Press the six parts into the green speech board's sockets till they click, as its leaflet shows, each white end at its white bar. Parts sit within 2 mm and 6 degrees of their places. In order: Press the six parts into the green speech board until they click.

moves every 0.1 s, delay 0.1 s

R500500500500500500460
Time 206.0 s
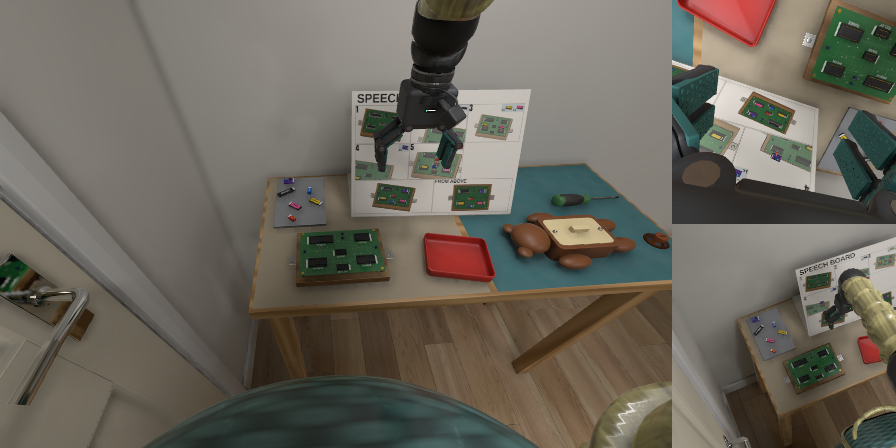C546 R537578365501600500400501493112e523450268

R496502504500500500460e505500504
R491504510500500500460e511500511
R483508520500502500460e509503521
R473512530500505500462e505507530
R463515535500510500500e503511536
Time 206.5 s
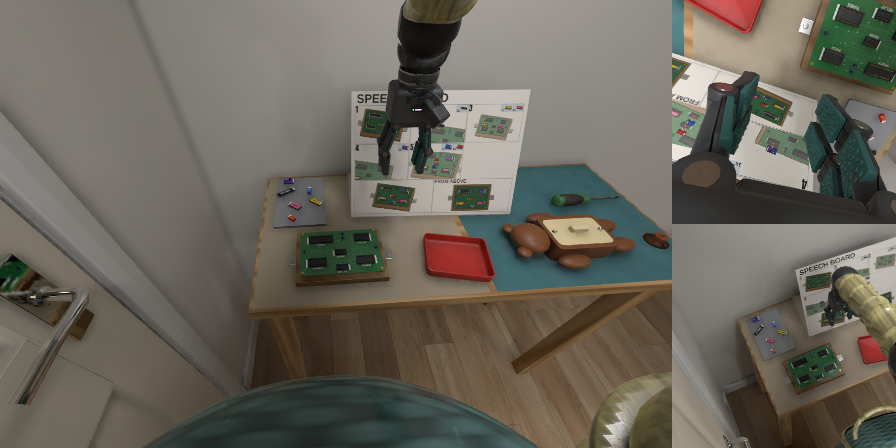C546 R532580371501600500400501495051e526451273

R458516535500514500500e500513537
R455516533501519500500e493515535
R452517530501524501500e493516533
R450517526501528501500e496517532
R449518523501531501500e496518532
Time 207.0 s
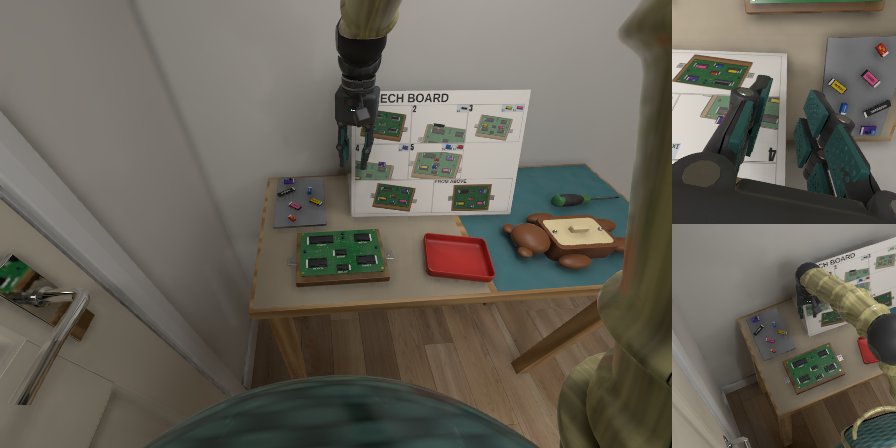C546 R508589389501600499404501529034e524459292

R450520520501533501500e493519530
R448522517501535501500e491521530
R448526515500532501500e491523531
R450529513500526501500e489525531
R458530511501516501500e489524528
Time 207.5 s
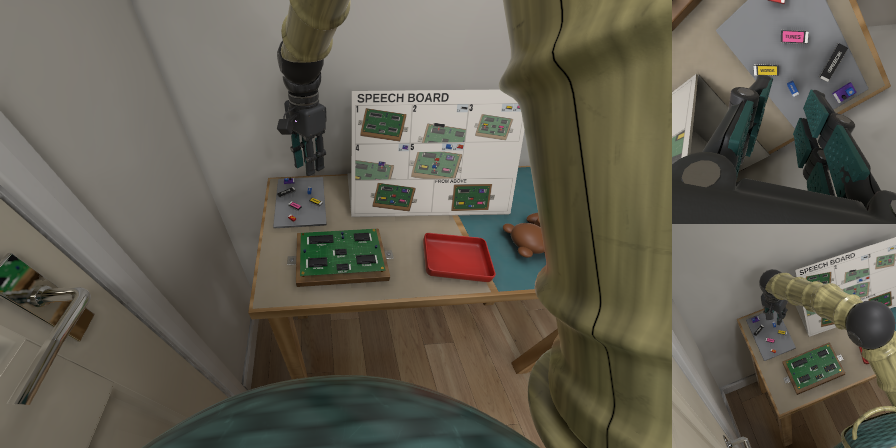C546 R481601399501600499436501577034e519470309

R466530509e495523527
R477525507e499519522
R487518505e498514514
R494510503e497507507
Re499502503
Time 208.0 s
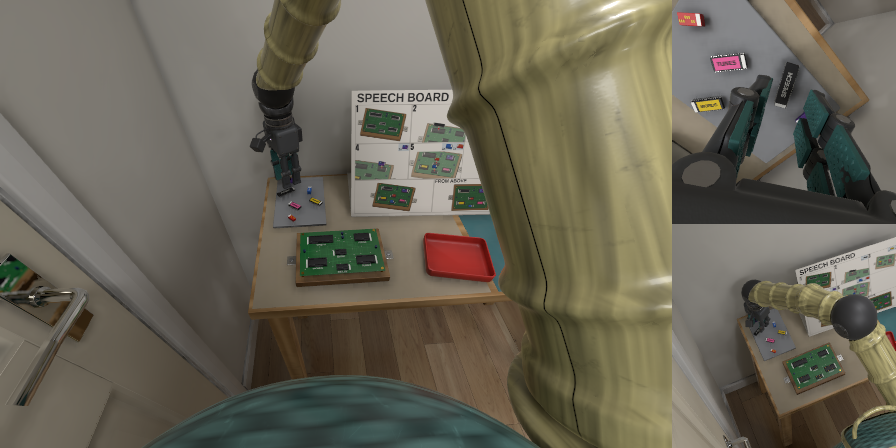C546 R467614403500600500444500583034e515481321

hold
R501500500500500500500
R500500499500500500492
R498506498
R496515495
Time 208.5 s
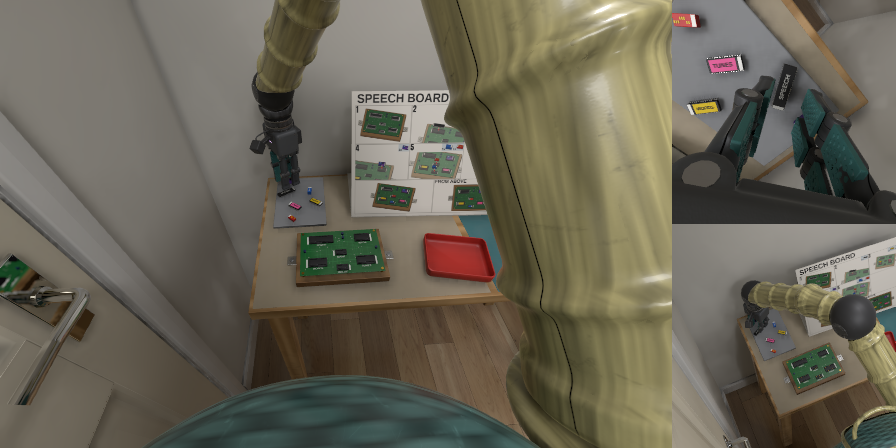C546 R467616403500600500444500583026e515482323

R497519495
R498515496e502506507
R499509498e507505508
R500506499500500500484e508504508
R500504500e506503505
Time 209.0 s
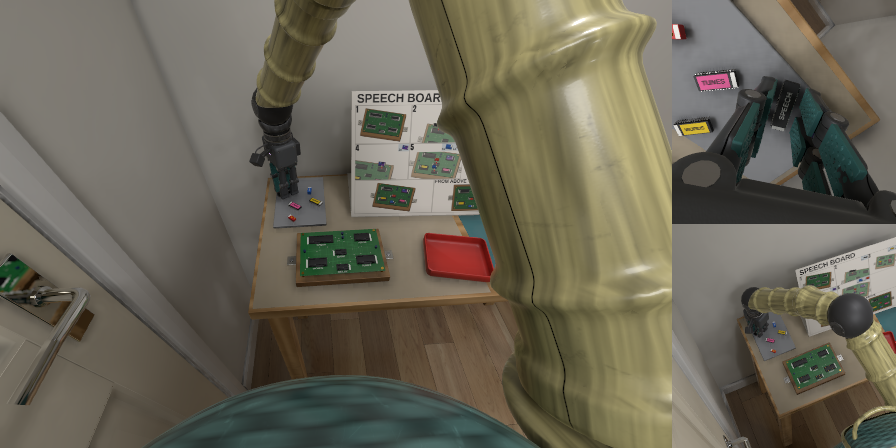C546 R466623401500600500444500583026e514485325

hold
hold
hold
R500494499500498500494
R501485497500496500500
R506475489500484500500
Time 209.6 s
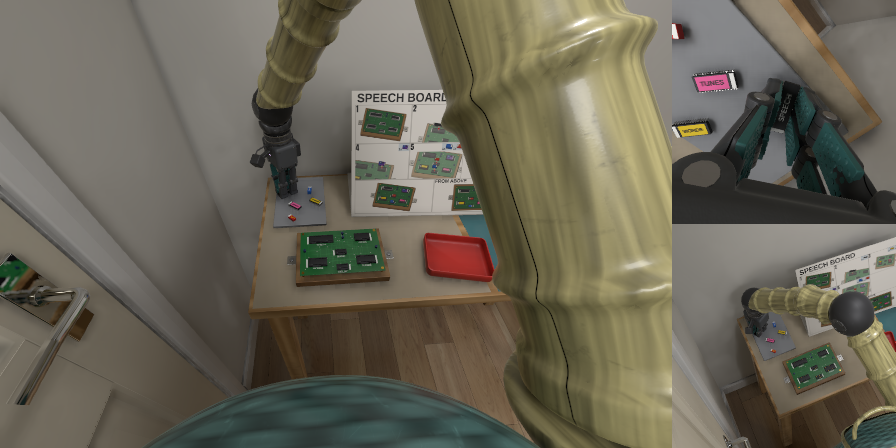C546 R466622401500600500443500582016e517485326

R511470479500467500500
R516472472500456500500e548478493
R518479469499452500500e552483497
R518486469499450499500e552489499
R518489468500449499500e552494501
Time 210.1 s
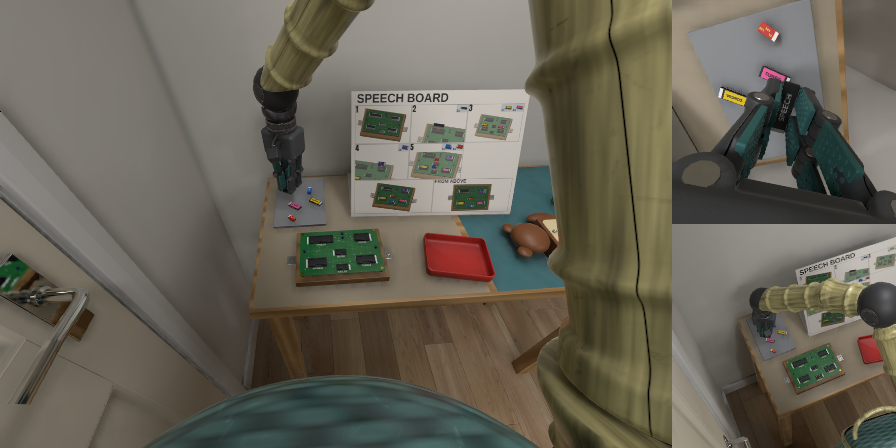C546 R472609390500600501406499535016e535475322

R518492469500450500500
R517494469499450500500
R517497469499450499500
R517499468499450499500e548509506
R518502467499450500500e548513508
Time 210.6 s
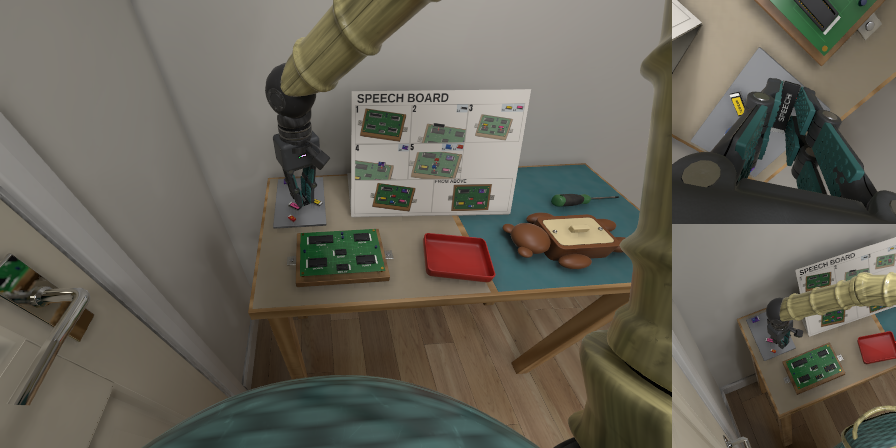C546 R481605373500600501417500444016e562473321

R518506469500450500500e544515508
R516512471500453499500e536517510
R514517474500458499500e528518512
R509519482499471500500
R505518490499484500500
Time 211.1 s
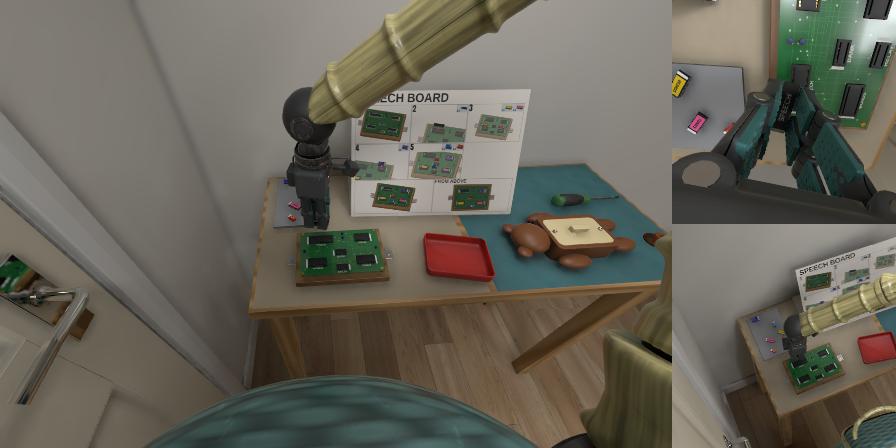C546 R491611356500600501498501400016e584482327

R502513496500493500500
hold
hold
hold
R499502500
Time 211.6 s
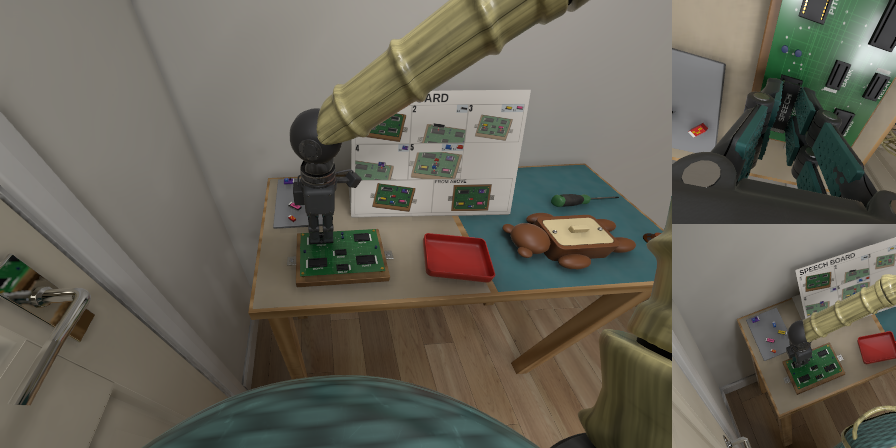C546 R492615354500600500508500400016e584484329

R498505499
R499506499
R499506500500499500510
R500503500500499500506
R500501500
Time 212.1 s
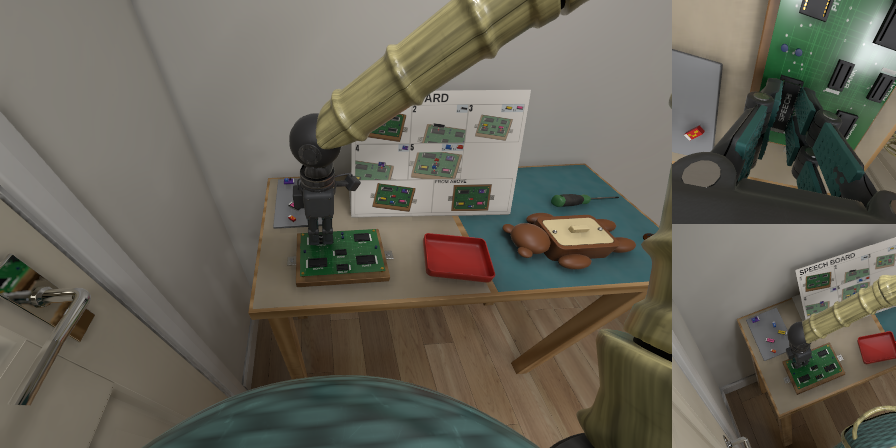C546 R491617354500600500508500400021e583484330

hold
R500499500
R500496500
R500492500
hold
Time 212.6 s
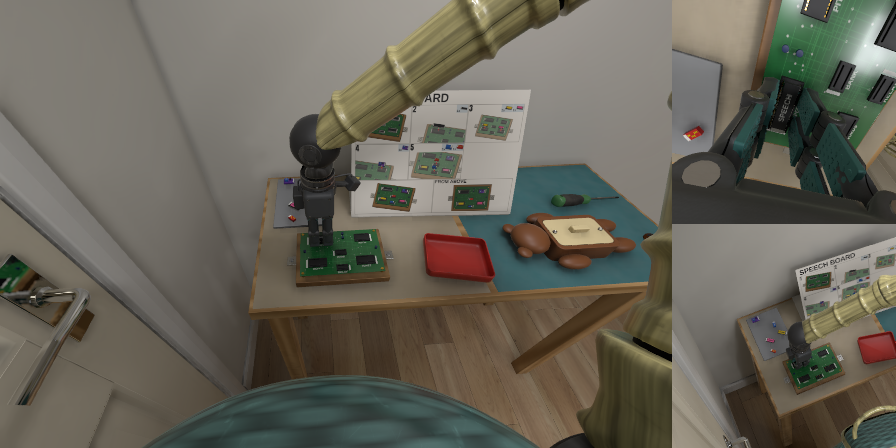C546 R492617354500600500508500400022e583484330

R500497500
hold
R500500500500500500478
hold
hold
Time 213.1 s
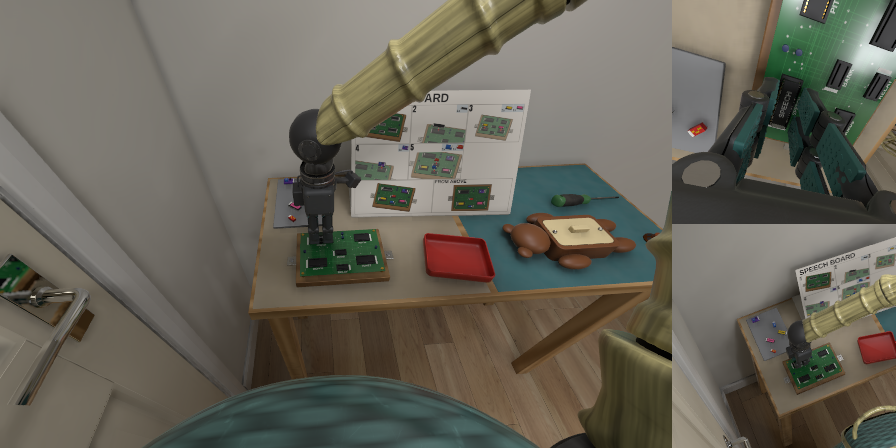C546 R492615354500600500508500400012e584484329

hold
R499501499
R499504500
R500508500
R500510500e498506506
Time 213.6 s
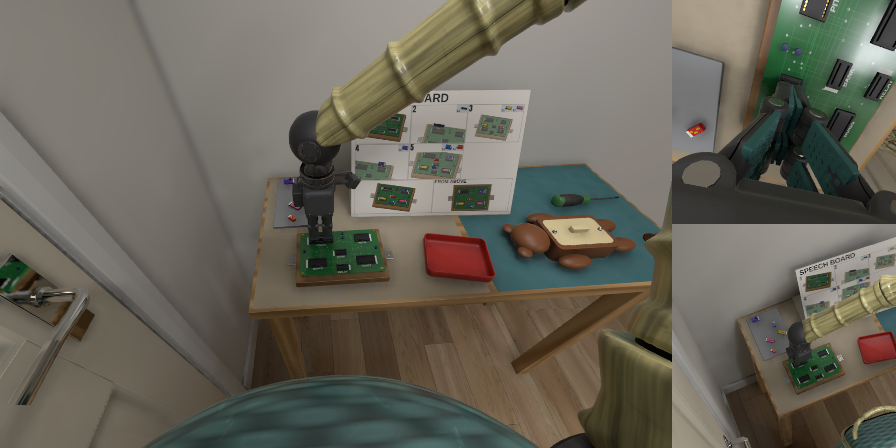C546 R492616354500600500508500400000e583484329

R500511500
hold
hold
R500502500
R499492502499502500520
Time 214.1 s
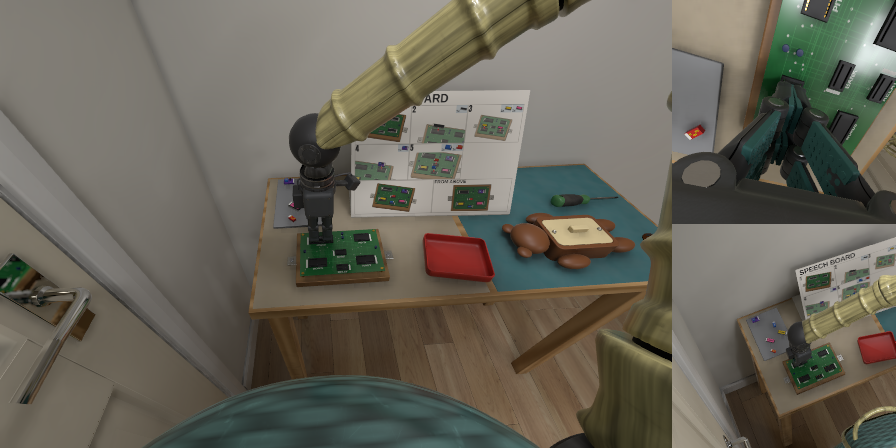C546 R492617354500600500508500400000e583485330

R493476511500507500500
R486464523500514500500
R478472537500522500500e483495500
R474489547500527500500e469502510
R472506551500529500500e459507516
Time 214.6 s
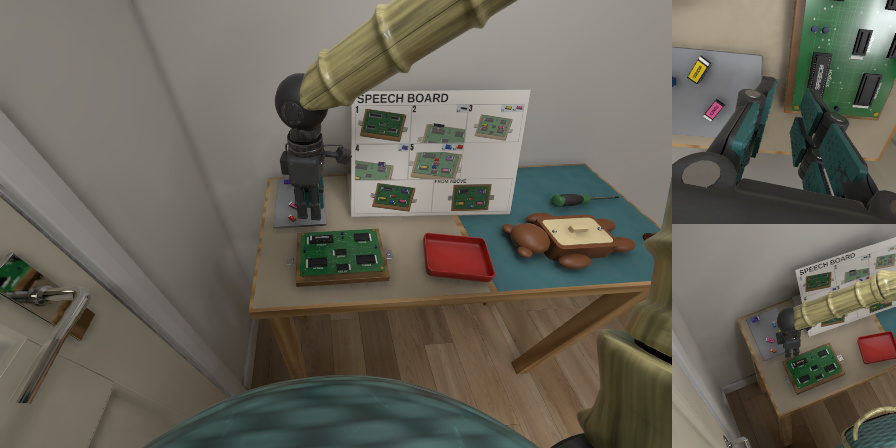C546 R485605366500600500483500401026e580481328

R473517548500528500500e456512519
R478526537501522500500e462515519
R486530526501515500500e470515516
R492526514501508501500e481512511
R497518506501503501500e490508507
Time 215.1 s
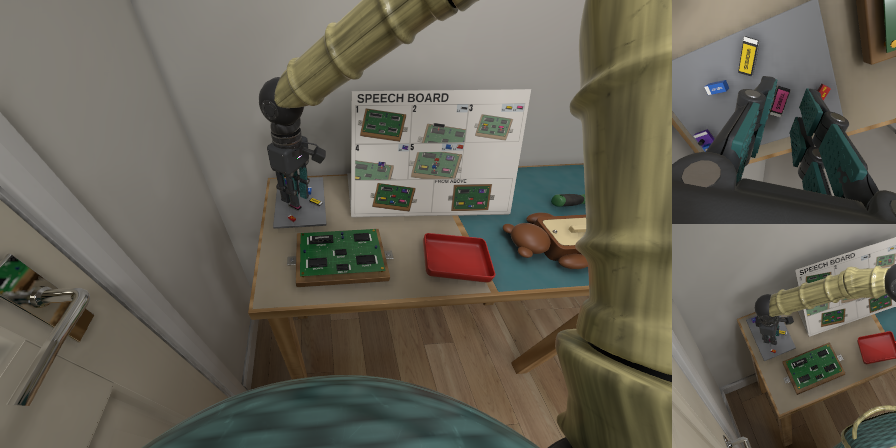C546 R473617387500600499445499416026e559489338

R500509501501501500500e496503503
hold
hold
hold
R499505499500499500500
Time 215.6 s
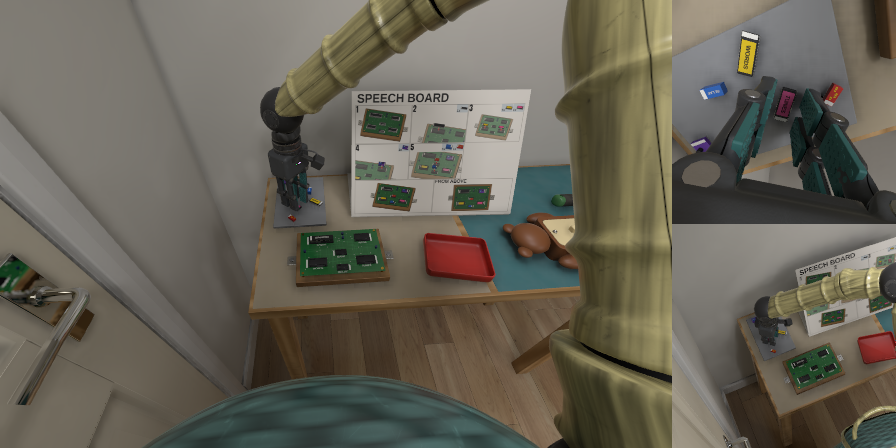C546 R473620387500600500444500417026e558490339

R497509499
R498509500
R500506500500500500484
hold
hold
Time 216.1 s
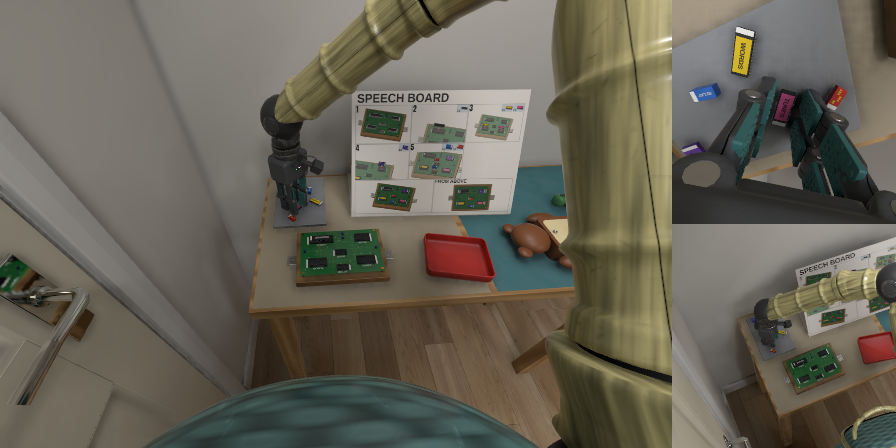C546 R473623387500600500445500416020e556492340

hold
R500498500
R501491499500502500494
R504482495500506500500
R512473485500520500500
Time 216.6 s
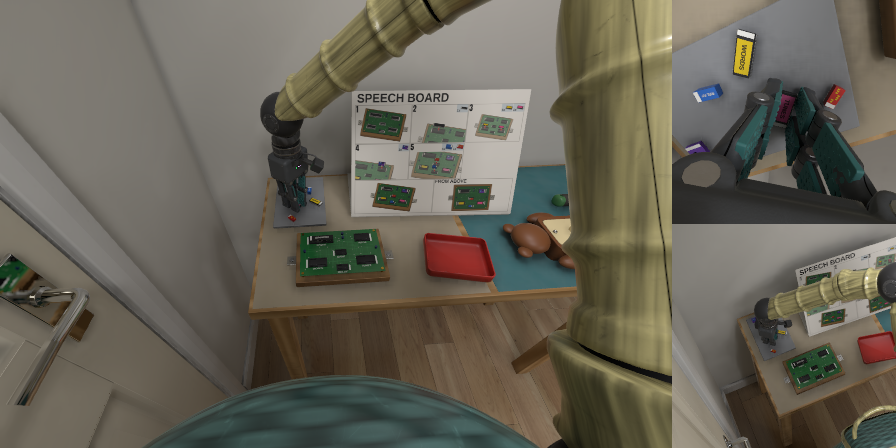C546 R473621386500600500443500418016e557491339

R521470476500535500500e506462465
R526473470500544500500e503459458
R529480469499548500500e497460455
R529487468499549500500e492464454
R529489468499549500500
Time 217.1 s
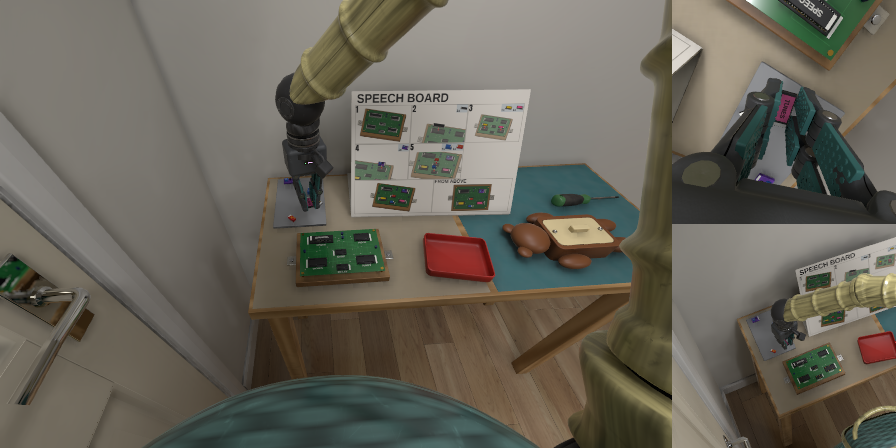C546 R486608373499600500403500475016e558472321

R529492467499549500500
R529494468499548500500
R529498468499548499500e481477457
R529500469499548499500
R530504468499549500500
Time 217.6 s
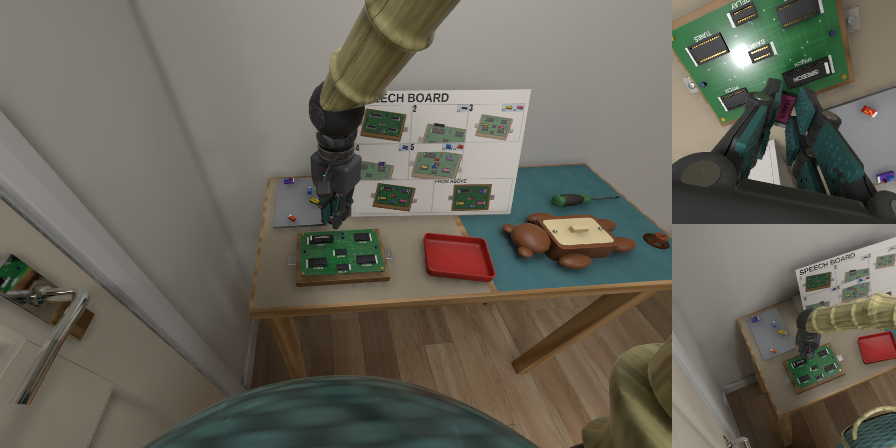C546 R503605354500600500427500569016e548454291

R529508469499548500500
R526514472499543500500
R521518477499535499500
R513518486500521499500
R506516494500510499500
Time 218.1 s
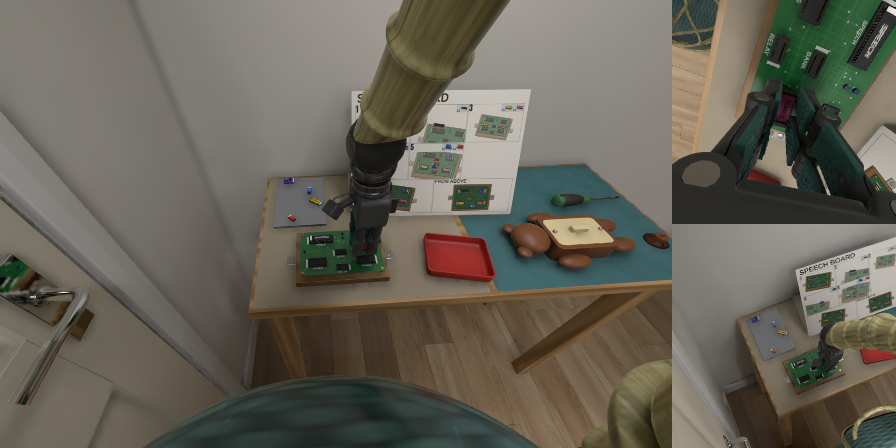C546 R516612341500600500489500599016e536452282

R502509498
R500503500
hold
hold
R501503500e506501505
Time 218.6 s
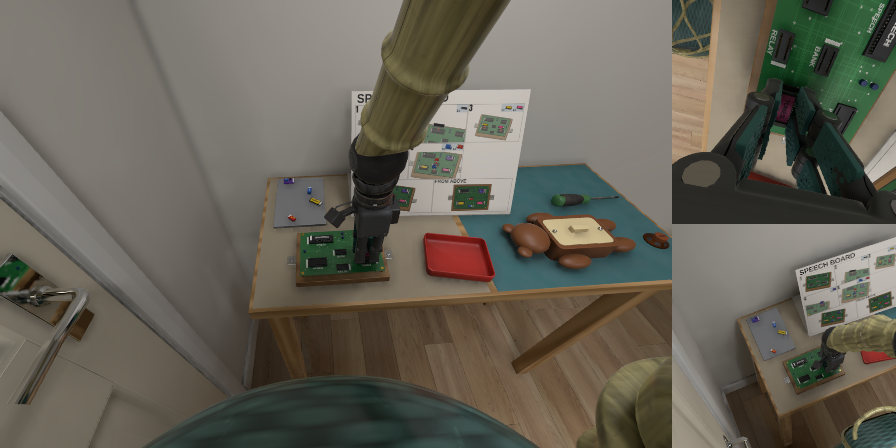C546 R516615340500600500492500600016e534453283

R502506500e505502508
R501506500500501501500e501502507
R500505499500501500510e499502505
R500503499500500500506e499501503
hold
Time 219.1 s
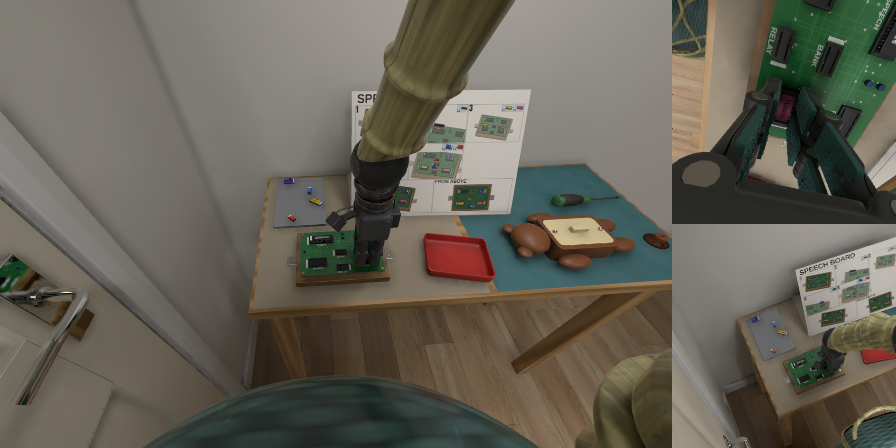C546 R517618340500600500493500600023e535454286

hold
R499499500
R499495500
R500492500
R500494499
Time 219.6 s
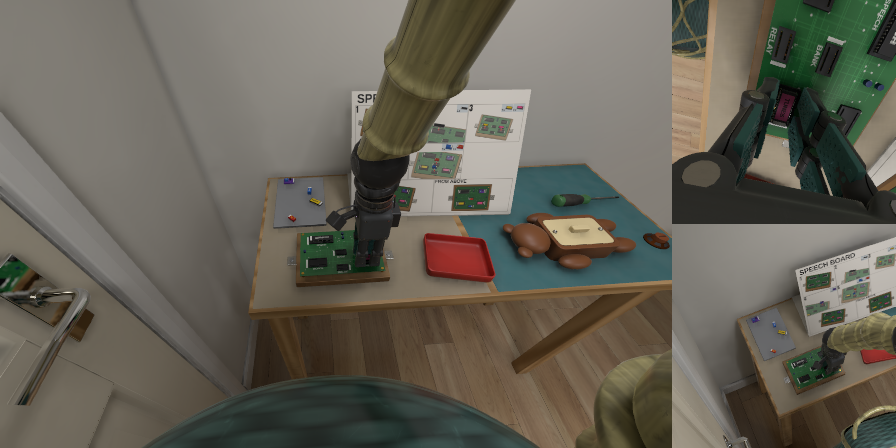C546 R517616340500600500492500600022e535453285

hold
hold
R500500500500500500478
hold
hold
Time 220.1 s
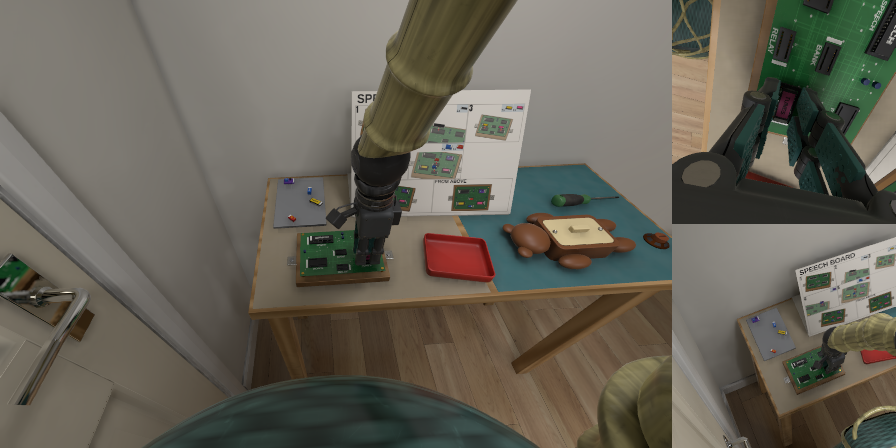C546 R517615340500600500492500600012e536453284

hold
hold
R500503500
R500506500
R500509500
R500509500
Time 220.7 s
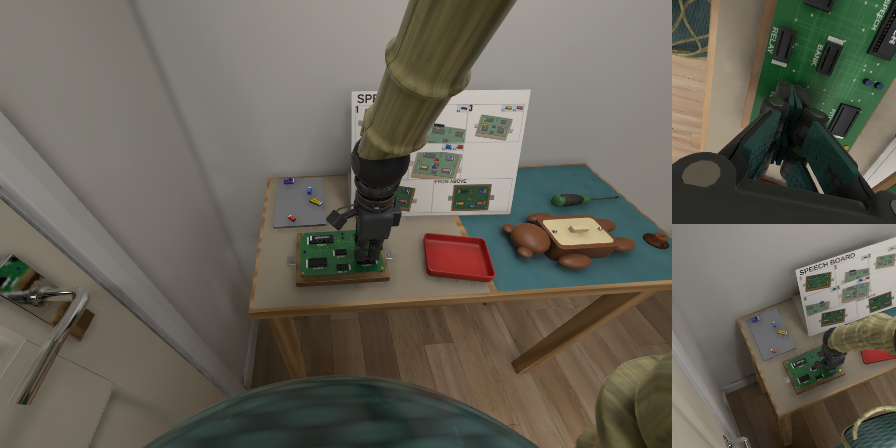C546 R517617340500600500492500600000e535453286

R500509500
hold
hold
R500499501500499500500
R498489503500496500520
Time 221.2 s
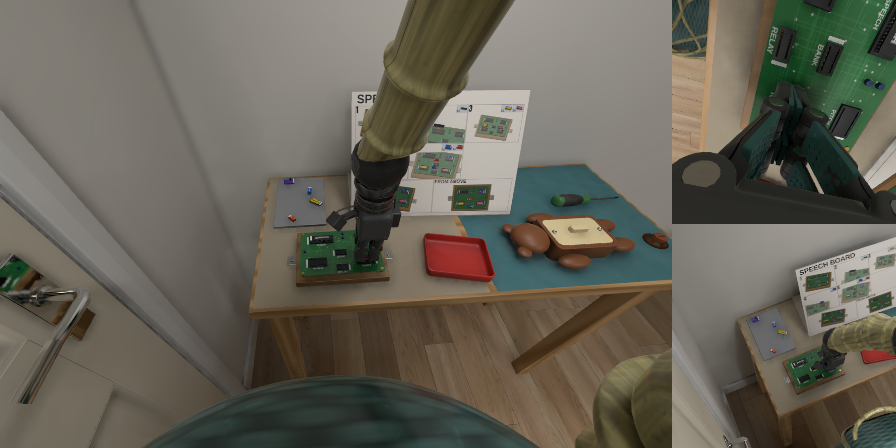C546 R517617340500600500492500600000e535453286

R492477513500481500500
R485470524500466500500e531496501
R482476532500456500500
R480486535500451500500
R479493536500450500500
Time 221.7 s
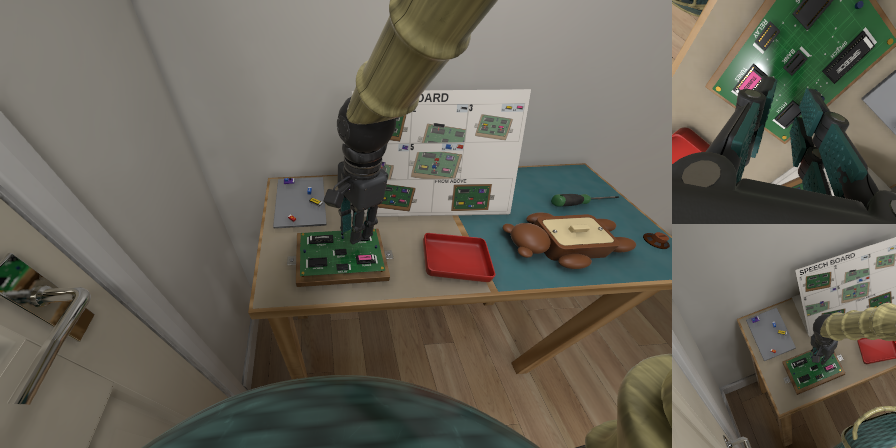C546 R510606351500600500442500582026e545452286

R479497536501451500500e531519541
R480500536501451500500e531523544
R480502536501450500500e528527545
R480505535500451500500e524530545
R479508534500451500500e521534545
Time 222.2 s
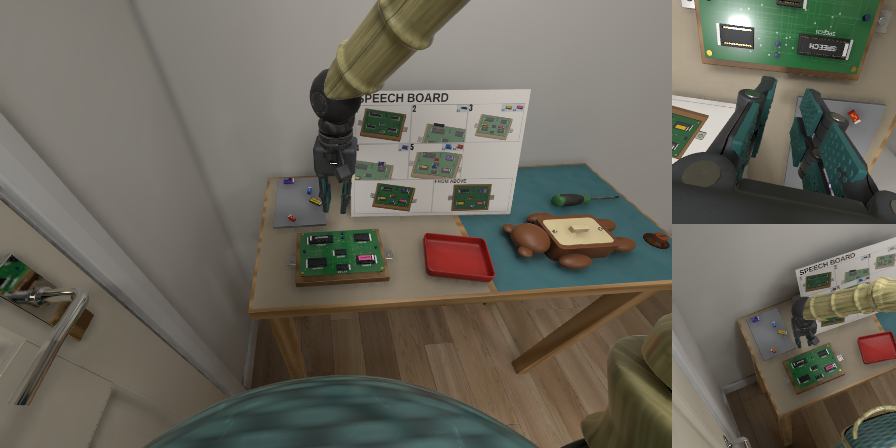C546 R499605370500600500400500502026e562463308

R479512535501450500500e518538545
R480516534501452501500
R482520530501457501500
R485524525501465500500
R490523516501477500500
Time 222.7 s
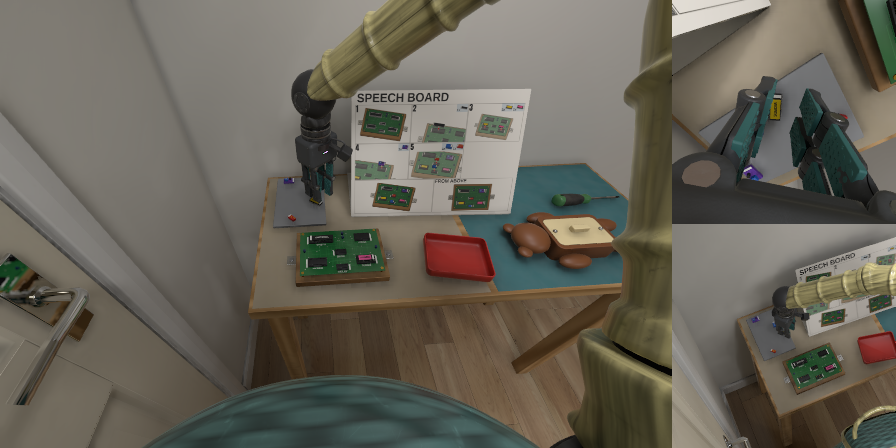C546 R489613388500600500434500424026e570483332

R495518506500489500500
R499509501
hold
hold
hold
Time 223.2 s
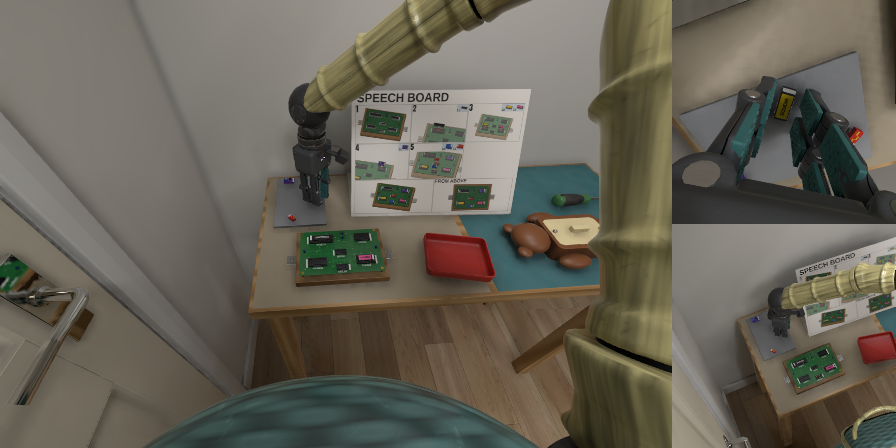C546 R487619391500600500447500415026e569491339

hold
R499505499
R499510499501499500500e500505505
R499510500e500506505
R500505500500500501484e500503503
R500502499e499501501
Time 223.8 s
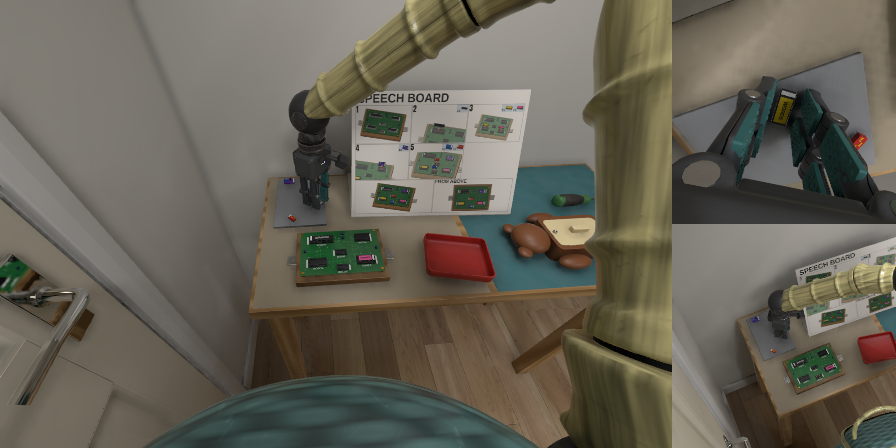C546 R486623391500600500448500415026e568492340

R500500500500500500500e499500500
Re499501500
R499499500
R500491499500501500494
R500481496500504500500
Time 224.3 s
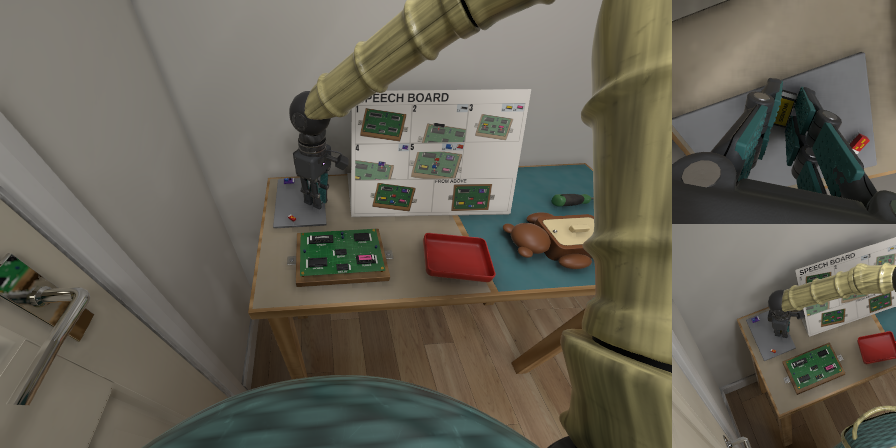C546 R486623391500600500447500415016e568492339

R501471485500518500500
R501466474500534500500e492463467
R501471467500544500500e485459461
R502480464499548500500e477461459
R502487463499550500500e472463457
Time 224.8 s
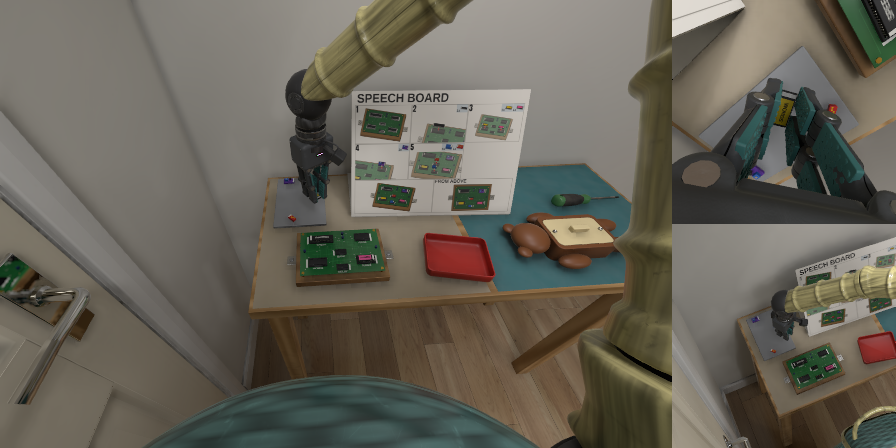C546 R487608380500600501411500454016e562473322

R502490463499550500500
R502493463499549500500
R502495464499549500500
R502498464499550500500
R502501463499550500500e464482458
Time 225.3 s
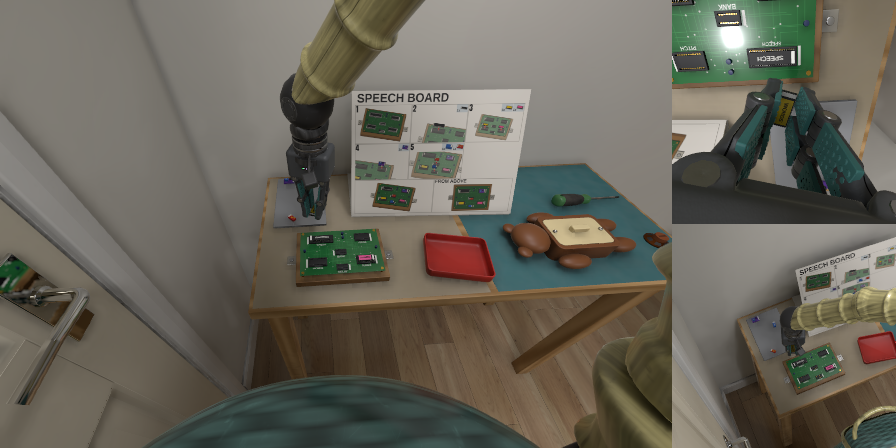C546 R489604360500600501410500544016e543457297

R503505463499549500500
R503509465499548501500
R502514468499544500500e465496472
R502518474499536500500e477501488
R501520483500523500500e487504501
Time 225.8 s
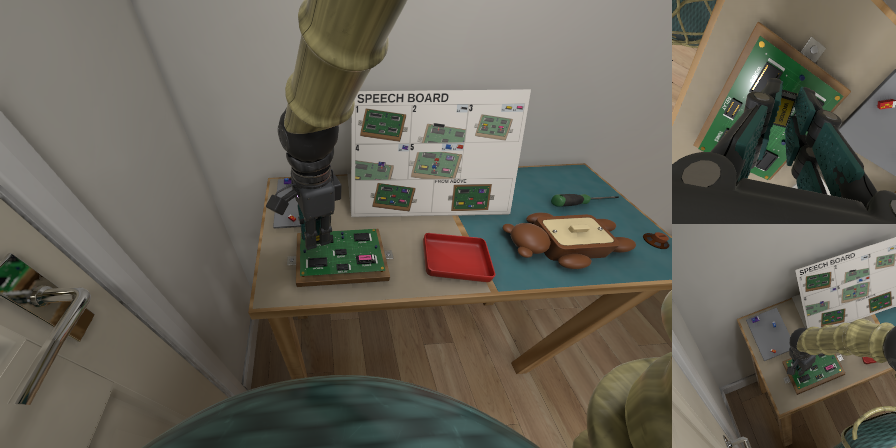C546 R490609341500600500477500597016e525454281

R501517492500511500500e493505507
R500509497e495503506
Re498501502
R500500500
hold
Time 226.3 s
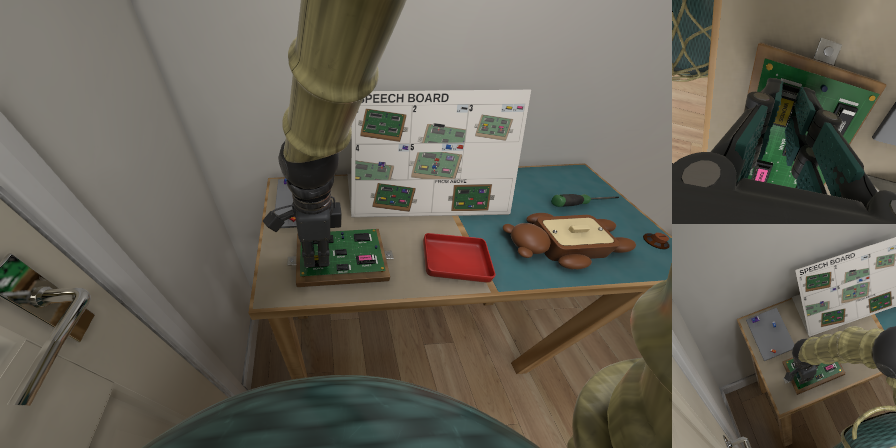C546 R491615338500600500492500600016e522455283

hold
R501503500
R502506500
R501507501
R500506501500500500510
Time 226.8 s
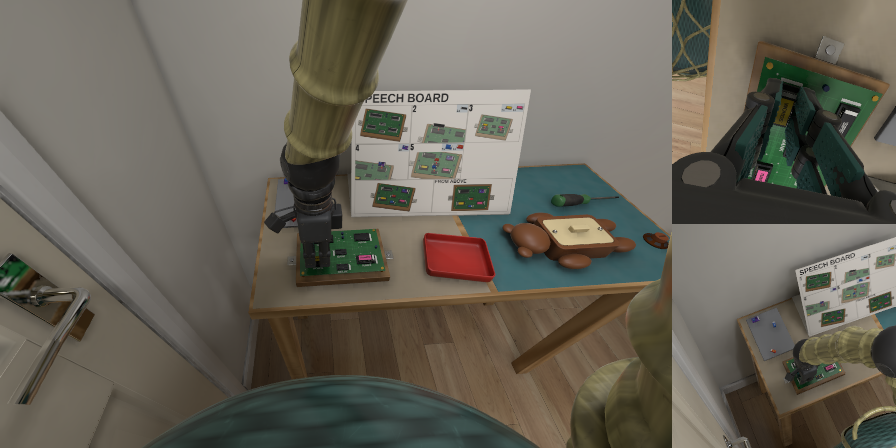C546 R491616338500600500492500600016e522455284

R500503500500500500506
hold
hold
R500499499
R500495499
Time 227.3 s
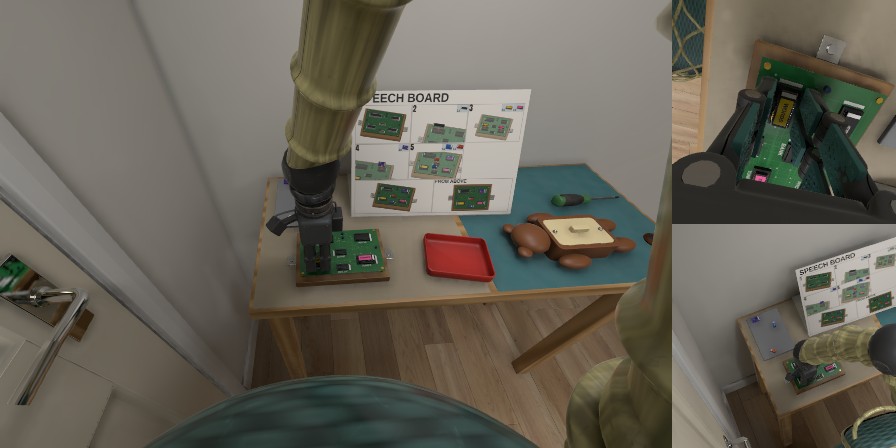C546 R491618338500600500492500600026e521456285

R500492500
R500494500
hold
hold
R500500500500500500478
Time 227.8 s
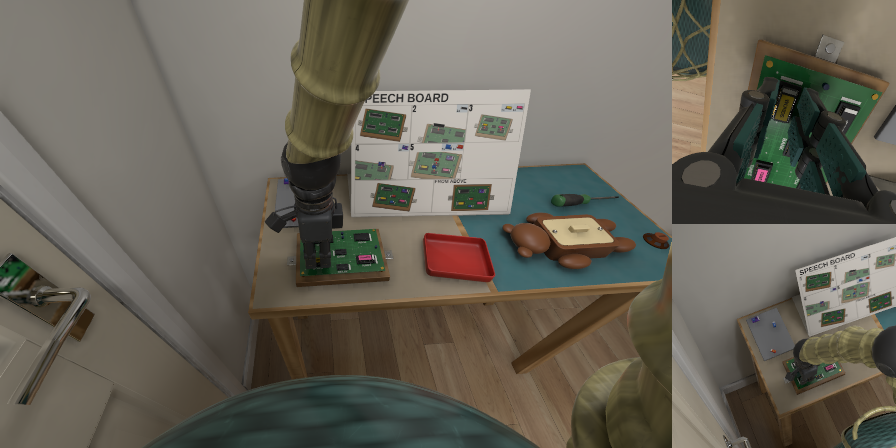C546 R491616338500600500492500600022e522455283

hold
hold
hold
R499502500
R500504500
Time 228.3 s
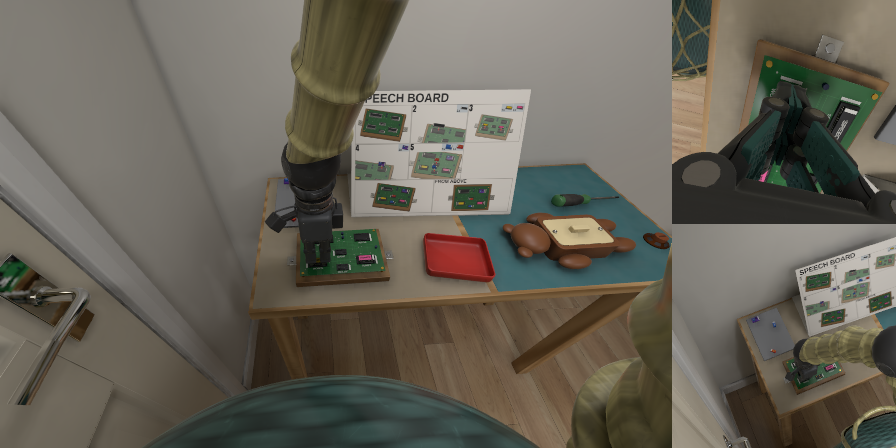C546 R491616338500600500492500600000e522455284

R500507500
R500509500
R500511500
hold
hold
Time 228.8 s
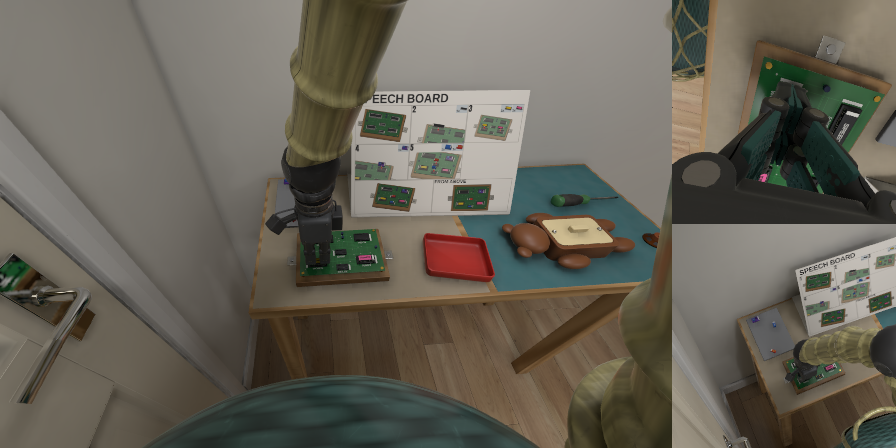C546 R491617339500600500492500600000e521456285

R500501500
R499492503500500500523
R495479516
R490470531
R485475544e508503514
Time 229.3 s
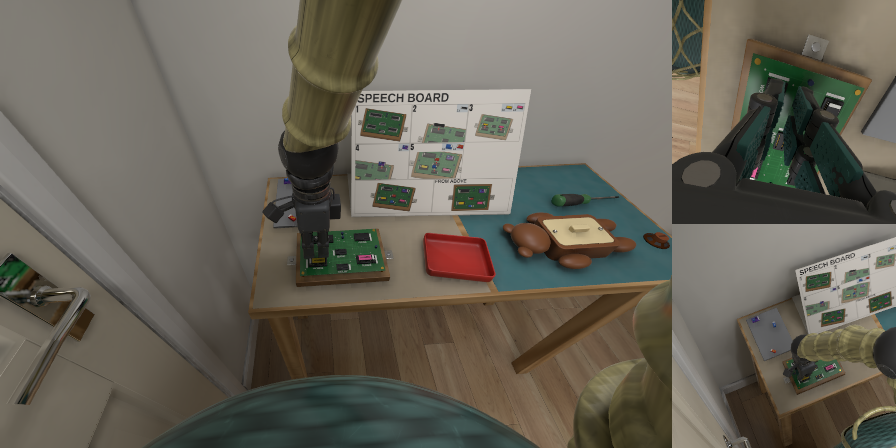C546 R489609345500600500492500600030e523455282

R482484553e510509531
R482492556e503515536
R482495557e494518534
R481499556501500500500e489520533
R481502556e488522534
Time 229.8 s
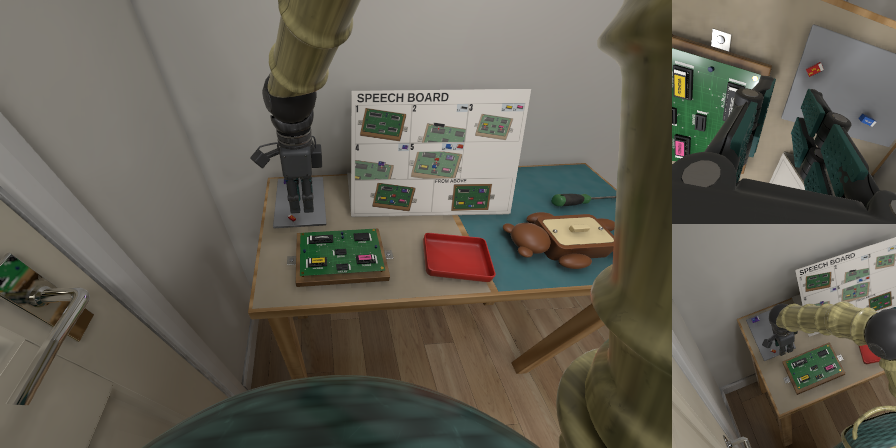C546 R480604371500600500492500600029e524460296

R482505556e488525535
R481508556502499501500e487528535
R481512554e486530535
R482516552e486533536
R485521543e488532532
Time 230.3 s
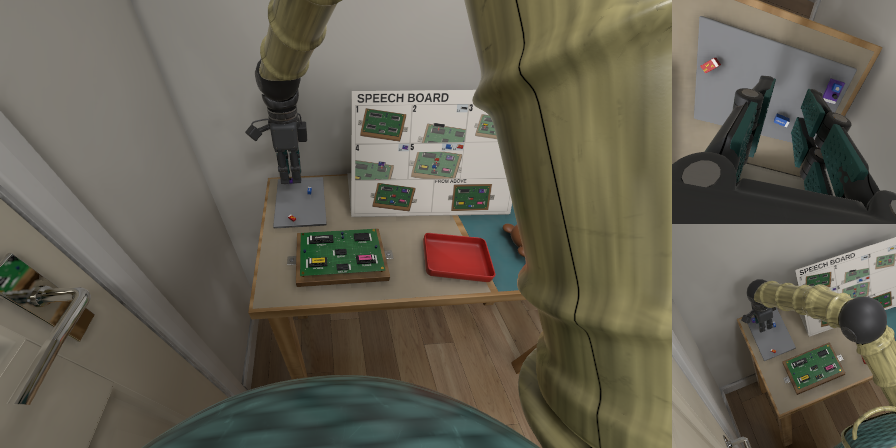C546 R470609401500600500491500600029e518475316

R489524533e490529526
R493521520502500500500e492521518
R497516509
R499508502
hold
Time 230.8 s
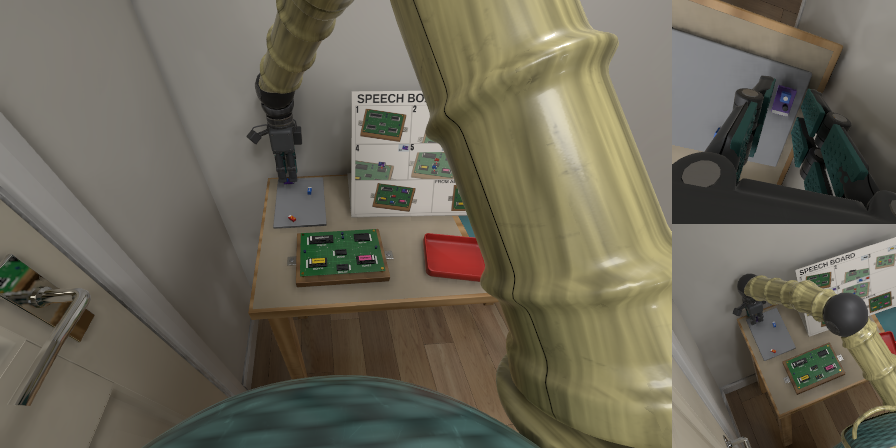C546 R466619414500600501491499600029e513488328

hold
hold
hold
R500505500e503503504
R500510499e506505507
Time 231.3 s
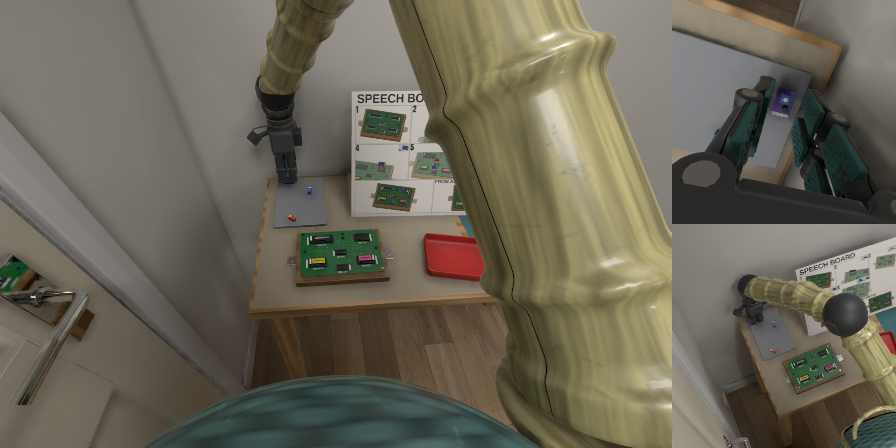C546 R466620414500600502491498600029e514489329

R500510500e507505508
R500506500500499500484e507504506
Re505502504
hold
hold
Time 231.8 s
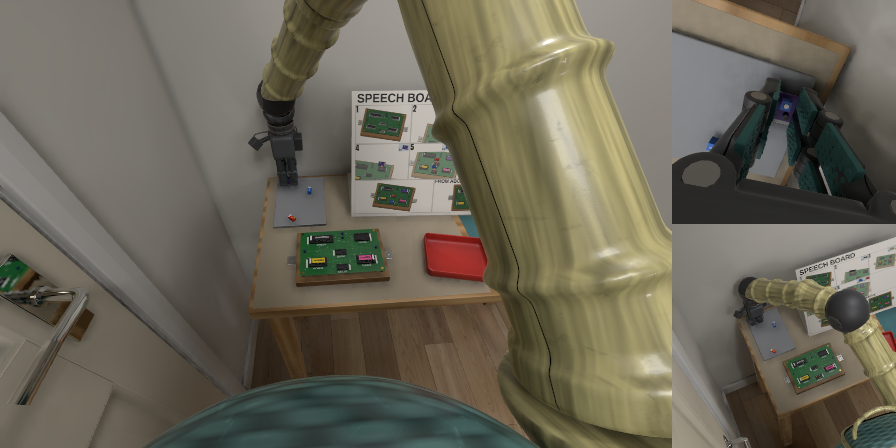C546 R466623413500600502490498600019e516491332

R500498499
R502490498500500500493
R505481494500500500504
R515473482
R526470469499501500500
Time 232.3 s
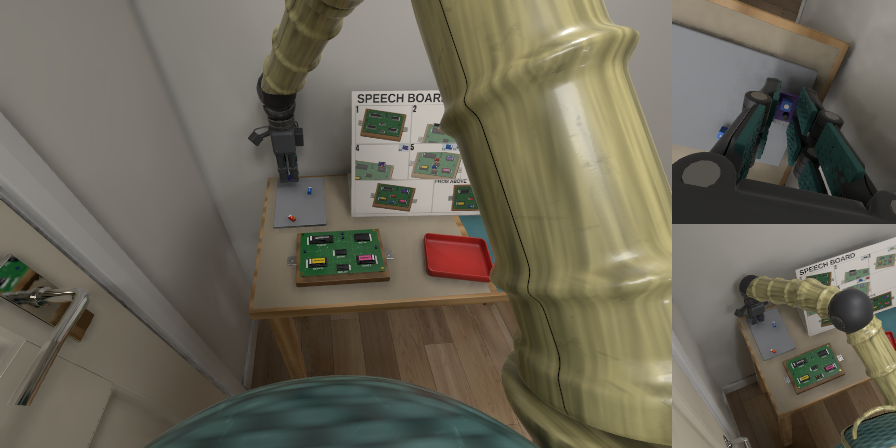C546 R468617411500600502490498599018e517488329

R534473459
R539479454e530464467
R541486453e532468468
R540490453e529472469
R540494452e527475469
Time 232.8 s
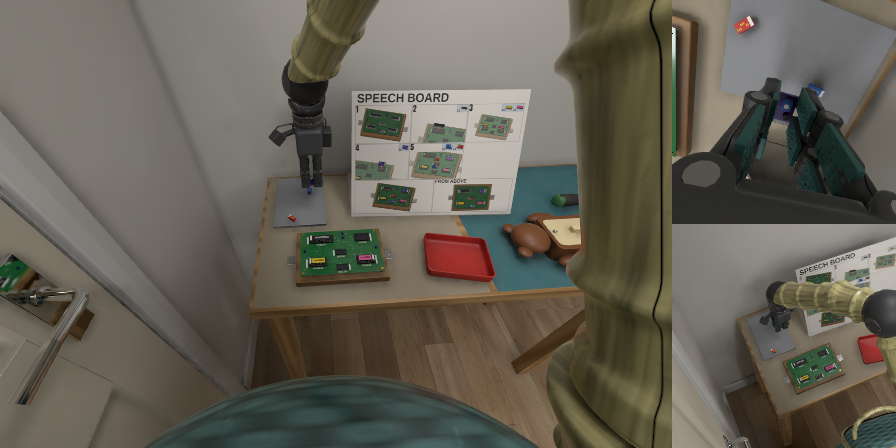C546 R487606389499600502491498600019e531468312

R541497451498501499500
R542502452
R541508453
R535515459e519490485
R528519467
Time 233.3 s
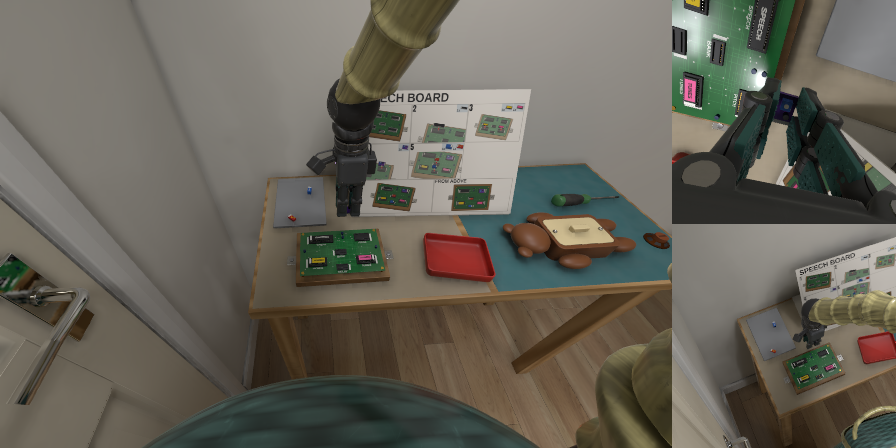C546 R509607364500600501492499600019e544457296

R518520480
R508517491
R502510497
hold
hold
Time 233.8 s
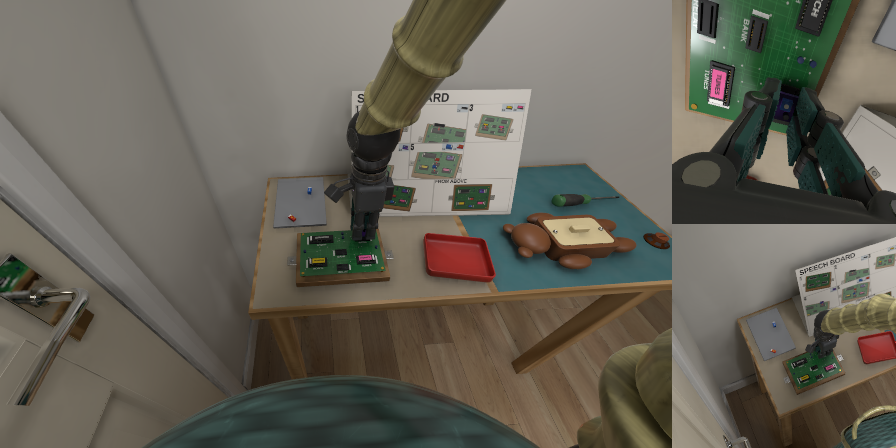C546 R516615356500600500492500600019e546457296

hold
R499502501
R499505501
R499506500
R500506500
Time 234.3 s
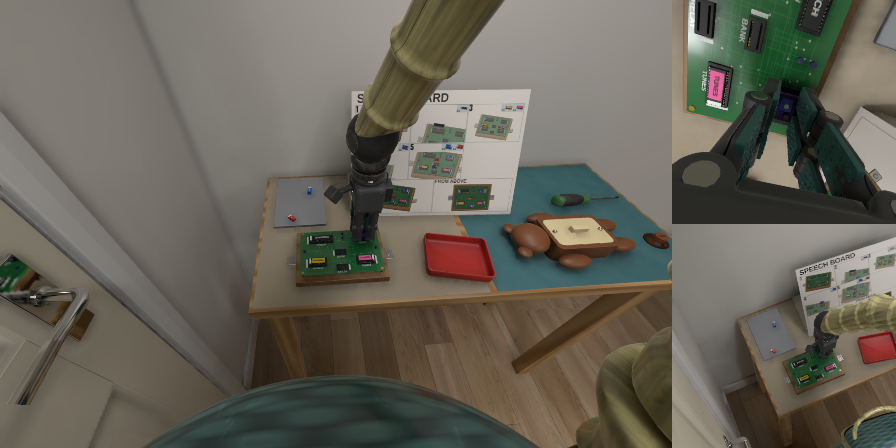C546 R515616356500600500492500600019e546457297

R500508500
R500509500
R500507500
R500503500
R500500500
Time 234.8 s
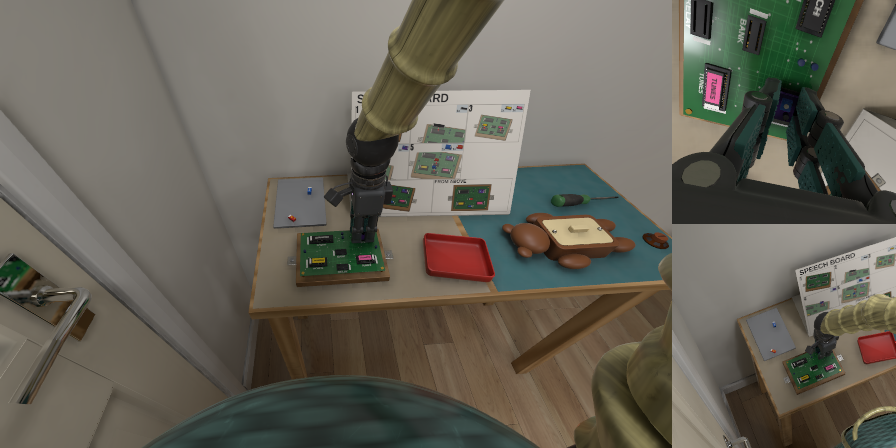C546 R515617356500600500492500600019e545458298

R500498500
R500497500
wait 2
R500497500500500500510
R500497500500500500508
hold
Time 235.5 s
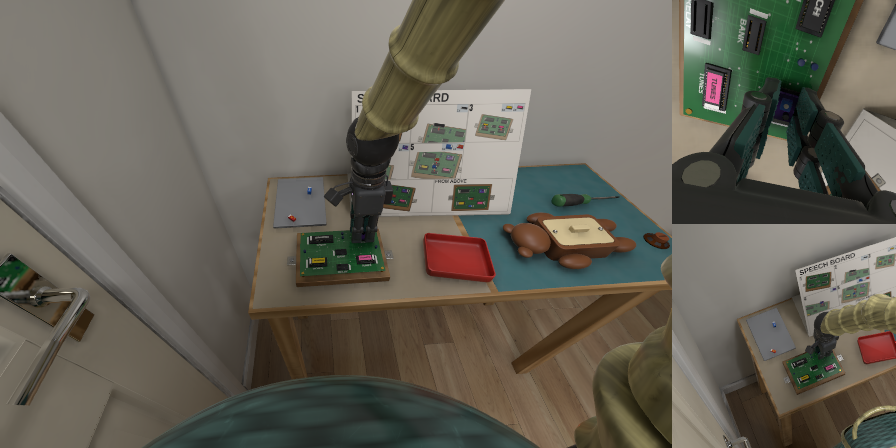C546 R515617356500600500492500600028e545457298

hold
R499495500
R497486501499501500500
R497484501500502500500e511495492
R499491500e519499500
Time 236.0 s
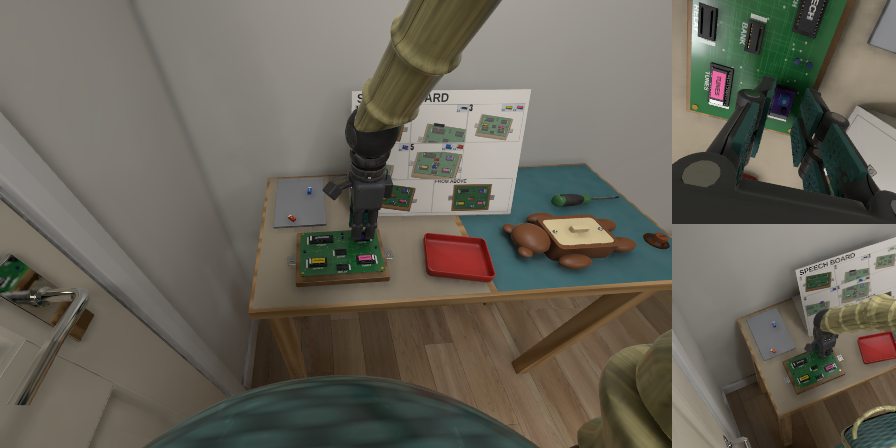C546 R515613356500600500493500600027e546456296

Re524502507
Re525505509
Re525505510
R491494503500505500493e514503506
R473481512500514500500e489499498
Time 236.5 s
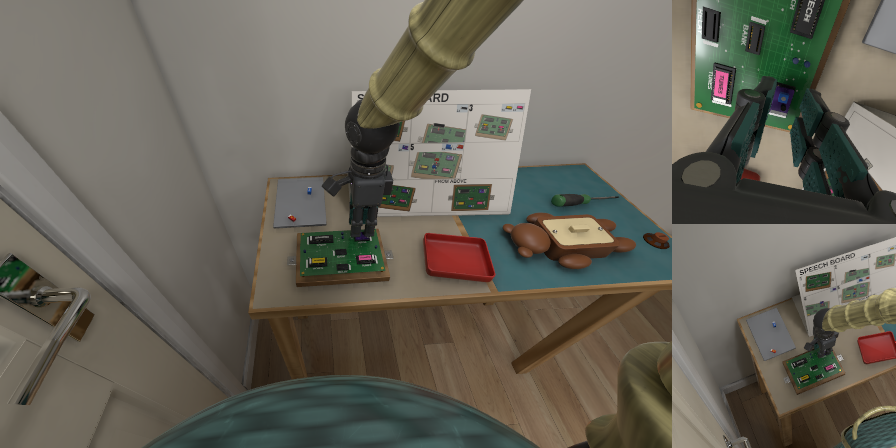C546 R514611356500600500495500600027e558457298

R456477519499523500500
R445485523499528500500
R441498525500530500500e438510506
R442509526500531501500
R447518523500529501500
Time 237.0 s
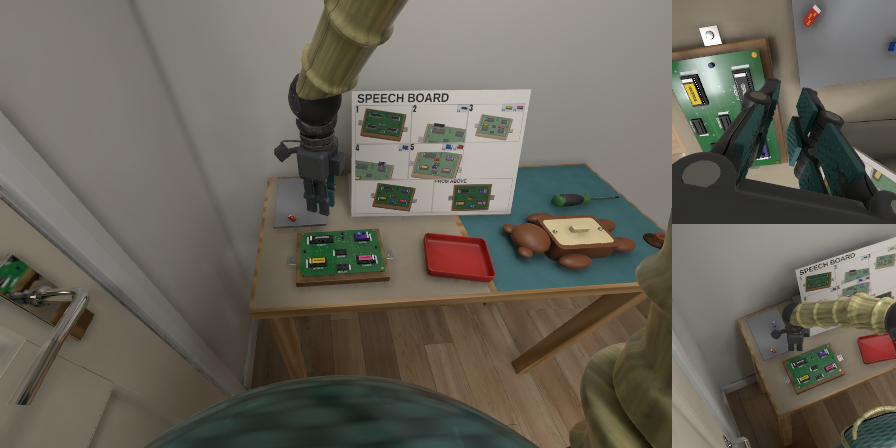C546 R489605368501600500540500592020e538458298

R457527519500523501500e448523517
R470530513501516501500e468521520
R485525507501508501500e488516518
R496516503501503500500e500509513
hold
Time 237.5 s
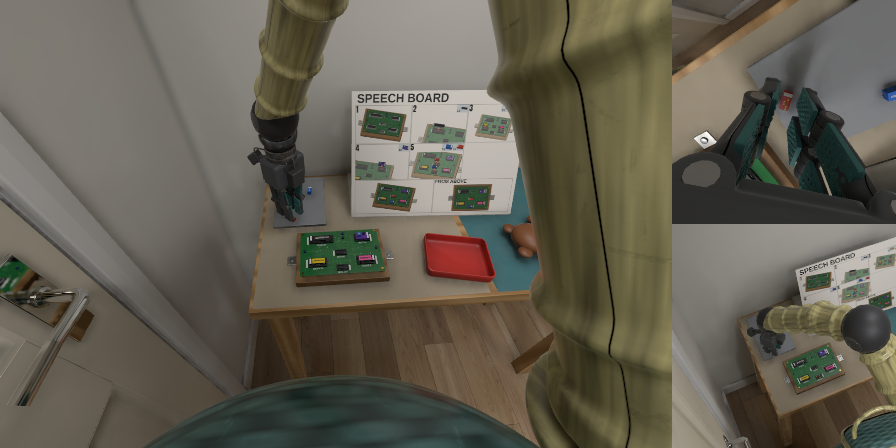C546 R472618375500600499567500574020e516470309

R500501500
hold
hold
R501506500
R502511500
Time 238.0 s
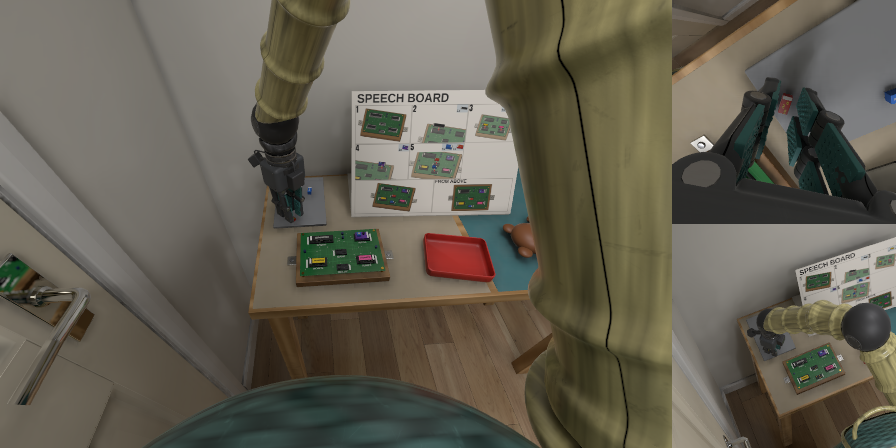C546 R472619375500600500567500574020e516471309

R501510500500499500500
R501506500500499501487
hold
hold
R499500500
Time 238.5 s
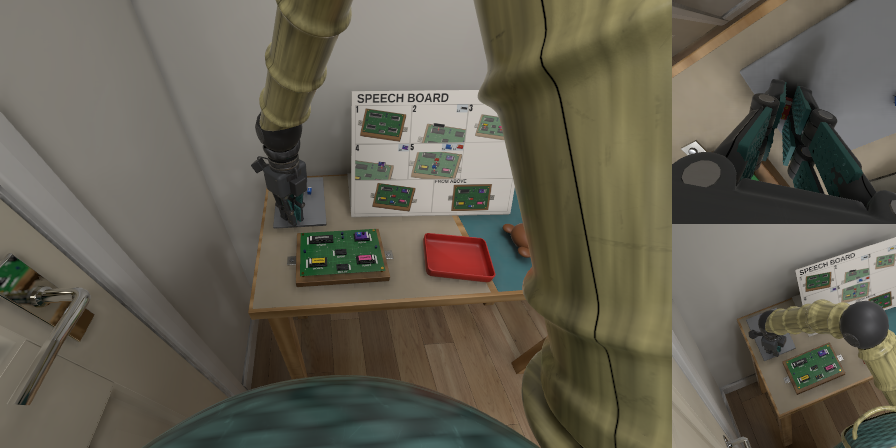C546 R473623375499600500566501575010e516472311

R499498500
R501491499500500500497
R504481496500498500497
R513470487500490500500
R523465477500482500500e539474477
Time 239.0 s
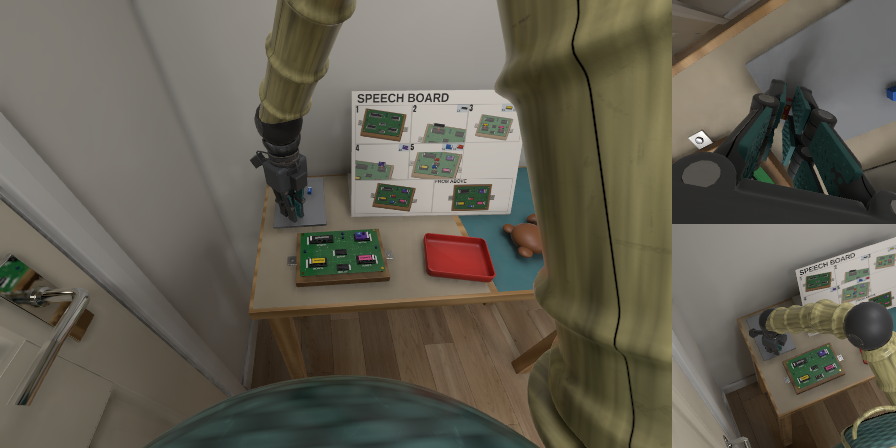C546 R474617374500600500564500577010e518470309

R534469467500475500500e551473476
R540478461500471499500e557476478
R542489458500468499500
R542500459499468499500
R536512464499473499500
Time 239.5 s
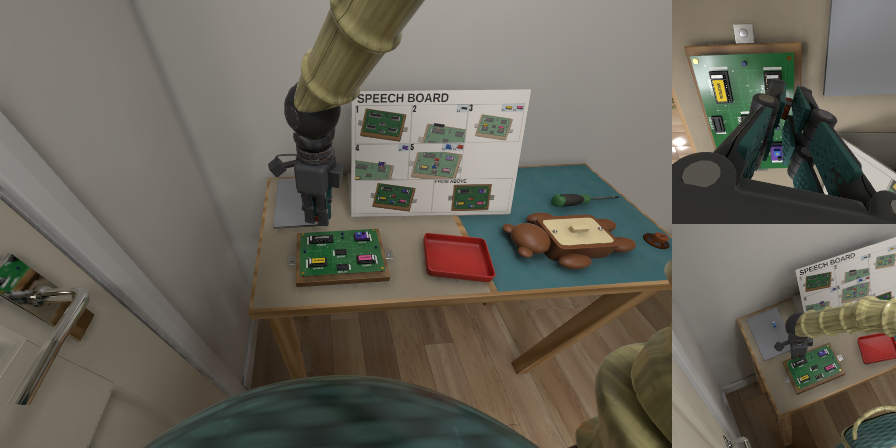C546 R493605355500600501519499598010e544457297

R528522473499480500500
R515523485499488500500e509505511
R506517494500495499500e499505511
R502509498e496503506
Re498501502
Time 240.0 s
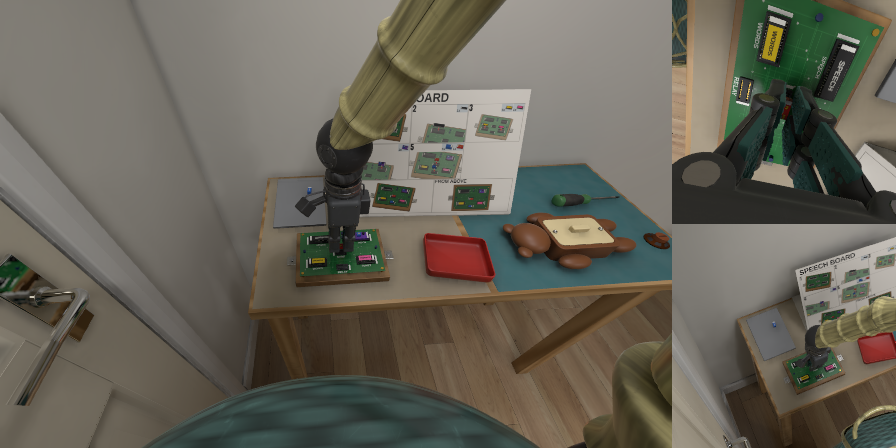C546 R503614345500600500492500600010e554457298

hold
hold
R500503500
R500505500
R500506500
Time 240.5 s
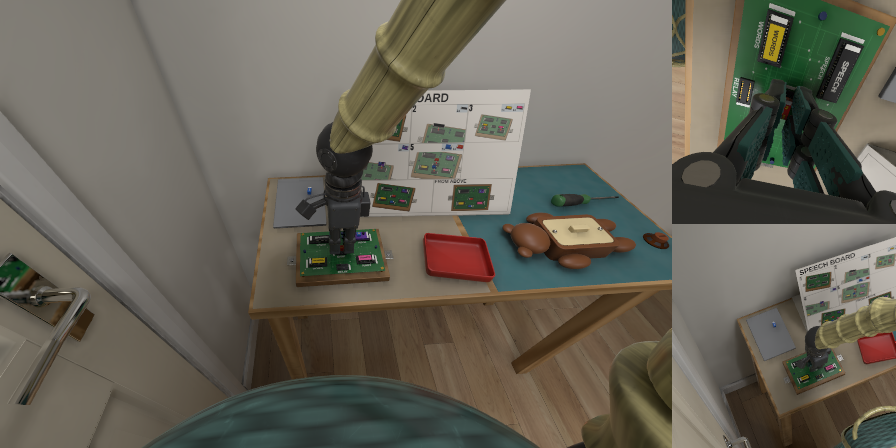C546 R503615345500600500493500600010e553458299

R500506500
R499508500
R499509500
R500507500
R500503500
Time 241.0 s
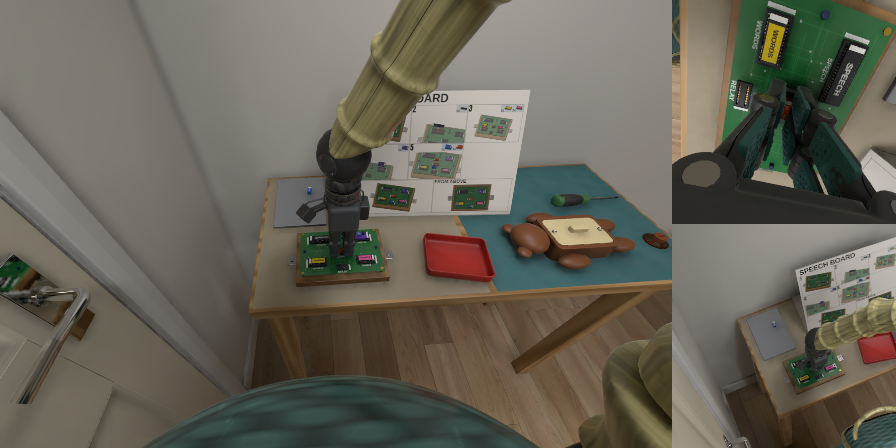C546 R503617345500600500493500600010e551458301

R500500500
R500498500
R500497500500499500500
hold
R500497500500500500500
hold
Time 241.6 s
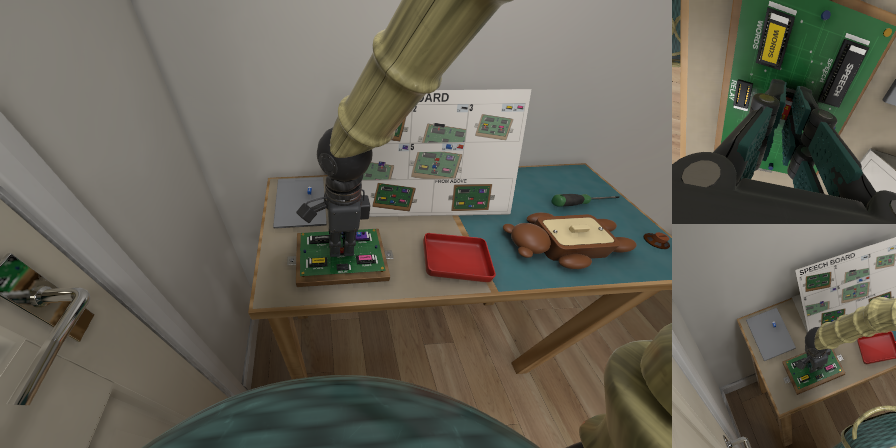C546 R503617345500600500492500600010e552458300

R500497500500500500507
hold
hold
hold
R499499500
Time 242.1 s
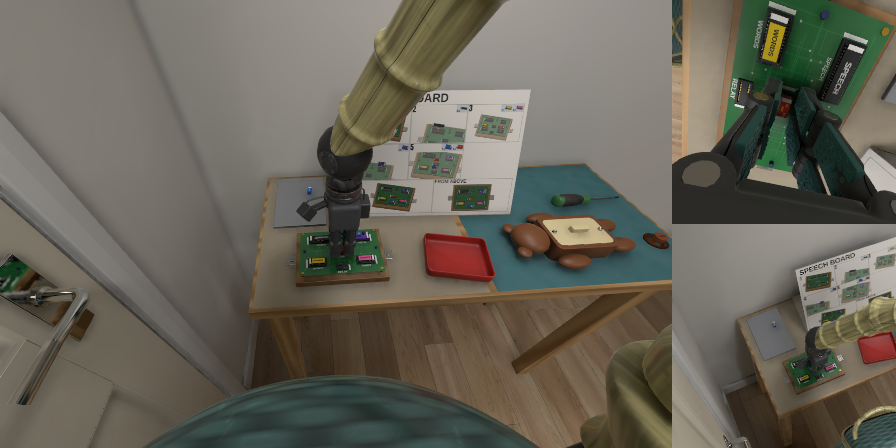C546 R503616345500600500492500600017e552458300

R499491501500499500500
R498481506500495500503
R492474521500484500500
R486474539500473500500e532513521
R481481552500464500500e532525539
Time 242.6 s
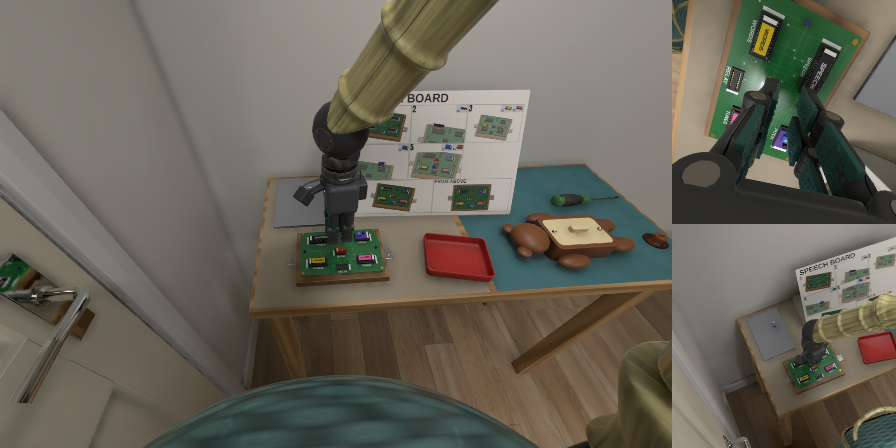C546 R501608352500600500476500597020e558458299

R479490558500459500500e525533549
R478498560500457499500e518539553
R478504559501457500500e511543553
R478511558501458500500e505546551
R479517556501460500500e499548549
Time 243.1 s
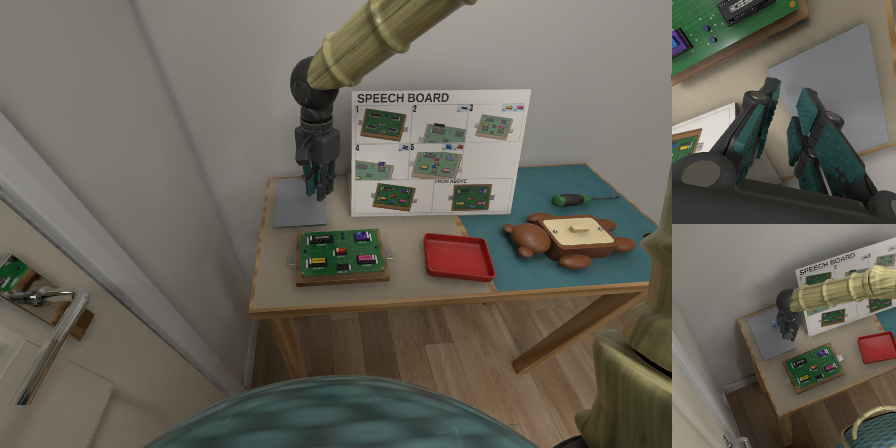C546 R489605382500600499415500553020e571475323

R481525547501466500500e495545542
R485528537501473501500
R491525522501483501500
R496519509501493500500
R498511502501498500500
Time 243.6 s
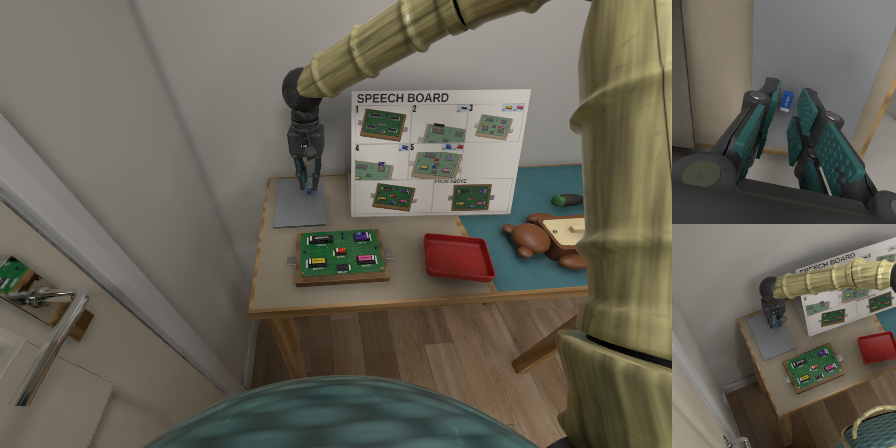C546 R482618401500600499400500507020e568498344

hold
hold
hold
R499504499
R499509499500499500500
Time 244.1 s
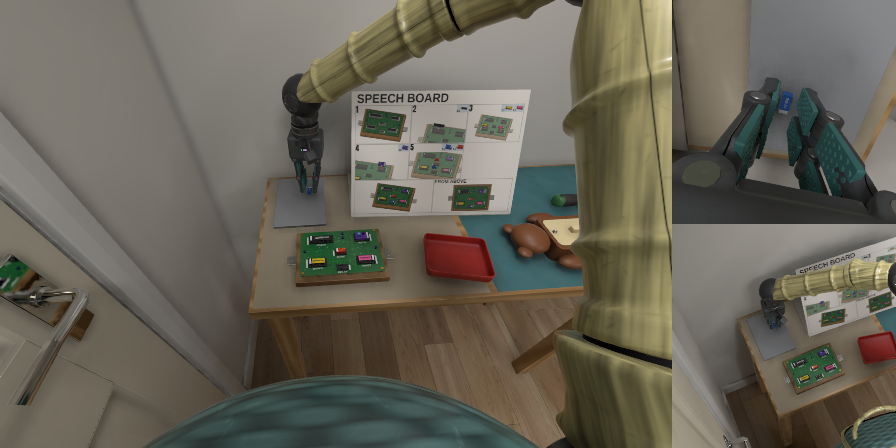C546 R482618402500600500400500507020e568498344

R499509500
R499506500500500500487
hold
hold
hold
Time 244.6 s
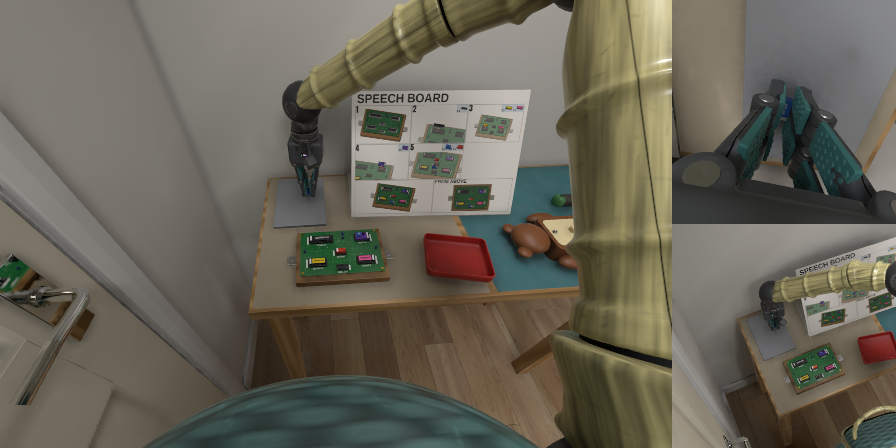C546 R481622402500600500400500506010e567499345

R500498499
R501491498500501500500
R502482494500503500500e506490492
R506474480500512500500e509477481
R511470465500521500500e509464470
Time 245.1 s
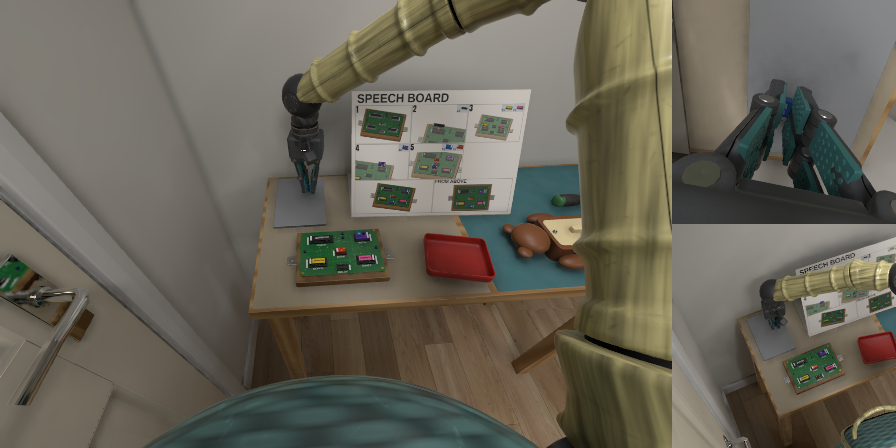C546 R482617399500600500401500510010e568497343

R515472453500528500500e508457462
R517478447500532500500e504456457
R518485445499534500500e500458455
R519489443499536500500e496460453
R519493442499536500500e492462451
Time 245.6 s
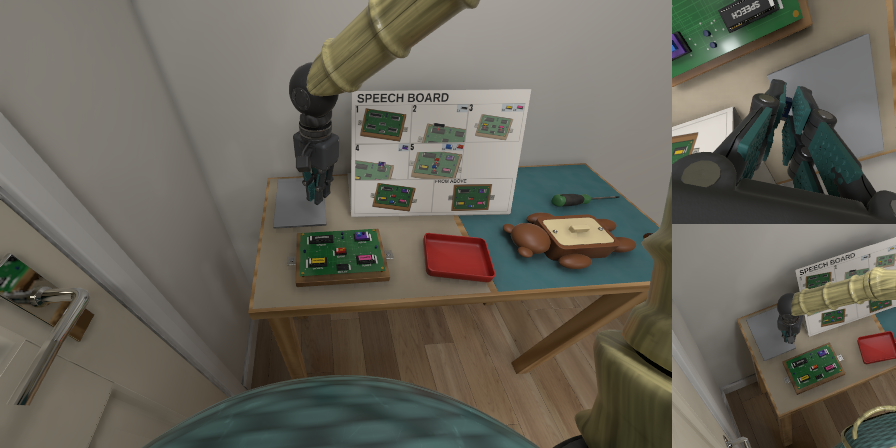C546 R492605370499600501426499567010e570471318

R519497441499536500500e488465451
R519503442498536500500e483469452
R518508445498534500500e479474456
R516515453499529499500e476482467
R512519464499522499500
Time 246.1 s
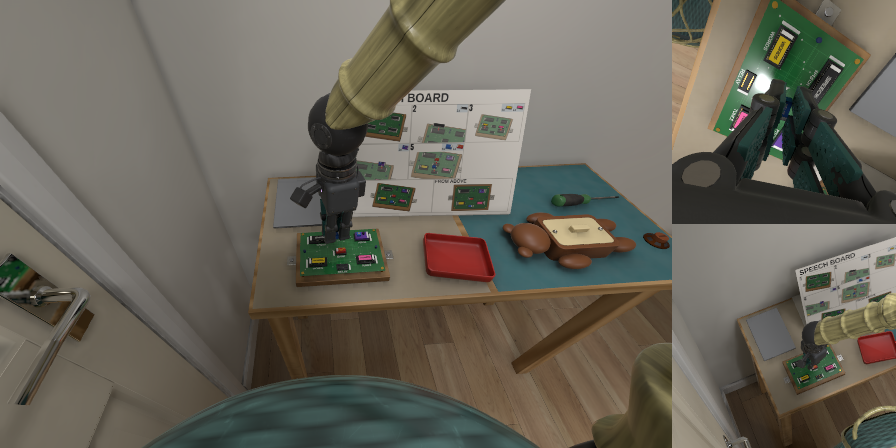C546 R501606343499600501475499597010e563457297

R507520478499514500500
R503516490499507500500
R502509497
hold
hold
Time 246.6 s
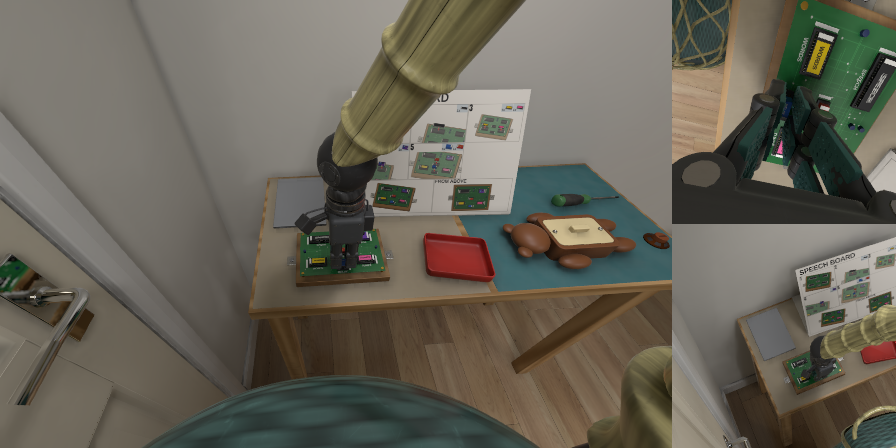C546 R504614335500600500493500600010e553455292

hold
hold
R499502500
R499505500
R500506500
R500506500
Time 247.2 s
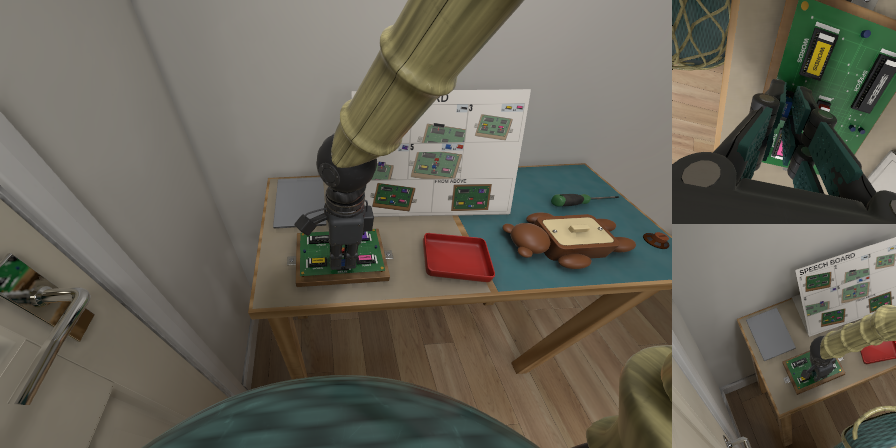C546 R504615335500600500492500600010e552455294

R500508500
R500509500
R500507500
R500503500
R500500500
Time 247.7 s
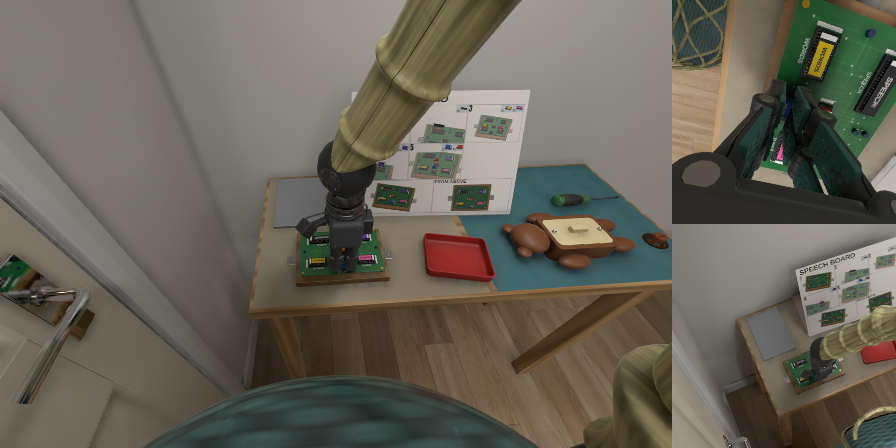C546 R504617335500600500492500600009e551456295

R500498500
R500497500
hold
hold
R499497500500500500507
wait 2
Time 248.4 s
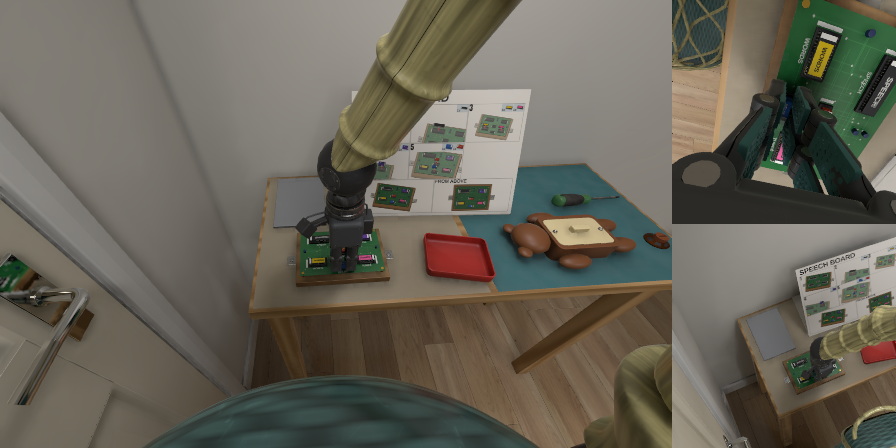C546 R504616335500600500492500600010e551455294

hold
R500495500e506499498
R500486500e514496491
R500471504e523493483
R500456510e532491477
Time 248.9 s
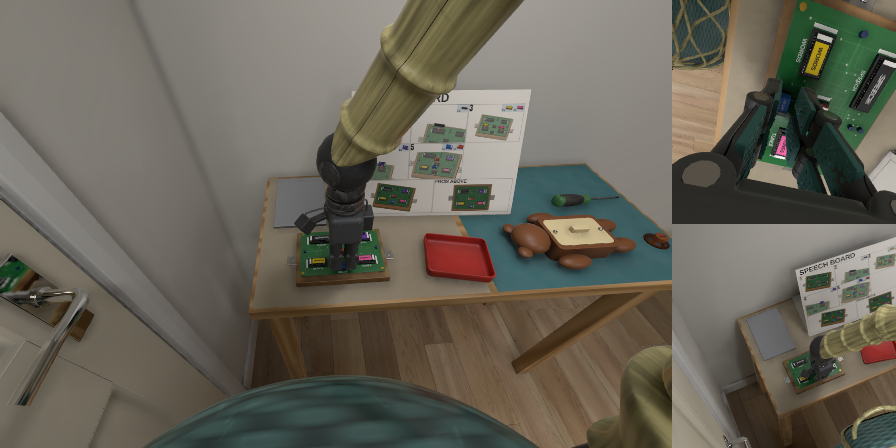C546 R504613335500600500492500600017e554454292

R499450517500500500540e533492478
R499453522500500500540e526496485
R498464521500500500540e518499492
R498477515500500500540
R499488508500500499540
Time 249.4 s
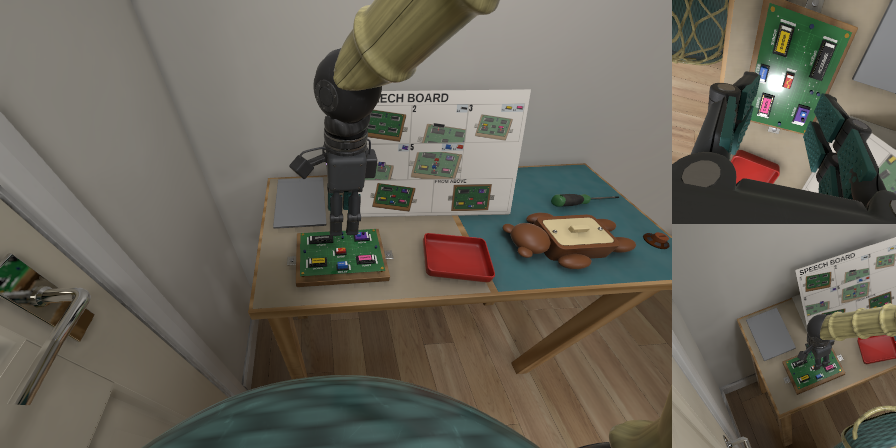C546 R503590344499600500492500600058e569451282

R500495504500500499539
R500499501500500500500
hold
R500500500
hold
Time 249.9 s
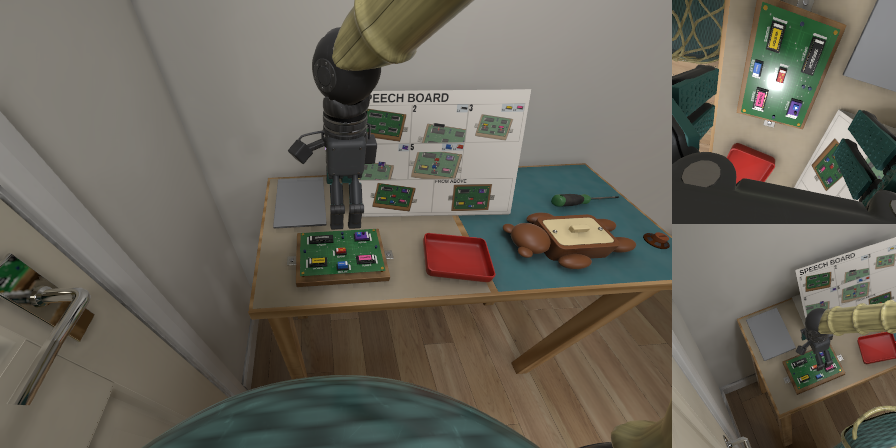C546 R503587346500600500492500600112e570451282

hold
hold
hold
hold
hold
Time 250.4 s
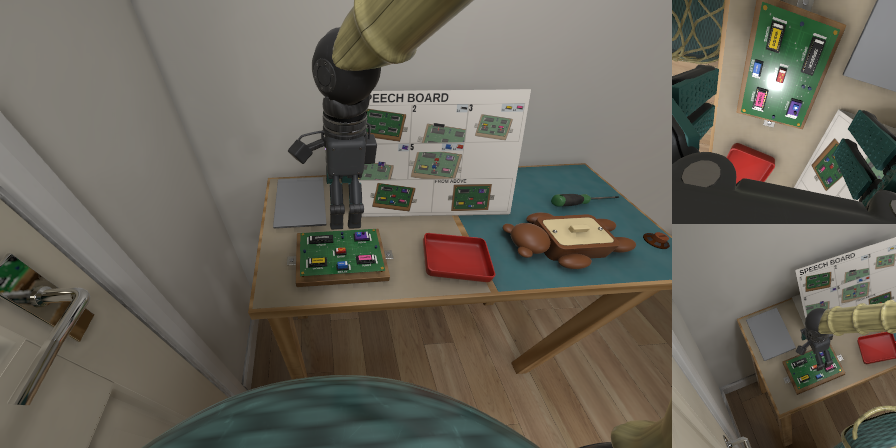C546 R503587346500600500492500600112e570451282

hold
hold
hold
hold
hold
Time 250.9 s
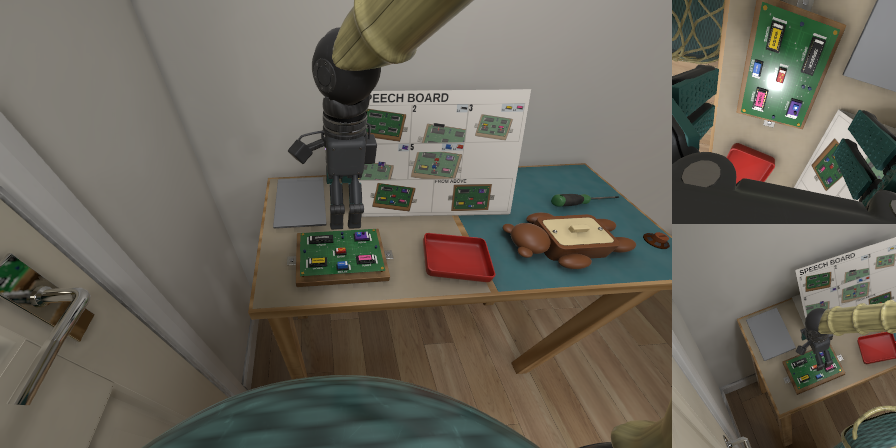C546 R503587346500600500492500600112e570451282

done
